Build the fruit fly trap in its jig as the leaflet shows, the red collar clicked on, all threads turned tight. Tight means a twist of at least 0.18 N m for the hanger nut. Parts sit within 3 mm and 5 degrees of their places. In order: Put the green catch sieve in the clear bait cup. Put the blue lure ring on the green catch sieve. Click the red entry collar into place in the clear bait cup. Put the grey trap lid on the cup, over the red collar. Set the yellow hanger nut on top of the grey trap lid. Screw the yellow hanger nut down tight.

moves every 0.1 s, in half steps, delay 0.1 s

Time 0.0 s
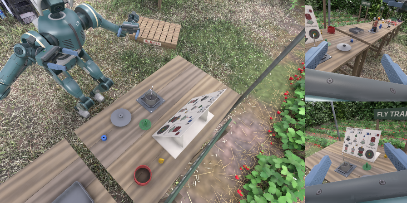C556 R409635393598507484485486402110e304680379 L463666489485508401401504516110e439716583

hold
R500496500 L500496500
R500488500e500488500 L500488500e500488500
R500478500e500478500 L500478500e500476500
R500466500e500468500 L500466500e499466502
R500458500e500456500 L500458500e500458500
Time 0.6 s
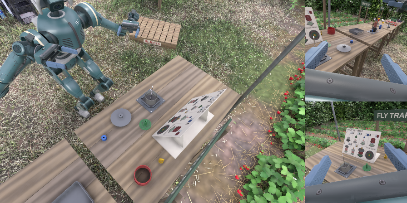C556 R409630393598507484485486402110e304676379 L463661489485508401401504516110e439712583

R500448500e498446499 L500448500e504450498
R500446500e501444498 L500446500e506450499
R500452500e501452498 L500452500e503454500
R500458500e500458500 L500458500e500458500
R500458500e500458500 L500458500e500460500
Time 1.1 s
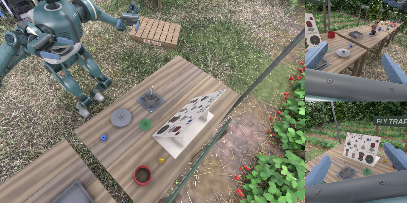C556 R409616393598507484485486402110e304663379 L463647489485508401401504516110e440699583

R500460500e500460500 L500460500e500460500
R500462500e500462500 L500462500e497462500
R502460501e500460500 L500462500e497460500
R502458501e500456500 L500458500e500458500
R500456500e500456500 L500458500e500458500
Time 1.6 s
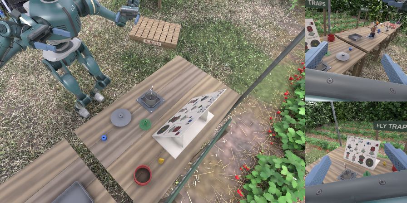C556 R409605393598507484485486402110e304652379 L463636489485508401401504516110e440688583

R498458499e500458500 L500458500e500458500
R500458500e500460500 L500458500e500458500
R500460500e500458500 L500458500e500458500
R500458500e500458500 L500458500e500458500
R500458500e500458500 L500460500e500460500
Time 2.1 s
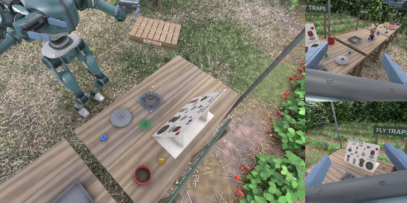C556 R409595393598507484485486402110e303640379 L463626489485508401401504516110e440677583

R500462500e500462500 L500462500e497462500
R500464500e500466500 L500464500e496462502
R500470500e502472501 L500470500e492466501
R500480500 L500480500e494476501
hold
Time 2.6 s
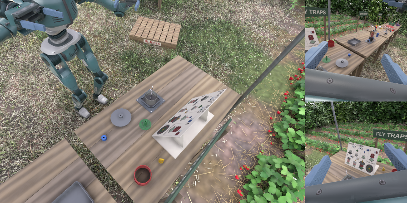C556 R409586393598507484485486402110e304632379 L463617489485508401401504516110e439668583

hold
hold
hold
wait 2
B504497503
B510492508
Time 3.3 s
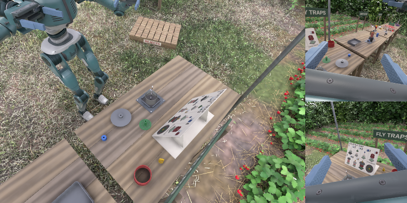C556 R410586393599507484486486402110e304632378 L463617489485508401401504515110e439668582

B518486515
B526480520
B533475525
B538472529
B542469533
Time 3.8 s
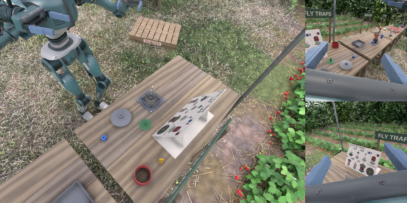C556 R423586383599507491492486401110e321632359 L470617483492508401400504509110e440668573

B545467535
B547465536
B548465537
B547466537
B544468535
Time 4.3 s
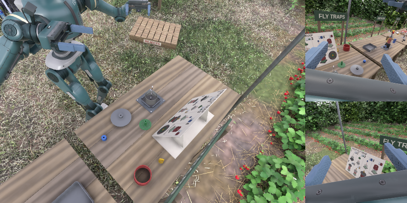C556 R455586365600507506507486401110e355632329 L487617471506508400400504494110e443668557

B540470532
B536473528
B530477523
B524482518
B516488513
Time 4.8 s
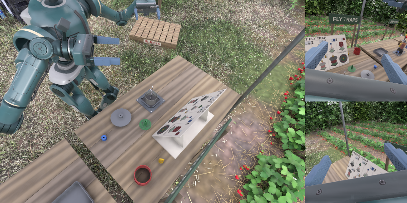C556 R478587356599507515516486402110e381632310 L499617464516508402401504485110e447668546

B509493507
hold
hold
hold
hold
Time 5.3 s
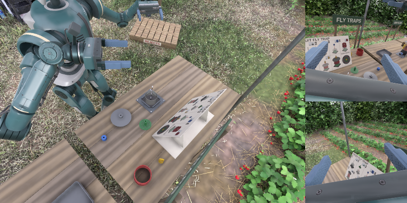C556 R480586355598507516517486403110e385632308 L500617463517508402401504483110e448668544

hold
R509520495500500500460
R519542490500500503500
R531570484501500506500
R537590481500500510500
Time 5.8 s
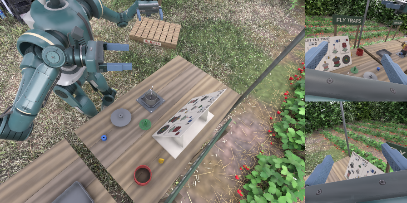C556 R484595353598509517518486403086e385639309 L501617463517508402401504483110e448668544

R538602482500500513500
R534606484500500516500
R529610487500498518500
R523612491499498520500e483526512
R519612495499500520500e484522510
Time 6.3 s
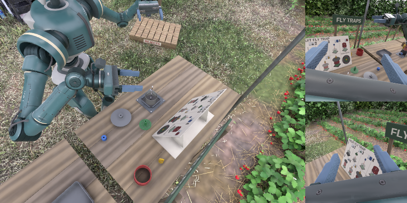C556 R492623349596523518521489403070e382651314 L501617463517508402401504483110e448668544

R514612501501500521500e487522510
R509614505501500521500
R505614507499500523500
R501614511499498523500
R497612513499498523500
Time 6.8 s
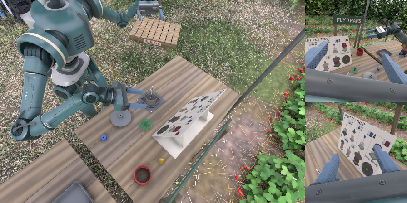C556 R495653351589542518523493403070e380658317 L501617463517508402401504483110e448668544

R494612516501500521500
R492612519501500521500
R491612521500500518500
R487610523500498518500
R488610524500498518500
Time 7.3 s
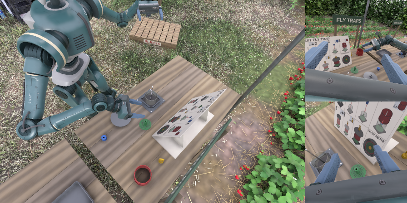C556 R493681356581556519524497403070e378667323 L501617463517508402401504483110e448668544

R492608522500500516500
R499602520500500510500e501532527
R504590517499500507500
R510564510
R512540507
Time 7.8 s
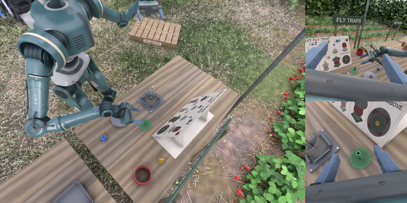C556 R492708361574564519525500403070e379675330 L501617463517508402401504483110e448668544

R507518504
hold
hold
R506512499502500501463
R513524500
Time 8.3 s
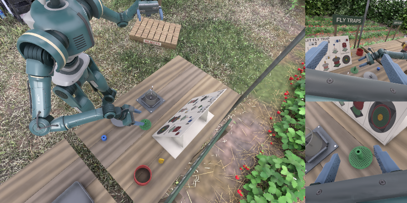C556 R493711362574564519525500403070e380676331 L501617463517508402401504483110e448668544

R520538504
R526546506
R528548507
R523544506
R517534504
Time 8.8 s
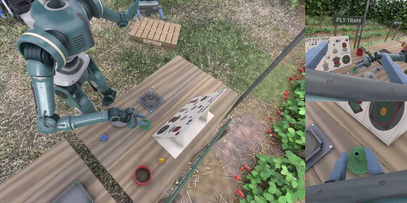C556 R499721363574564520525501403033e386681336 L501617463517508402401504483110e448668544

R512522502
R507510501
hold
hold
hold
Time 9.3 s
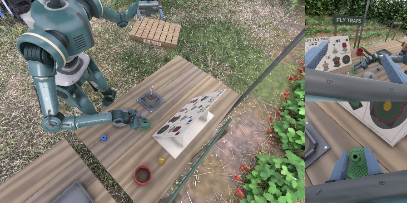C556 R501726363574564520525500403033e387682338 L501617463517508402401504483110e448668544

R499500502500500500494
hold
R500500500
R498500499500500500494
hold
R500500500500500500494
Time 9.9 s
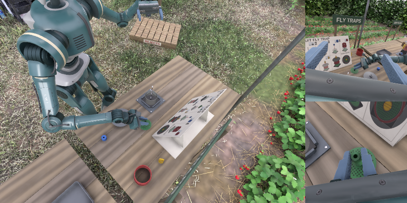C556 R501726364574564520525500403017e387682338 L501617463517508402401504483110e448668544

hold
R500500500500500500494
R500500500
hold
R500492500
R500480500
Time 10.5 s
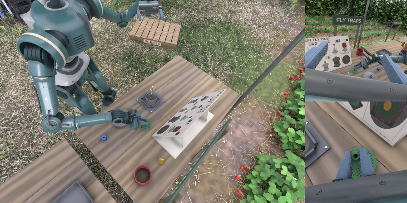C556 R501725364574564520525500403016e387682338 L501617463517508402401504483110e448668544

R501464506
R500446518500496500500
R500432534499488502500
R499424548500482500500
R500420560500478500500
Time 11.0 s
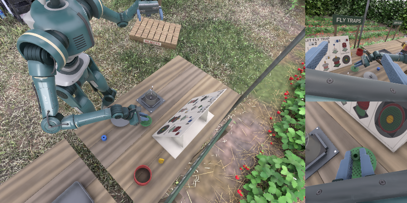C556 R501710370572564525532500405016e390680335 L501617463517508402401504483110e448668544

R498422566500474500500
R498422566500472500500
R498422566502472501500
R499426564502478501500
R499432558500484500500
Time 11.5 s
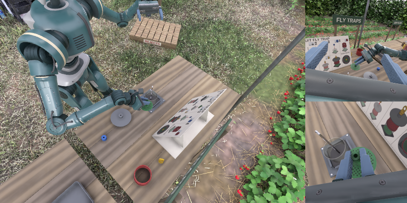C556 R501690387564565541553501415016e401676333 L501617463517508402401504483110e448668544

R500444547500490500500
R500460531
R500478518
R501490508
hold
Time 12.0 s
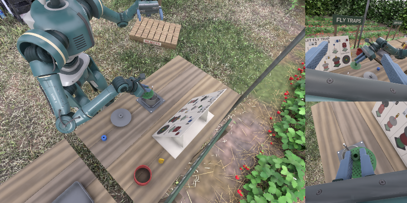C556 R501680395563565543557501418016e408675334 L501617463517508402401504483110e448668544

hold
R507500514
R516500531
R524500546
R526502553
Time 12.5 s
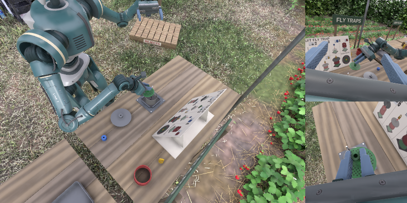C556 R503680399563565543557501418016e413676339 L501617463517508402401504483110e448668544

R525502552
R522504546
R516504534
R509506520
R504508508
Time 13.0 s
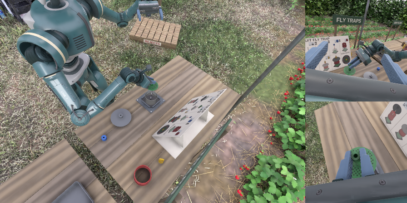C556 R509682411562565543557500418016e420678346 L501617463517508402401504483110e448668544

R502510501
R500512500
R500512500
R500514500
R500518500
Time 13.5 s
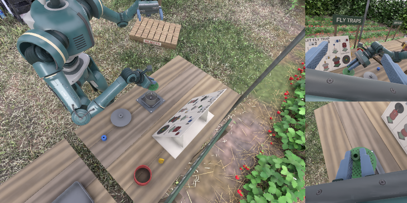C556 R509685411563565543557500418016e419679347 L501617463517508402401504483110e448668544

R500522500
R500522500
R500514500
hold
hold
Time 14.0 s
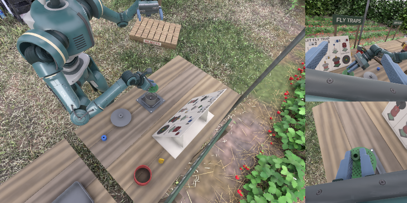C556 R509689412563565543557500418016e417680347 L501617463517508402401504483110e448668544

hold
R500514500
R500532500
R500556500
R501570498
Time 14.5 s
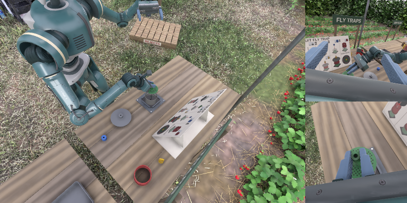C556 R509695411563565543557500418016e415682348 L501617463517508402401504483110e448668544

R500578500
R500578500
R500576500
R500572500
R500560500
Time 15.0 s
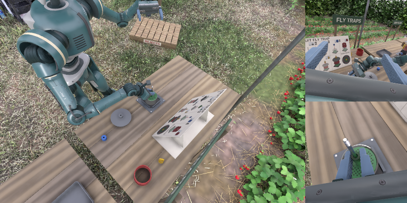C556 R509715411563565543557500418016e410685350 L501617463517508402401504483110e448668544

R498546499
R498530499
R500520500
hold
hold
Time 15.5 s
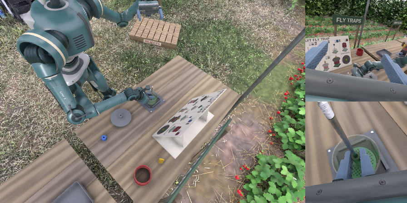C556 R509723411563564544557500418016e408687352 L501617463517508402401504483110e448668544

hold
R500504500500500500520
hold
hold
hold
hold
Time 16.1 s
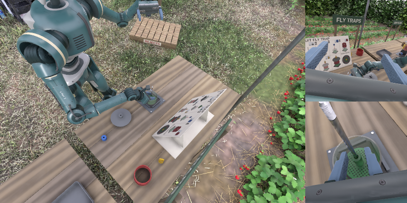C556 R510723412563564544557500418036e409687352 L501617463517508402401504483110e448668544

R497504497
Re494508508
Re484518529
Re479526545
Re477528553
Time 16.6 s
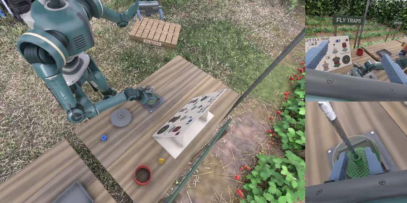C556 R509723412563564544557500418036e406690357 L501617463517508402401504483110e448668544

Re479526557
R497504497e480522559
R491496492e482516537
R483484486e482508509
R472466480
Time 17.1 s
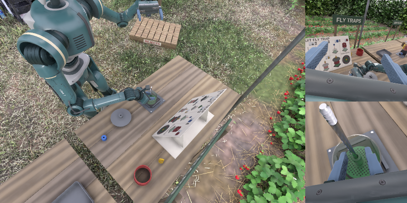C556 R508721411563564544557501418036e401695367 L501617463517508402401504483110e448668544

R463448472
R452440461497506503500
R444442446498512506500
R439454426495518509500
R440468409491522514500
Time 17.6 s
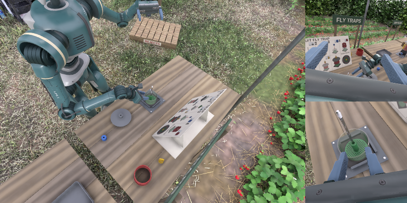C556 R493707396564569536548501413036e391694359 L501617463517508402401504483110e448668544

R444478402490522518500
R447484397492520519500e466482456
R446488396492514519500e467476452
R442492398492510519500e464470447
R438494402492506516500e452466448
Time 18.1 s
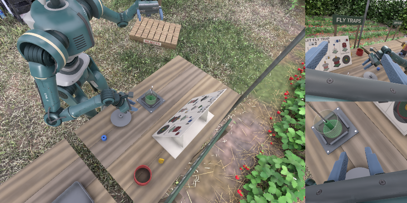C556 R480703372556580523536501407036e381688346 L501617463517508402401504483110e448668544

R434498407494504513500e439462455
R427502416498504509500e420462468
R420508421499504504500e406464485
R415516430500506497500e391468509
R412522438501508493500e385472535
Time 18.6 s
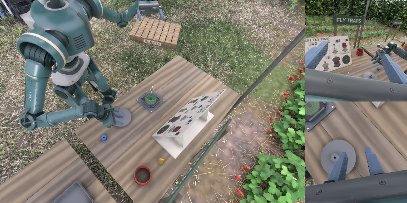C556 R460704350553583519532501405036e358678340 L501617463517508402401504483110e448668544

R411528448503510487500
R410534455504512483500
R412538462505514481500
R422538469504516480500
R444534477502514481500
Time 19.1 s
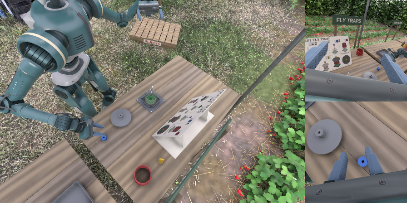C556 R437713338567573515521500402036e331672360 L501617463517508402401504483110e448668544

R465528486501510486500
R484518494
R496508499
hold
hold
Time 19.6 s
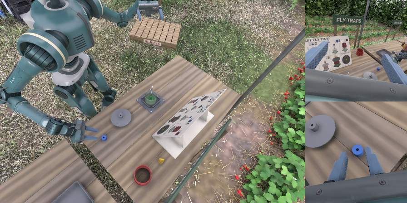C556 R432717336572568512517500401036e328671367 L501617463517508402401504483110e448668544

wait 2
R507510501500500500509
R516522503
R525534505
R529544503
R529548503
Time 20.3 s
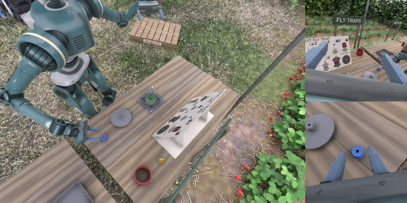C556 R436722337572568512517500401045e332675366 L501617463517508402401504483110e448668544

R525542505
R517532504
R512522502
R506510499
hold
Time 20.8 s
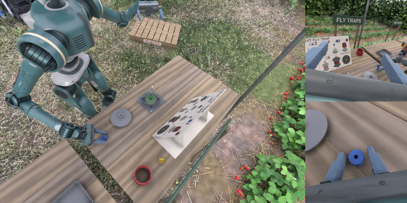C556 R441731338572568512517500401045e337679366 L501617463517508402401504483110e448668544

hold
R502500501500500500494
hold
R500500500
R500500500500500500494
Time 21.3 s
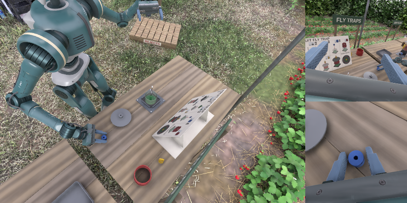C556 R441731338572568512517500401035e337679366 L501617463517508402401504483110e448668544

hold
R500500500500500500494
hold
R500500500500500500494
hold
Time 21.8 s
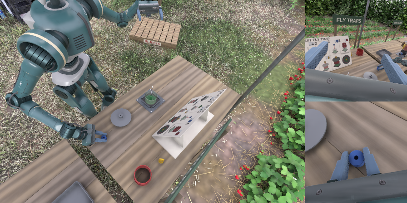C556 R441731338572568512517500401029e337679366 L501617463517508402401504483110e448668544

hold
R500496500
R500486500
R502472504
R518460520
R538454536500498500500e517516504
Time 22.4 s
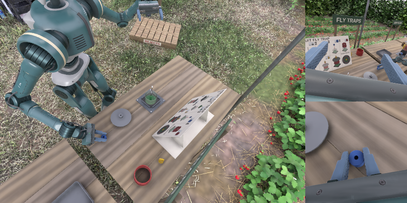C556 R442727339572569512517500401028e336678366 L501617463517508402401504483110e448668544

R556454554501492498500e533526501
R566460565501488498500
R571462568500486500500
R571462571500486500500
R570460573500484500500
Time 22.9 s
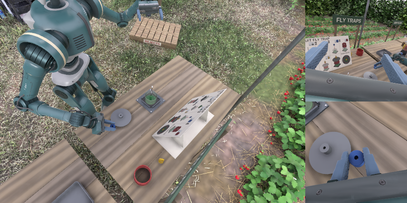C556 R458716354571568518525500403028e349686364 L501617463517508402401504483110e448668544

R568460574500482500500
R567460573500480500500
R565460575500480500500e587526492
R561458576502480501500e592522498
R561458576503482500500e594518502
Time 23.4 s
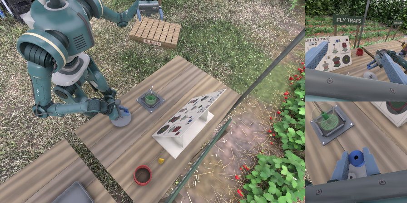C556 R476705374566569530541500409028e371693361 L501617463517508402401504483110e448668544

R561456576501482498500e596512506
R560456578500484500500e598508513
R559454577500486500500e597502520
R557456575500488500500
R554458570500492500500
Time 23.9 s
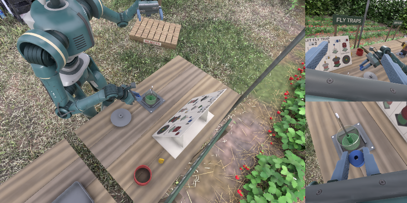C556 R492694394561569540554500416028e397695365 L501617463517508402401504483110e448668544

R549462563
R536470548
R524480530
R511490515501500498500
R503496505
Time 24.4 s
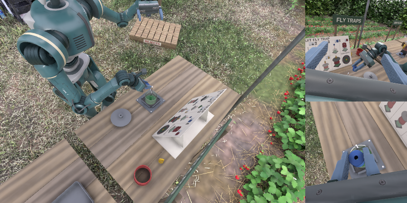C556 R502686407560569541557500418028e410693370 L501617463517508402401504483110e448668544

hold
hold
R512500507
R524502515
R532504518e525494520
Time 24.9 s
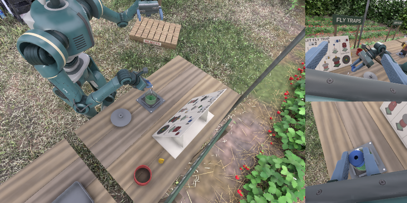C556 R504686409560568541557500418028e412692371 L501617463517508402401504483110e448668544

R532506518
R523508513
R514510509
R506510502
R503510500
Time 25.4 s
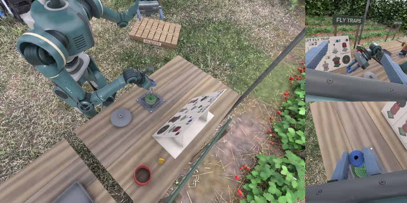C556 R510688412560568541557500418028e415691374 L501617463517508402401504483110e448668544

R500512500
R498514499
R498516499
R500518500
R500520500
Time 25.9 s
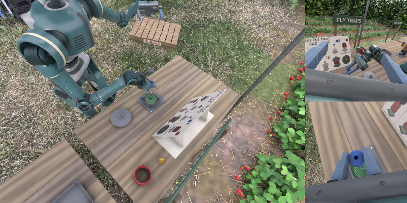C556 R509692412560568541557500418028e413692374 L501617463517508402401504483110e448668544

R500520500
R500514500
hold
hold
hold
R500518500
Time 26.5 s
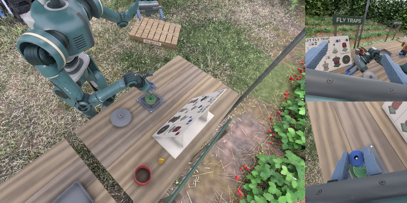C556 R509695412560568541557500418028e412693374 L501617463517508402401504483110e448668544

R500538500
R500564500e474510507
R500578500e472510508
R500576500e475508505
R500560500e482506503
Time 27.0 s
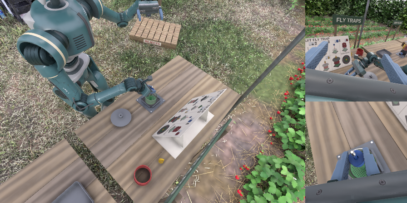C556 R510709412560568541557500418028e406695375 L501617463517508402401504483110e448668544

R500538500
R500522500
R500510500
hold
hold
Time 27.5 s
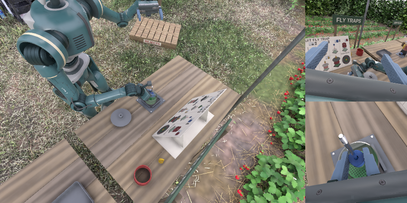C556 R510716412561568541557500418028e404695375 L500617463517508402401504483110e448668544

R498508499500500503540
R498508499500500503540
R498506499499500502540
R502498501500500500540
R499498502500500500540
R500498500500500500540
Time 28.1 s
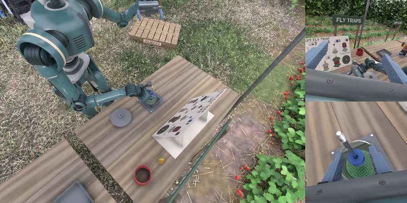C556 R510717412560568541557500418060e404695375 L501617463517508402401504483110e448668544

R500500500500500500540
R500500500500500500536
hold
R500500500
hold
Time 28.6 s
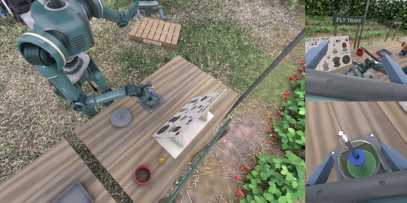C556 R509717412560568541557500418110e404695375 L501617463517508402401504483110e448668544

hold
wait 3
R500498500
R498496499
R494488495
R483480489
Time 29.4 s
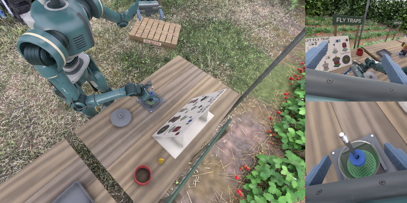C556 R509715412560568541557500418110e404695375 L501617463517508402401504483110e448668544

R471464481
R464452471
R464452450500502500500
R467464426500506500500e470498465
R475480407500514500500
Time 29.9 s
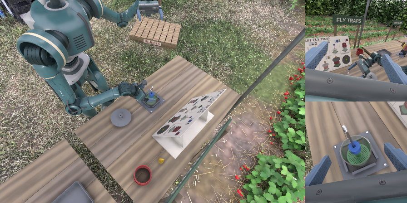C556 R501705401561568540555500416110e398695367 L501617463517508402401504483110e448668544

R484494394500520500500
R491502389500524500500
R492504387500528500500e469496475
R490504386500530500500e471498484
R490506386500532500500
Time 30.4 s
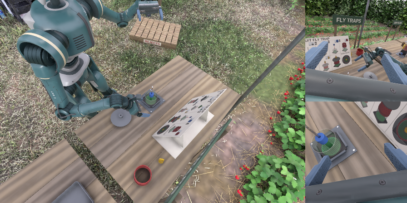C556 R497705368569568524532500405110e389694359 L501617463517508402401504483110e448668544

R490508386500534500500
R492508384500536500500
R492508384500536500500
R490508386497536500500e494498495
R490508386498534499500e501498496
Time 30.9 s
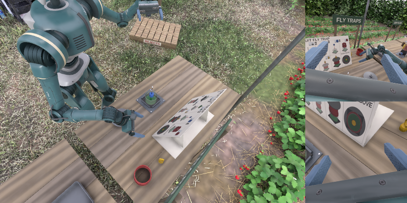C556 R495707341573568503503500400110e385693356 L501617463517508402401504483110e448668544

R490508386500534500500e506496492
R492510384500532500500e511494486
R492510384500530500500
R490512386500528500500
R491510389498524499500
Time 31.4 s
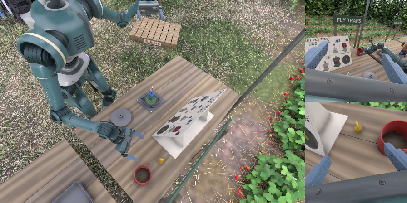C556 R492709310571568482475501403110e388691352 L501617463517508402401504483110e448668544

R491512397499520502500
R495512408499514502500
R501514433
R502514460e513492490
R501508483
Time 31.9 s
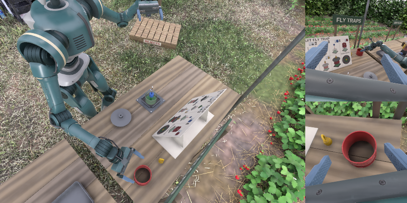C556 R492713290568568475466500406110e392687345 L501617463517508402401504483110e448668544

hold
hold
hold
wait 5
R506512499500500500494
R514524499
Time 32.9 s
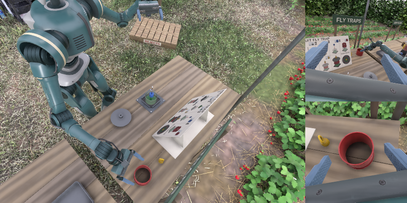C556 R492713289568568475465500406110e393687345 L501617463517508402401504483110e448668544

R522536495500500500495
R526544493
R526548493
R525544492
R518532494
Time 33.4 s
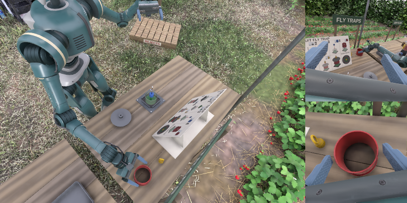C556 R498724288568568475466500406104e400686345 L501617463517508402401504483110e448668544

R511520496
R504510498
R501504498
hold
hold
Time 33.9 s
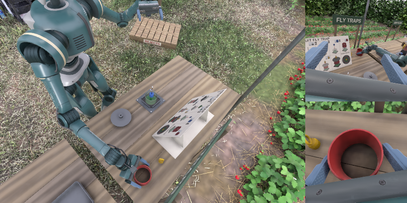C556 R500728287568568475465500406104e402685345 L501617463517508402401504483110e448668544

R500498500500502500460
R500498500500502500460
R500500500501500498460
R500502500500500500460
R500502500500500500490
R500502500500500500490
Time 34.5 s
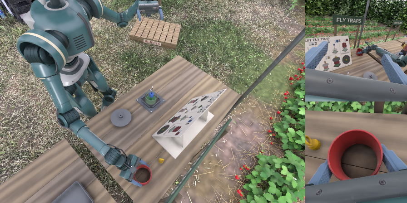C556 R500728287568568474465500406087e402685345 L501617463517508402401504483110e448668544

R500500500500500500490
R500488500
R500472503
R501454521500498500500
R503446547500496500500e488514518
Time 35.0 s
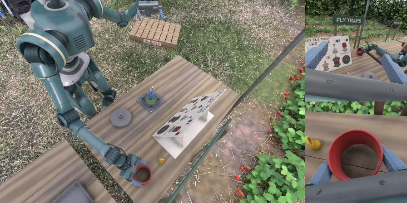C556 R500723288569568475465500406087e400686345 L501617463517508402401504483110e448668544

R506448572500490500500
R507450589500484500500
R508456600500480500500
R509460603500478500500
R510462604500474500500e492508516
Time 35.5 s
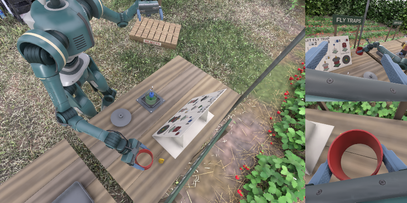C556 R502710311571568484479500402087e396690351 L501617463517508402401504483110e448668544

R510464604503470500500e497506513
R510462604501468498500e499504507
R507462604500468500500e502502504
R507462604500468500500e509500505
R507462604500468500500
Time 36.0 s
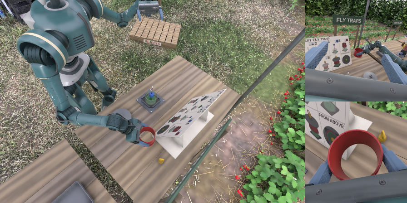C556 R503701336573568502503500400087e396691353 L501617463517508402401504483110e448668544

R507462604502468501500
R507462604502466501500
R507464604500468500500e531498507
R506464603500470500500e534498515
R504464605500470500500e537498518
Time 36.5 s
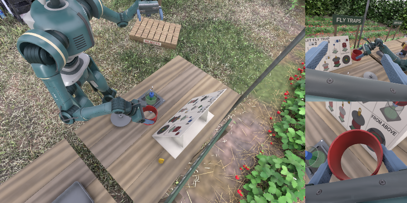C556 R505690367569568525535500406087e403690355 L501617463517508402401504483110e448668544

R504468605500472500500e540496520
R507472604500476500500e541496526
R509474606503478500500e543496530
R509480606503482500500e540498536
R509488603500486500500e535500542
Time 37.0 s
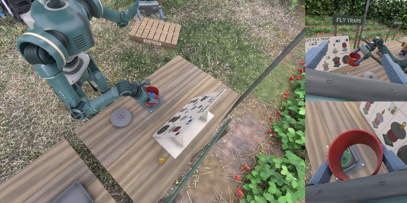C556 R507683395561568540554500416087e413689362 L501617463517508402401504483110e448668544

R510502599e526502547
R510520586e510506547
R506556552
R503586518
R500596500
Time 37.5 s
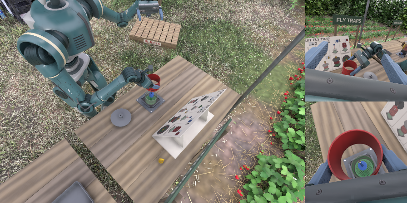C556 R509693412560569541557500418087e413691371 L501617463517508402401504483110e448668544

R500588497
R498566499e472510506
R498544499e484508507
R500520500
R500506500
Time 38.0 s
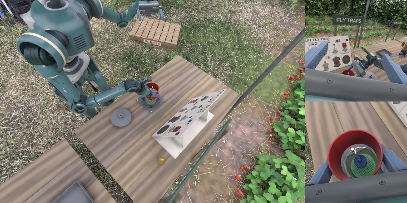C556 R509708412560568541557500418087e407694371 L501617463517508402401504483110e448668544

hold
hold
R501506498
R503512497
R503516497
R501516498
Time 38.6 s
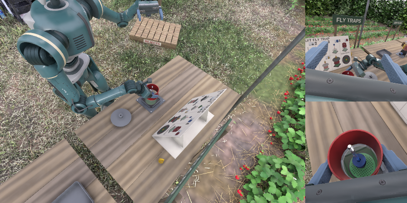C556 R510711412560568541557500418087e406694371 L501617463517508402401504483110e448668544

R500516500
R500514500
R500518500
R498522499
R498520499
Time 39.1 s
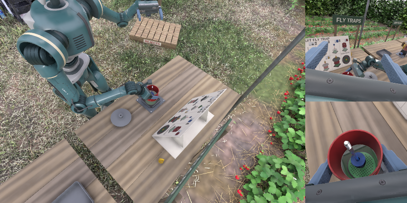C556 R510713412562567542557500418087e405694371 L500617463517508402401504483110e448668544

R498522499
R498526499
R498530499
R498532499
hold
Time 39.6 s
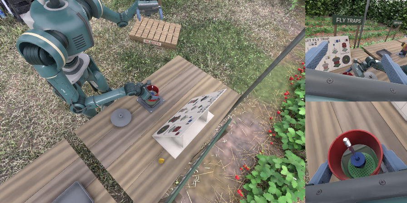C556 R510713412562566542556500417087e405694371 L500617463517508402401504483110e448668544

R498526499
R498520499
R498518499
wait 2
R498510499
R498504499
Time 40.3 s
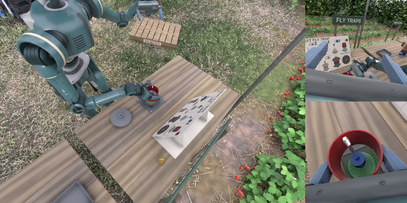C556 R510713412562566542556500417086e405695371 L500617463517508402401504483110e448668544

R498498499
R500494500
R500494500
hold
hold
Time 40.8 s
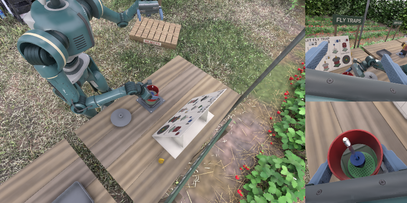C556 R510712412560568541556500417086e406694371 L501617463517508402401504483110e448668544

hold
R498502499
R500504500
R500508500
R500506500
R498506499
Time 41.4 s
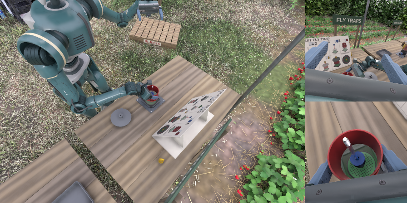C556 R510713412561568541557499418086e406694371 L500617463517508402401504483110e448668544

hold
hold
R500506500500500503524
hold
hold
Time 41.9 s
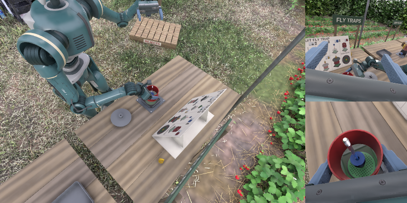C556 R510714412561568542557500418100e405694371 L501617463517508402401504483110e448668544

hold
hold
hold
R497494497
R489484494
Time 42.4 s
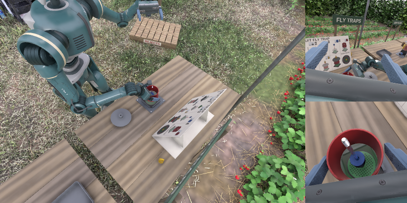C556 R509713412560568542557500418110e405694371 L501617463517508402401504483110e448668544

R480468486
R471452481e486500489
R462440474
R453436469
R442452457
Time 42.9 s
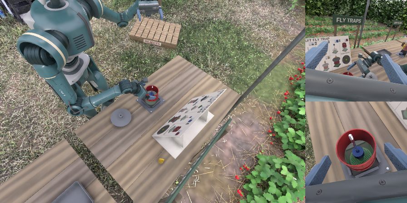C556 R499699405561568542556500417110e401694366 L501617463517508402401504483110e448668544

R431486446500498500500
R422516438499494502500e412496453
R418528435500494500500
R420528437500494500500
R420530437500494500500
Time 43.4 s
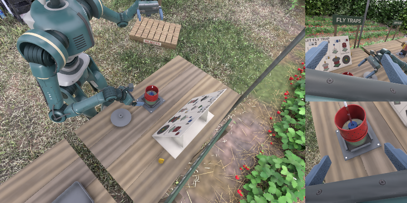C556 R479703388559568544560500420110e379691354 L501617463517508402401504483110e448668544

R421530435500494500500
R421528435500494500500e403460470
R425526441500494500500e411458479
R428526446499496502500e421458486
R443524456499498502500
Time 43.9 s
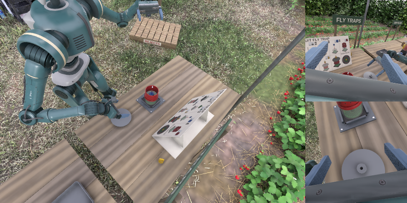C556 R458710372557568546563500423110e354681346 L501617463517508402401504483110e448668544

R462522471
R480516483
R492508494
hold
hold
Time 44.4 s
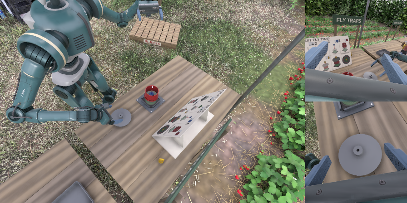C556 R455713369556568546563500423110e348677346 L501617463517508402401504483110e448668544

hold
R506510505500500500460
R511522509500498500460
R517536514500500500460
R523544516500500500460
R523546516500500500460
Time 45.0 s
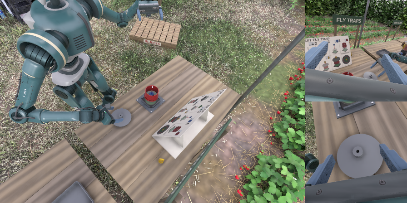C556 R457718372556568547564500423084e352681348 L501617463517508402401504483110e448668544

R519542515500500500462
R514532511
R509522508
R505510504
hold
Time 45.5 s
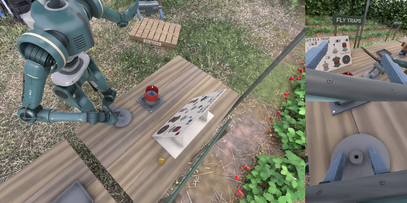C556 R461727375556568547564500423041e355684351 L501617463517508402401504483110e448668544

hold
R500500500
hold
R500500500500500500493
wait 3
R500500500500500500493
R500500500500500500493
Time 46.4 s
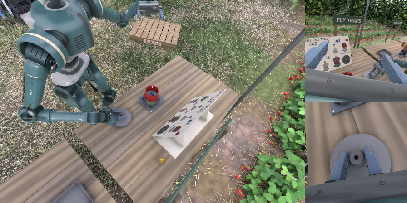C556 R461727375556568547564500423030e355684351 L501617463517508402401504483110e448668544

R500500500500500500493
R500500500500500500493
hold
R500500500500500500493
R500492500500500500504
R500480500
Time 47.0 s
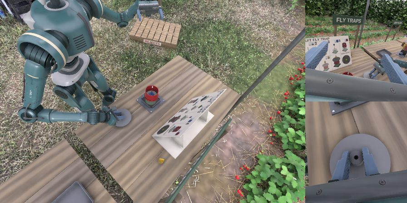C556 R461726375556568547564500423026e355684350 L501617463517508402401504483110e448668544

R507460504
R521442515500502500500e520508498
R538430526e542518503
R553426536500504500500
R562424541500506500500
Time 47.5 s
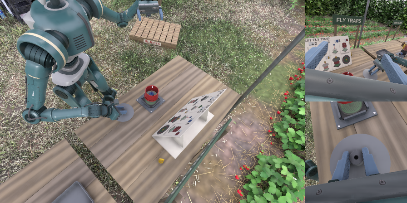C556 R471710381557569545562500421026e364687350 L501617463517508402401504483110e448668544

R564424545501508498500
R563424546501508498500
R560424547501506498500
R553424546500504500500
R544428544500504500500e595504524
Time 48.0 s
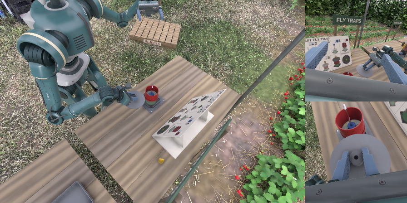C556 R486690393560568542558500418026e389691353 L501617463517508402401504483110e448668544

R535438536e579500524
R522456526
R511474515
hold
hold
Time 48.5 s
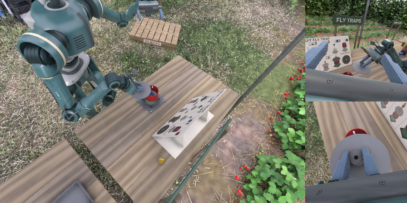C556 R490681398560568542557500418026e402691357 L501617463517508402401504483110e448668544

R500500500
hold
R506500505
R520500514
R533500522
R544500531
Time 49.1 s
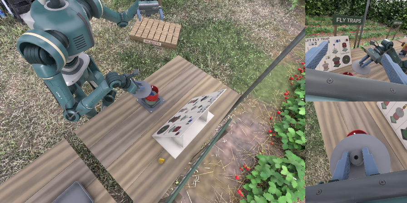C556 R494681401560568542557500418026e405691358 L501617463517508402401504483110e448668544

R549500535
R550500536
R547502534
R540504530
R531506523
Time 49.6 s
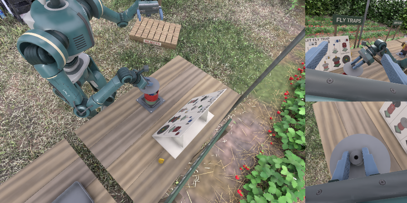C556 R507682410560568542557500418026e417688365 L501617463517508402401504483110e448668544

R521508515e512500520
R512510507
R503514503502502501500
R500518500
R500518500
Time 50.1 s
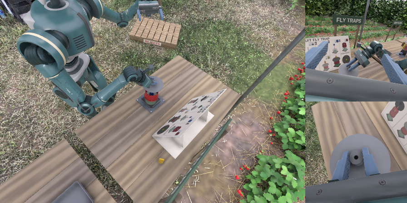C556 R510685412560568542556501417026e417689368 L501617463517508402401504483110e448668544

R500520500
R500520500
R498520499
R498520499
R500516500
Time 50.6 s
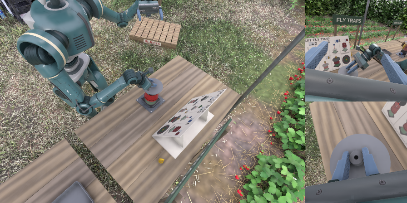C556 R509690412560568542556501417026e415690367 L501617463517508402401504483110e448668544

R500510500
hold
R500500500
hold
R500504500
R500514500
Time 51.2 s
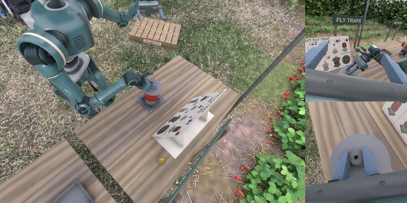C556 R510692412560568542556501417026e414690367 L501617463517508402401504483110e448668544

R500524500
R500528500
R500526500
R500520500
R500510500
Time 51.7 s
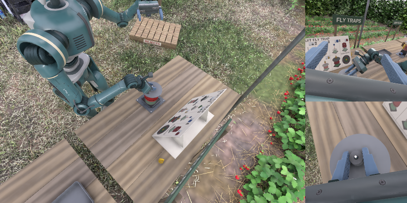C556 R510698412560568542556501417026e411691367 L501617463517508402401504483110e448668544

R500504500
hold
hold
R500504500500500500530
hold
hold
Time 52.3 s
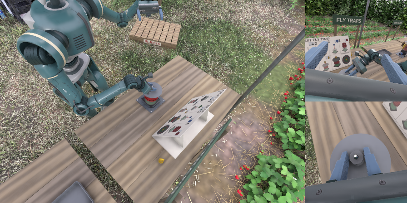C556 R510699412560568541556500417045e411692367 L501617463517508402401504483110e448668544

hold
hold
hold
R495494496
R488484493
R479470485
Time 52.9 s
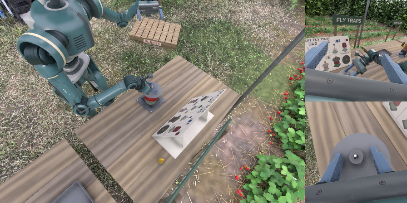C556 R509698411560568541556500417056e410692366 L501617463517508402401504483110e448668544

R470454480e491500485
R469458462e487498479
R478474438500504500500
R492496416501510498500
R503514402501516498500
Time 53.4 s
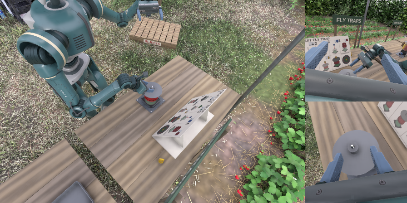C556 R503690398562568539554500416056e406691359 L501617463517508402401504483110e448668544

R511524395500520497500
R512526394500524497500e468500479
R514528392501528496500e469502487
R514528392501530496500e472502490
R514528392501530496500e478500492
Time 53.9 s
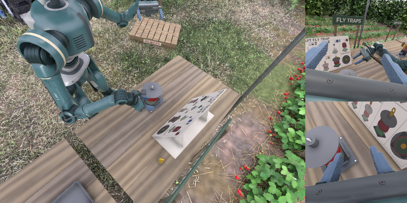C556 R505696373570566527536500407056e397690353 L501617463517508402401504483110e448668544

R514528392501532496500
R512530391500534497500
R512530391498532496500
R512530394499532494500
R512530394501530496500
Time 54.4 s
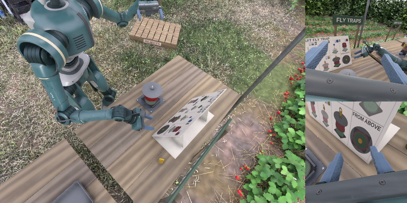C556 R509704344578563506508499400056e395690352 L501617463517508402401504483110e448668544

R514530395501528496500
R514530395500526497500e521494497
R515532401500522497500e525492492
R516534412500516497500e527488486
R516532430500510497500e526486485
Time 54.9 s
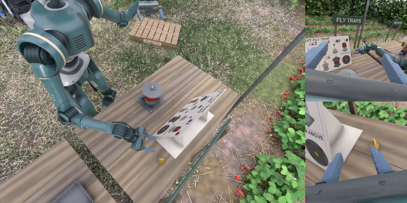C556 R513712317579561488485500401056e400688349 L501617463517508402401504483110e448668544

R513526456e523488491
R509518479
hold
hold
R500500500
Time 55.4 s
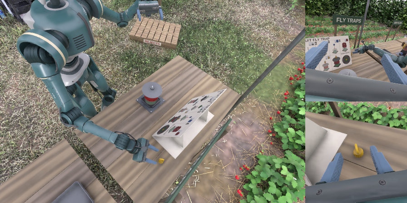C556 R515717308579560486482500402056e403686348 L501617463517508402401504483110e448668544

hold
hold
R508508499500500500493
R517520498
R525538498500500503493
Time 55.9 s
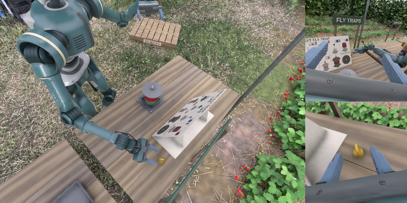C556 R516719308579560486482500402051e405686348 L501617463517508402401504483110e448668544

R531546497499500502497
R532548495500500500500
R527544496
R518532497
R511522499
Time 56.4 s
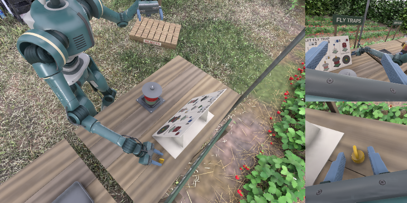C556 R524730307578560486482500402046e415682349 L501617463517508402401504483110e448668544

R507510498
R501504498
hold
hold
R500498500500500500494
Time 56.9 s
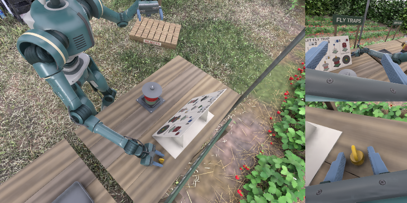C556 R525732307579560486482500402046e417681349 L501617463517508402401504483110e448668544

hold
R500500500500500500494
hold
R500500500500500500494
hold
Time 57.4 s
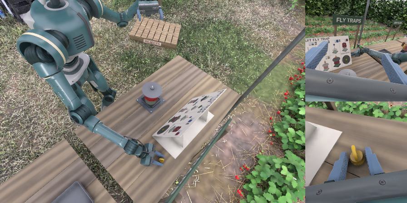C556 R525732307578560486482500402032e417681349 L501617463517508402401504483110e448668544

R500500500500500500494
hold
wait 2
R500498500500500500494
R500486500
R499470502
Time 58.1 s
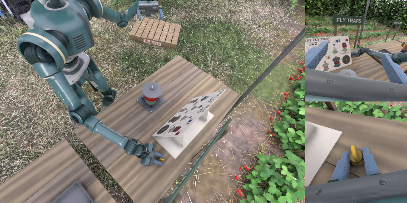C556 R525731307578560486482500402027e416681348 L501617463517508402401504483110e448668544

R486452514500498500500
R470440530500496500500
R458438551500490500500
R454440571500484500500e435526506
R457444587500478500500e441522509
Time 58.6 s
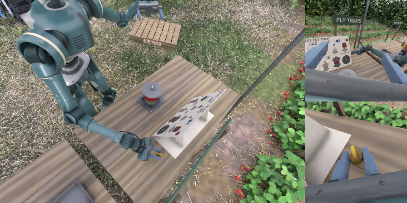C556 R517716317579560491488500401027e403687349 L501617463517508402401504483110e448668544

R464448594500474500500
R476452602500472500500
R486456605500470500500
R493460609502468501500
R499462608502468501500
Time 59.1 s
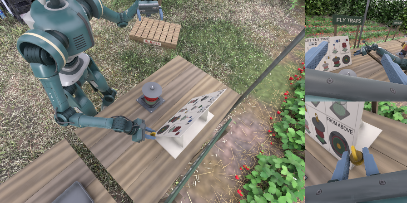C556 R511704343579561510513500401027e395689349 L501617463517508402401504483110e448668544

R503460609501468498500e518500507
R506462609501468498500e527500512
R508466610500468500500e532500511
R509466609500470500500e538498513
R506468609502472501500e539498519
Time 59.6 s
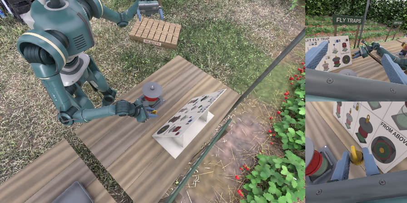C556 R512695369574560530538500407027e402689352 L501617463517508402401504483110e448668544

R505472608502476501500e539498525
R505476608500478500500e538502529
R506478606500482500500e539502535
R505482600501488498500e534504541
R503486591e525504542
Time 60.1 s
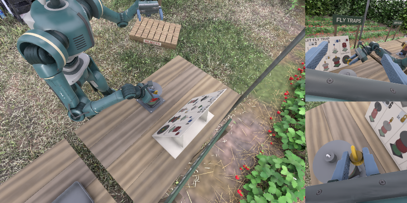C556 R513688398566561544555500417027e412689360 L501617463517508402401504483110e448668544

R502492567500498500500e518504535
R501494543
R501498521
hold
R500500500
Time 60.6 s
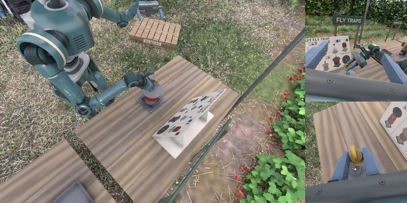C556 R514686411566560545557500418027e415690366 L501617463517508402401504483110e448668544

hold
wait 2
R486502501
R473504504
R473510504
R485514503
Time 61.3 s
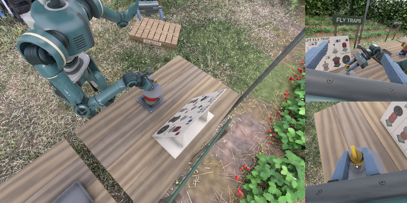C556 R510687411566560545557500418027e412691365 L501617463517508402401504483110e448668544

R494514501
R498512499
R500512500
R500512500
R500512500
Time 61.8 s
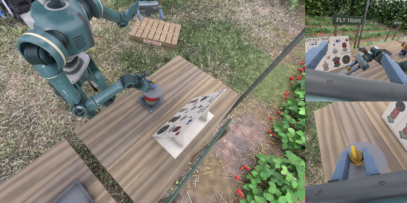C556 R509690411566560545557500418027e409692365 L501617463517508402401504483110e448668544

R500512500
R500508500
R500506500
hold
hold
R500504500500500500515
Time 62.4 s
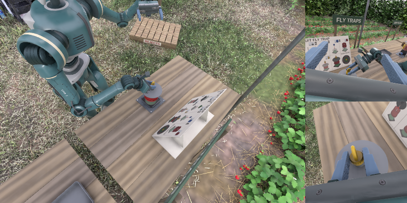C556 R509692411566560546557500418027e409692365 L501617463517508402401504483110e448668544

hold
hold
hold
R500500500497500503500
R500500500493500512500
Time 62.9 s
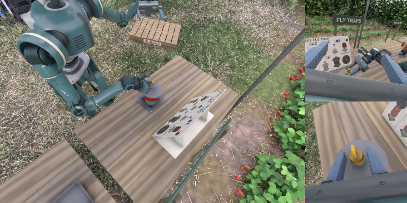C556 R509693411565561545557500418042e409692365 L501617463517508402401504483110e448668544

R500502500486500520500
R500504500481500526500
R500506500480500530500
R498504499479500532500
R497504500479500532500e563460495
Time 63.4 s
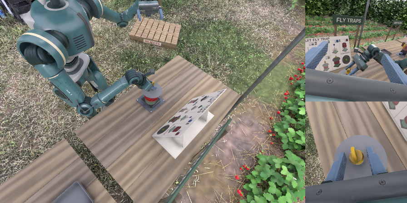C556 R509694411548581534557500418042e422686366 L501617463517508402401504483110e448668544

R497504500479500532500e568448481
R498502499477500531500e569440476
R497502497477500531500e566438482
R497502497479500532500e562436491
R498502499479500532500e560434500
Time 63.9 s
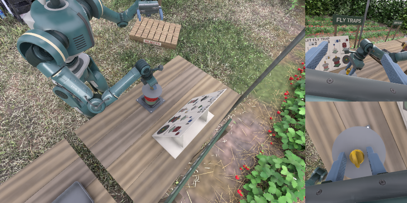C556 R508695411522596515557500418042e439671362 L501617463517508402401504483110e448668544

R497500500479500532500e556432507
R497498500479500532500e553432515
R498498499484482523500e541438507
R498498499491450511500
R498500499497420503500
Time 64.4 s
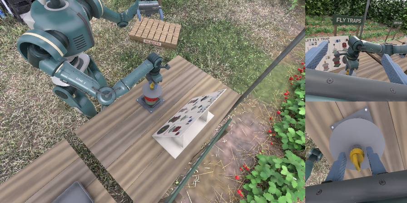C556 R508694410500600500569500428042e451655363 L501617463517508402401504483110e448668544

R499500502500402500500
R502500501500394500500
R500500500500392500500
R500500500500392500500
R499500502500390500500e502488491
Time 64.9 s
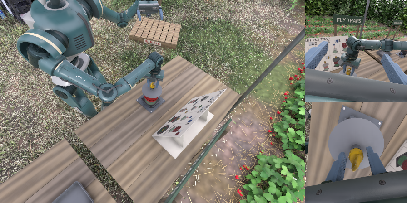C556 R508695410500600500600500503042e452649360 L501617463517508402401504483110e448668544

R500500500500390500500
R500500500500390500500
R500498500500392500500
R500500500500392500500
R500500500500390500500
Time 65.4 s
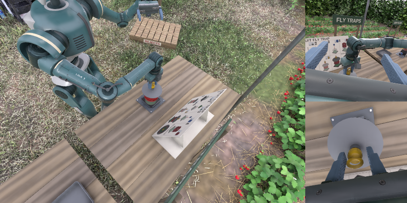C556 R507694410500600500551500586042e453645358 L501617463517508402401504483110e448668544

R500500500500390500500e501490496
R500500500500396500500
R499500502500408500500
R500500500500434500500
R500500500500468500500
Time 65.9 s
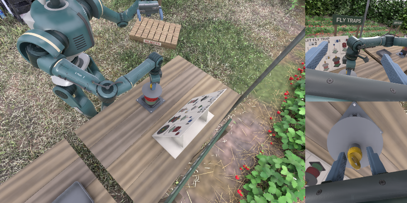C556 R508694410500600500464500593042e454642357 L501617463517508402401504483110e448668544

hold
hold
R501500498500500500480
R502500494
hold
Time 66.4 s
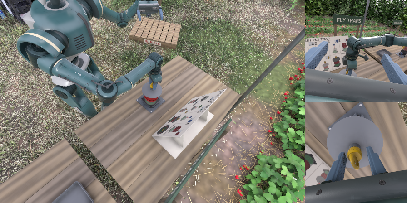C556 R508695410500600500456500590036e454642357 L501617463517508402401504483110e448668544

R500498497500506500500
R500500500500534500500
R500500500500568500500
R500500500500592500500
R500500500500604500500e496520507
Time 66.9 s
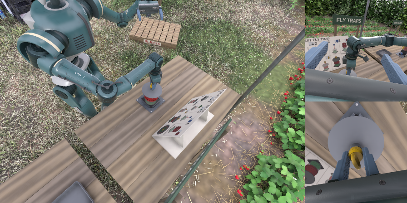C556 R508695410500600500488500599027e454643357 L501617463517508402401504483110e448668544

R500500500500610500500
R500500500502612501500
R500500500502612501500
R500500500500612500500
R500500500500612500500
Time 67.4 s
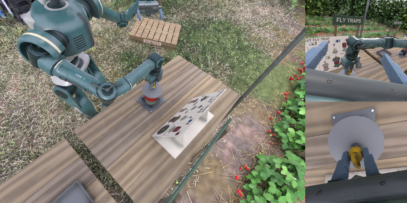C556 R508695410500600500577500564027e453647359 L501617463517508402401504483110e448668544

R500500500500612500500e495520509
R500500500501612498500
R500500500501612498500
R503500500500612500500
R503500500500612500500e493524515
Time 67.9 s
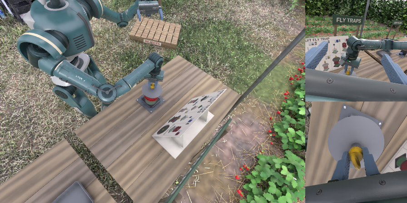C556 R508695410499600500591501458027e452652361 L501617463517508402401504483110e448668544

R503500500501612498500e495516509
R501500498500612497500
R501500498500612500500e499504502
R500500500500612500500e503496497
R500500500500612500500
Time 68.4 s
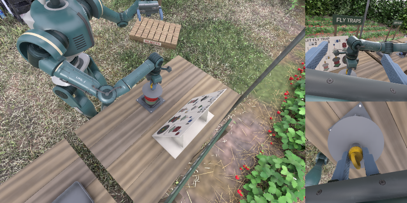C556 R508694410500600501522501402027e451654362 L501617463517508402401504483110e448668544

R500500500500612500500e501496498
R500502500500612500500
R500502500500612500500e501498498
R500502500500612500500
R501500498502612501500e500500500
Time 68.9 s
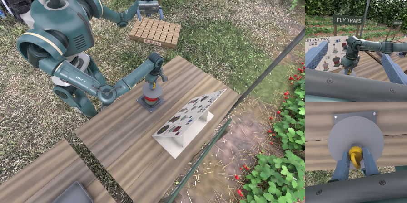C556 R508695410500600500422500438027e451655363 L501617463517508402401504483110e448668544

R501502498501612498500e498500499
R500502500501610498500
R500502500501600498500
R501502498500584500500
R501502498500552500500
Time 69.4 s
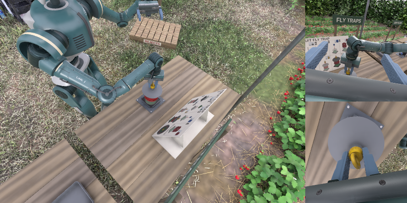C556 R508695410500600500402500518027e450657364 L501617463517508402401504483110e448668544

hold
hold
hold
R501502498500496500514
R501502498500488500500
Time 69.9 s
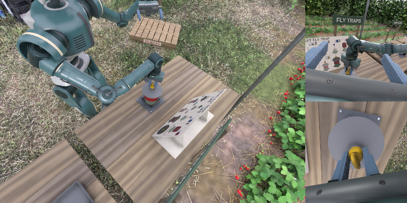C556 R508695410500600500405500533027e450657365 L501617463517508402401504483110e448668544

R500500500501462498500
R499498502500432497500
R502498501498408499500
R502500501500396500500
R500500500500390500500
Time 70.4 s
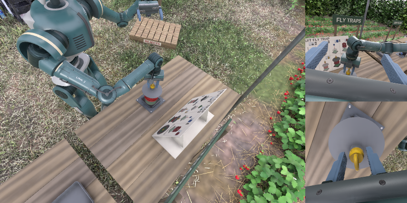C556 R508695410500600500405500469041e451653362 L501617463517508402401504483110e448668544

R500500500500390500500
R499500502500390500500
R499500502500388500500
R500500500500388500500e504488493
R500500500500390500500
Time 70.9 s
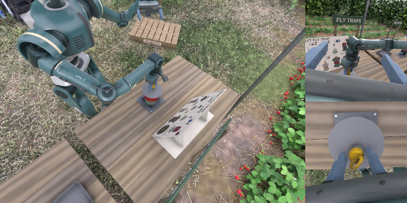C556 R508695410500600500466500406041e452648359 L501617463517508402401504483110e448668544

R500500500500390500500
R500498500498388499500
R500500500500388500500
R502500501500388500500
R500500500500390500500
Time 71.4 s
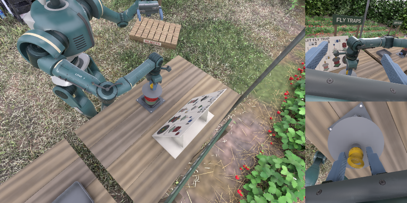C556 R508695410500600500562500421041e454644358 L501617463517508402401504483110e448668544

R500500500500390500500
R500500500500390500500
R500500500500388500500
R500498500500388500500
R500500500500388500500e498494496
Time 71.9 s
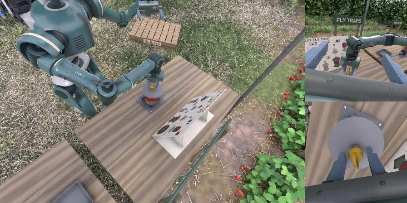C556 R508695410500600500599500511041e454640357 L501617463517508402401504483110e448668544

R500500500500390500500
R500502500500390500500
R500500500500390500500
R500500500500388500500
R500500500500388500500
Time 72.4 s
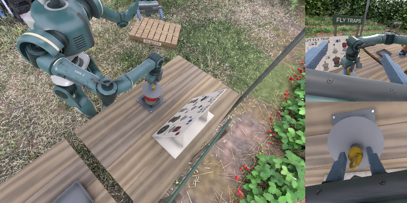C556 R508695410500600500534500594041e455638356 L501617463517508402401504483110e448668544

R500500500500390500500
R500500500500400500500
R500500500500416500500
R500500500500450500500
hold
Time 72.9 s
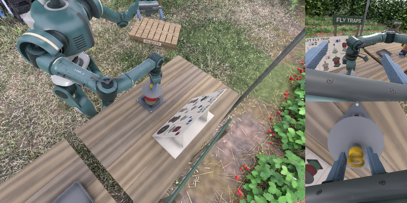C556 R508695410500600500459500591041e455635356 L501617463517508402401504483110e448668544

hold
hold
R500498500500500500481
hold
R500500500
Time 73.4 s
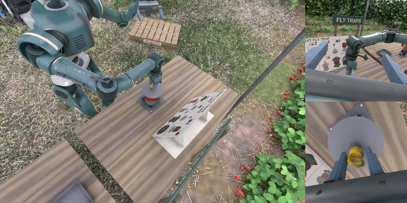C556 R508695410500600500457500590028e455635356 L501617463517508402401504483110e448668544

hold
hold
hold
R500500500500518500500
R500500500500550500500
R500500500500580500500
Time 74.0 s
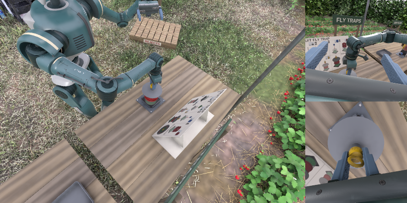C556 R508695410500600500479500598027e455636356 L501617463517508402401504483110e448668544

R500500500500600500500e497512500
R500500500500608500500
R500500500500612500500
R500500500500612500500
R500500500500612500500
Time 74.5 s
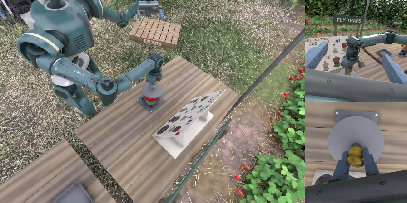C556 R508695410500600500570500571027e455638356 L501617463517508402401504483110e448668544

R500500500500612500500
R500502500500612500500e496520505
R500502500500612500500
R500502500500612500500
R501502498500612500500
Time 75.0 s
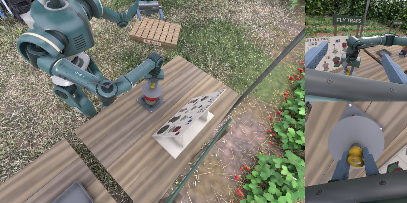C556 R508695410500600500599500488027e454642357 L501617463517508402401504483110e448668544

R501500498500612500500
R503502500501612498500
R502502501501612498500
R502502501500612500500
R503502500500612500500
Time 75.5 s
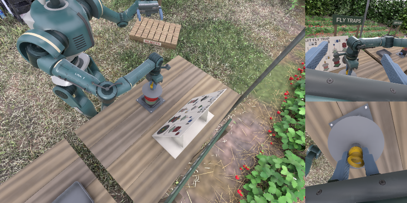C556 R508695410500600500541500409027e453645358 L500617463517508402401504483110e448668544

R501502498500612500500
R501502498500612500500
R501502498500612500500e495522509
R501502498498612499500
R501502498498612499500
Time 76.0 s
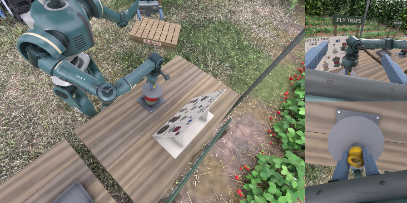C556 R508695410500600500436500423027e452650360 L501617463517508402401504483110e448668544

R501502498500612500500
R501502498501612498500
R500502500501612498500
R500502500501606498500
R501502498501594498500
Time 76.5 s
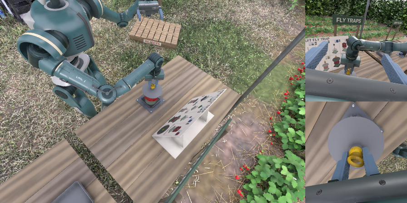C556 R508695410500600500400500502027e451655363 L501617463517508402401504483110e448668544

R501502498500568500500
R501502498500534500500
Re496508505
hold
hold
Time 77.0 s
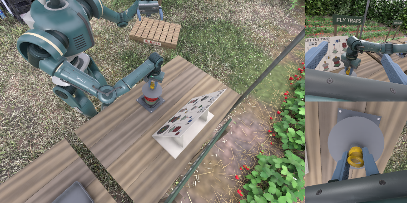C556 R508695410499600500406499533027e450657364 L501617463517508402401504483110e448668544

hold
R501502498498496499514
R501502498498488499500
R502502501501460498500
R502500501501432498500
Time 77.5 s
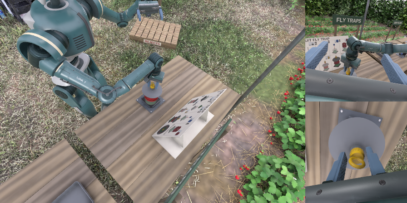C556 R508695410500600500401500514041e450656364 L501617463517508402401504483110e448668544

R500498500500408500500
R499498502500396500500
R499500502500390500500
R500500500500388500500
R500500500500388500500
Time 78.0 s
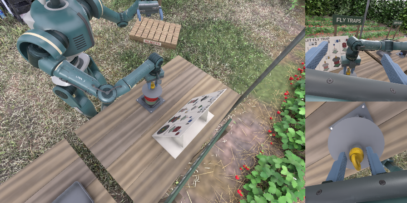C556 R508695410500600500432500427041e452651360 L501617463517508402401504483110e448668544

R500500500500390500500
R500500500500390500500
R500500500500390500500e502490494
R500500500500388500500
R500500500500388500500
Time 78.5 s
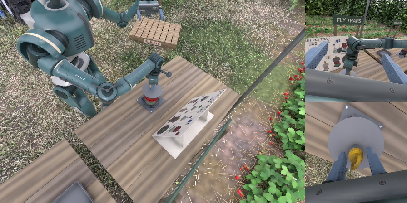C556 R508695410500600500516500401041e453647358 L501617463517508402401504483110e448668544

R500498500500388500500
R502500501501390498500
R499502502500390500500
R500500500500390500500
R500500500500388500500
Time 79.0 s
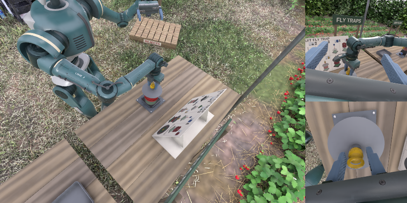C556 R508695410500600500592500461041e454642357 L501617463517508402401504483110e448668544

R500500500500388500500
R500498500500390500500
R500500500500390500500
R500500500500388500500
R500500500500388500500
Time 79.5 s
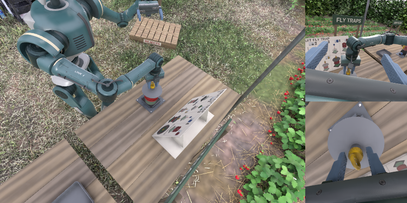C556 R508695410500600500575500566041e455639356 L501617463517508402401504483110e448668544

R500500500500390500500
R500500500500390500500e500498500
R500500500500388500500
R500500500500390500500
R500500500500400500500
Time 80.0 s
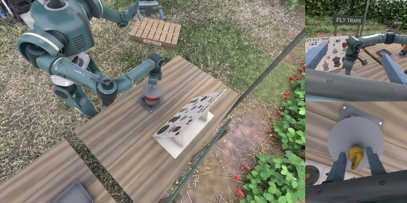C556 R508695410500600500486500599041e455637356 L501617463517508402401504483110e448668544

R500500500500416500500
R500500500500450500500
R500500500500482500500
hold
hold
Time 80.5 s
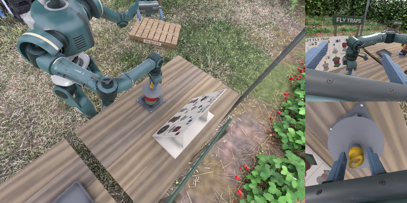C556 R508695410500600500456500590041e455636356 L501617463517508402401504483110e448668544

R500500500500500500481
hold
hold
hold
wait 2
R500500500500518500500
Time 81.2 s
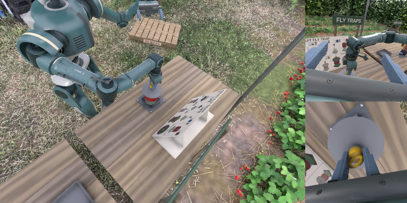C556 R508695410500600500456500590027e455636356 L501617463517508402401504483110e448668544

R500500500500550500500
R500500500500582500500
R500500500500600500500
R500500500500608500500
R500500500500610500500
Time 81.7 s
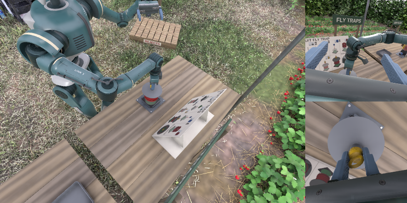C556 R508695410500600500527500596027e455637356 L501617463517508402401504483110e448668544

R500500500500612500500
R500500500500612500500
R500500500500612500500
R501500498500612500500e496516502
R500500500501612498500
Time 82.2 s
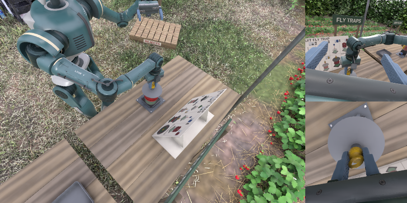C556 R508695410500600500593500538027e454640357 L501617463517508402401504483110e448668544

R500500500501612498500
R501500498500612500500
R503500500500612500500
R503500500501612498500
R500500500500612497500
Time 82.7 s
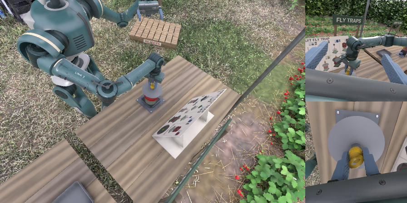C556 R508695410499600500574501433027e454643357 L501617463517508402401504483110e448668544

R501500498500612497500e495520503
R503500500500612500500
R503500500500612500500
R500502500500612500500
R500502500500612500500
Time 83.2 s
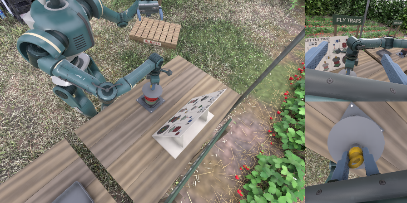C556 R508695410500600500492500400027e453648359 L501617463517508402401504483110e448668544

R500502500500612500500
R500502500500612500500
R500502500500612500500
R501502498501612498500e493526512
R501502498501612498500
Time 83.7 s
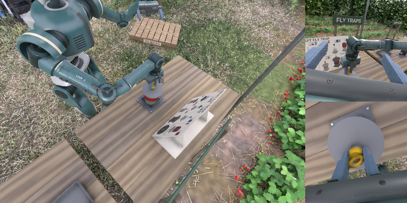C556 R508695410500600499411499455027e451653361 L501617463517508402401504483110e448668544

R500502500501606498500
R501502498501594498500
R501502498501568498500
R503502500501534498500
hold
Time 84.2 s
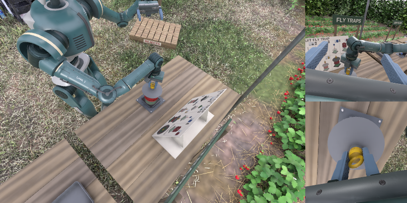C556 R507695410499600500405500532027e450656364 L501617463517508402401504483110e448668544

hold
hold
R501502498501496498514
R501502498501488498500
R500500500501460498500
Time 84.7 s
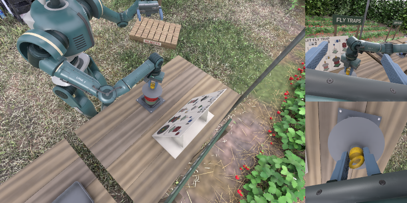C556 R508696409500600500404500527042e450656364 L501617463517508402401504483110e448668544

R499498502498430499500
R500498500498408499500
R500500500500396500500
R500500500500390500500
R500500500500390500500
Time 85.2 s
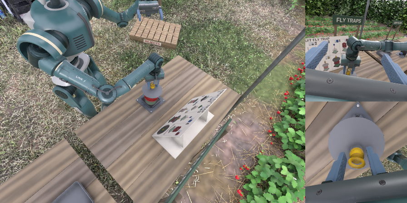C556 R508695409500600500413500451041e452652361 L501617463517508402401504483110e448668544

R502500501500390500500
R500500500500388500500
R500500500500388500500e502490494
R500500500500390500500
R499500502500390500500
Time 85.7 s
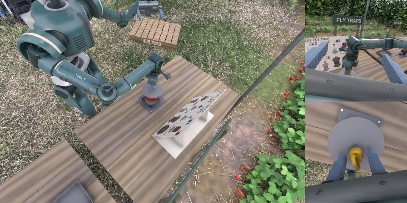C556 R508695410500600500506500400041e453648359 L501617463517508402401504483110e448668544

R500500500500388500500
R500500500500388500500
R500500500500390500500
R500500500500390500500
R500500500501388498500
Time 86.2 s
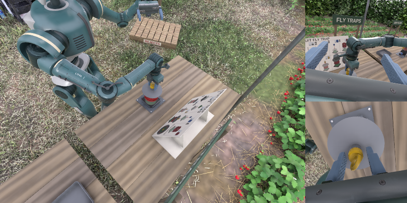C556 R508695410500600500582500443041e454643357 L501617463517508402401504483110e448668544

R500500500500388500500
R500500500500390500500
R502500501500390500500
R500500500500388500500
R500500500500388500500
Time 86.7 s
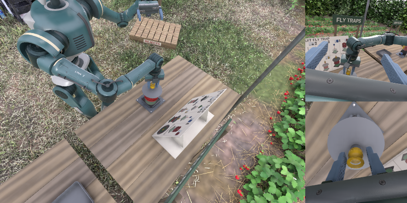C556 R508695410500600500592500540041e455639357 L501617463517508402401504483110e448668544

R500500500500390500500
R498500499500390500500
R500498500500388500500e498498499
R500500500500388500500
R499502502500392500500
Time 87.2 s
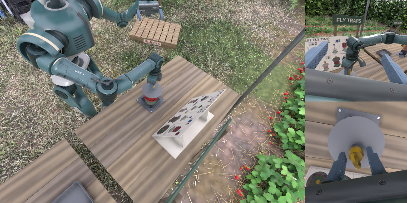C556 R508695410500600500514500599041e455638356 L501617463517508402401504483110e448668544

R500500500500400500500
R500500500500416500500
R500500500500450500500
hold
R500500500500496500500
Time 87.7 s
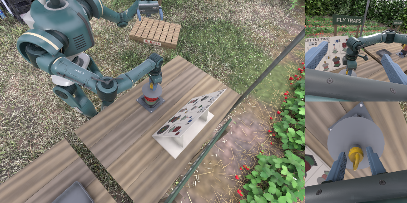C556 R508695410500600500456500590041e455636356 L501617463517508402401504483110e448668544

hold
hold
R500500500500502500481
hold
hold
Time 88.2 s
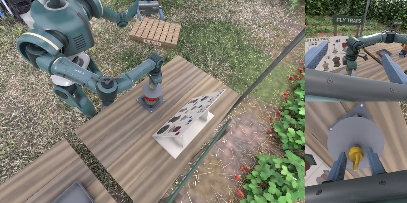C556 R508695410500600500456500590032e455636356 L501617463517508402401504483110e448668544

hold
hold
hold
R500500500500506500500
R500500500500534500500
R500500500500566500500
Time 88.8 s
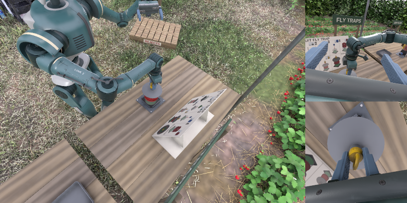C556 R508695410500600500460500592027e455636356 L501617463517508402401504483110e448668544

R500500500500592500500
R500500500500604500500
R500500500500610500500
R500500500500612500500
R500500500500612500500
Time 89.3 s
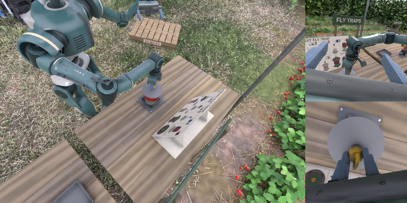C556 R508695410500600500545500589027e455638356 L501617463517508402401504483110e448668544

R500500500500612500500
R500500500500612500500
R500500500500612500500
R500500500500612500500e496516502
R501500498500612500500
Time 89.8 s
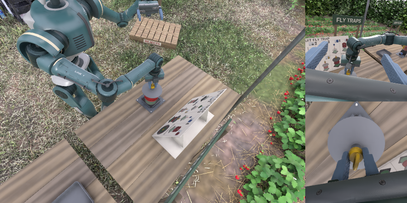C556 R508695410500600500600500498027e454641357 L501617463517508402401504483110e448668544

R501500498500612500500
R501500498500612500500
R502500501501612498500
R502500501501612498500
R501500498500612500500e495520506
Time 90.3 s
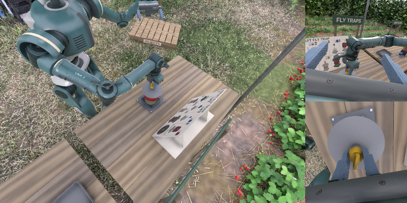C556 R508695410500600500551500414027e453644357 L501617463517508402401504483110e448668544

R501500498500612500500
R500500500500612500500
R500502500500612500500
R500502500500612500500
R500502500500612500500
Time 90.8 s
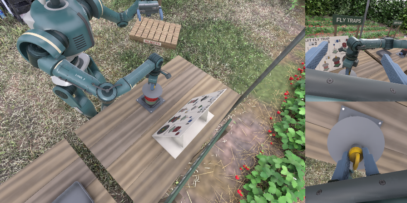C556 R508695410500600500462500407027e452649359 L501617463517508402401504483110e448668544

R501502498500612500500
R501502498501612498500
R501502498501612498500
R500502500501610498500e493526512
R502502501501600498500
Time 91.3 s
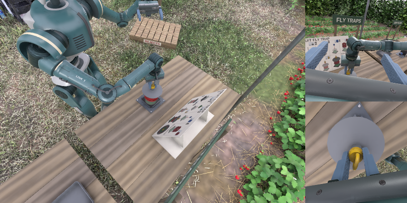C556 R508695410500600500400500493027e451654362 L501617463517508402401504483110e448668544

R503502500501584498500
R501500498500550500500
R501500498500520500500
hold
hold
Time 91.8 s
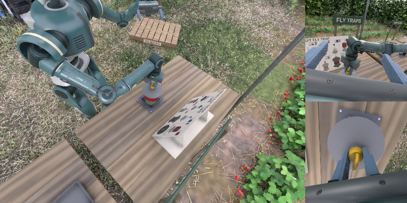C556 R508696410500600500406500533027e450656364 L501617463517508402401504483110e448668544

R500502500498496499514
R500502500498488499500
R500500500500460500500
R500498500500430500500
R500500500500408500500
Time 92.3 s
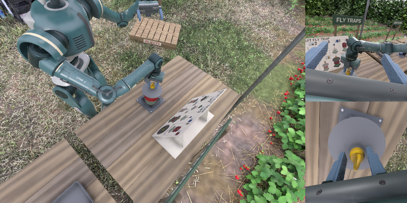C556 R508696410500600500401500514041e451655362 L501617463517508402401504483110e448668544

R500500500500396500500
R500500500500390500500
R500500500500388500500
R499500502500388500500
R500500500500388500500
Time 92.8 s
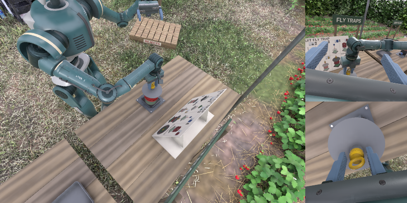C556 R508696410500600500432500426041e452649359 L501617463517508402401504483110e448668544

R500500500500388500500e502490494
R500500500500388500500
R500500500500388500500
R500498500500388500500
R500500500500390500500
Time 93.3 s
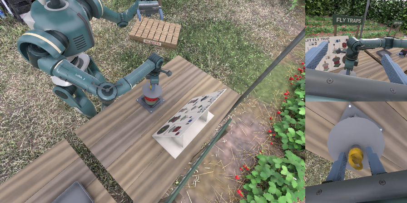C556 R508696409500600500527500404041e453645358 L501617463517508402401504483110e448668544

R499500502500390500500
R500500500500388500500
R500500500500388500500
R500500500500388500500
R500500500500388500500
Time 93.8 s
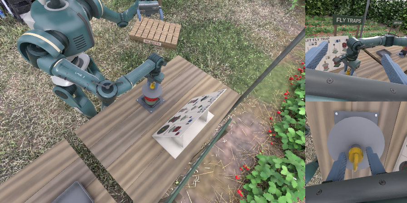C556 R508696410500600500596500472041e454641357 L501617463517508402401504483110e448668544

R500500500500388500500
R500500500500388500500
R500500500500388500500
R500500500500390500500
R500500500500400500500
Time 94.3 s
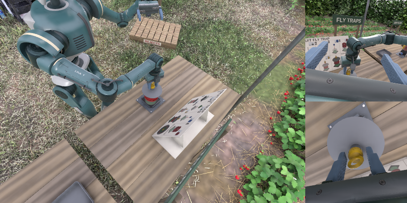C556 R508696410500600500567500574041e455638356 L501617463517508402401504483110e448668544

R500500500500416500500
R500500500500450500500
R500500500500482500500
hold
R500500500500500500500
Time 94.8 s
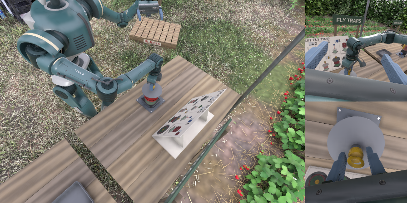C556 R508696410500600500533500595041e455637356 L501617463517508402401504483110e448668544

R500500500500500500473
hold
hold
hold
hold
hold
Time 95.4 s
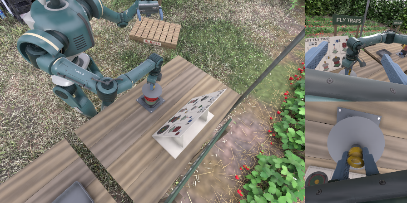C556 R508696410500600500532500595026e455637356 L501617463517508402401504483110e448668544

R500500500500506500500
R500500500500534500500e499508502
R500500500500566500500
R500500500500590500500
R500500500500602500500
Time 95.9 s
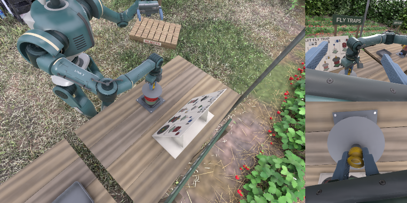C556 R508696409500600500568500573026e455638356 L501617463517508402401504483110e448668544

R500500500500608500500
R500500500500610500500
R500500500500610500500
R500500500500610500500e496518505
R501500498500610500500
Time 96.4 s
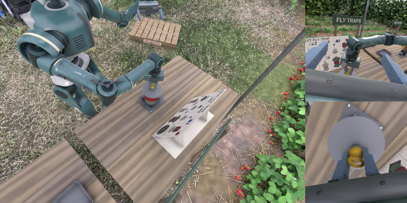C556 R508696410500600500596500473026e454641357 L501617463517508402401504483110e448668544

R503500500501610498500
R503500500501610498500
R502500501501610498500
R503500500501610498500
R503500500501610498500
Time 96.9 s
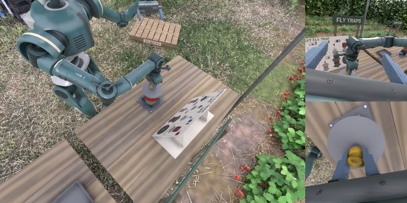C556 R508696410499600500530501405026e453645358 L501617463517508402401504483110e448668544

R503502500498610499500
R500502500498610499500
R501502498500610497500
R501502498501610498500e494524508
R501502498500602500500
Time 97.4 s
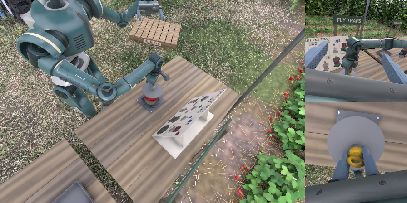C556 R508696410500600500444500417027e452649359 L501617463517508402401504483110e448668544

R501502498500590500500
R501502498500576500500
R500502500501566498500
R500502500501552498500
R500502500503540500500
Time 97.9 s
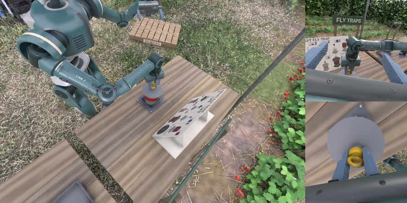C556 R508696410500600499405500469026e451652361 L501617463517508402401504483110e448668544

R501502498503524500500
hold
hold
R501502498500504500538
hold
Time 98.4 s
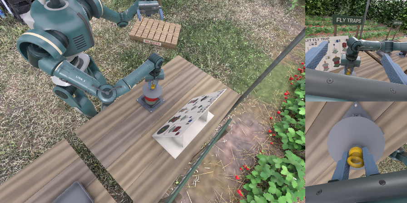C556 R508696409500600500403500476031e451653361 L501617463517508402401504483110e448668544

hold
hold
hold
hold
R500498500
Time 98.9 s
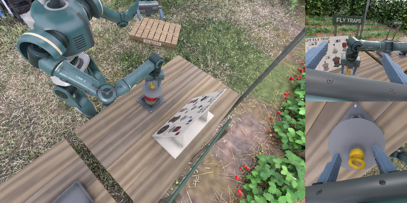C556 R508696409500600500403500477064e451653361 L501617463517508402401504483110e448668544

R499488502
R500474500
R500456500e510470490
R499444502e516450484
R493434499e513440477
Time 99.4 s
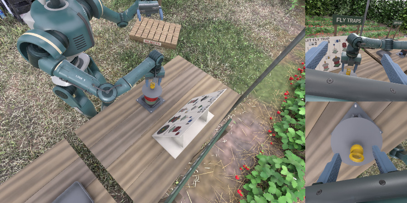C556 R508688410500600500403500477064e453647360 L501617463517508402401504483110e448668544

R483432496e507438469
R454444490e494440448
R429462486e482448436
R419480482e474468437
R425492485e474494453
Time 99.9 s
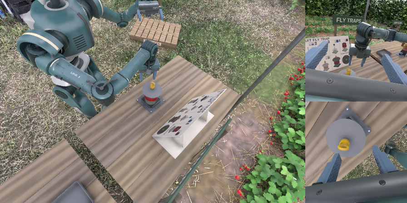C556 R495675407500600500403500477064e451633347 L501617463517508402401504483110e448668544

R444498490e478506467
R461500494e487496479
R481500498e493490486
hold
hold
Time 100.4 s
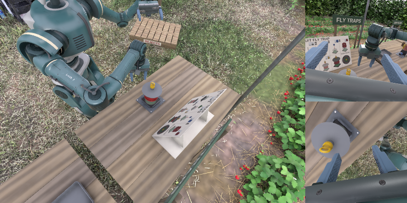C556 R486675405500600500403500477064e448632341 L501617463517508402401504483110e448668544

hold
hold
hold
hold
hold
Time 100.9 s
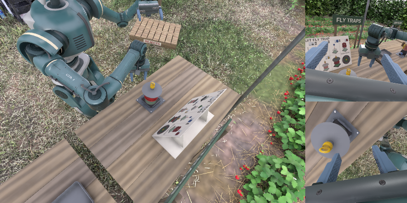C556 R486675405500600500403500477064e448633341 L501617463517508402401504483110e448668544

hold
hold
hold
hold
hold
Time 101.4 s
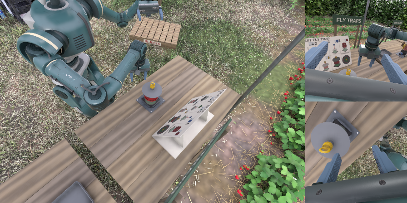C556 R486675405500600500403500477064e448633341 L501617463517508402401504483110e448668544

done
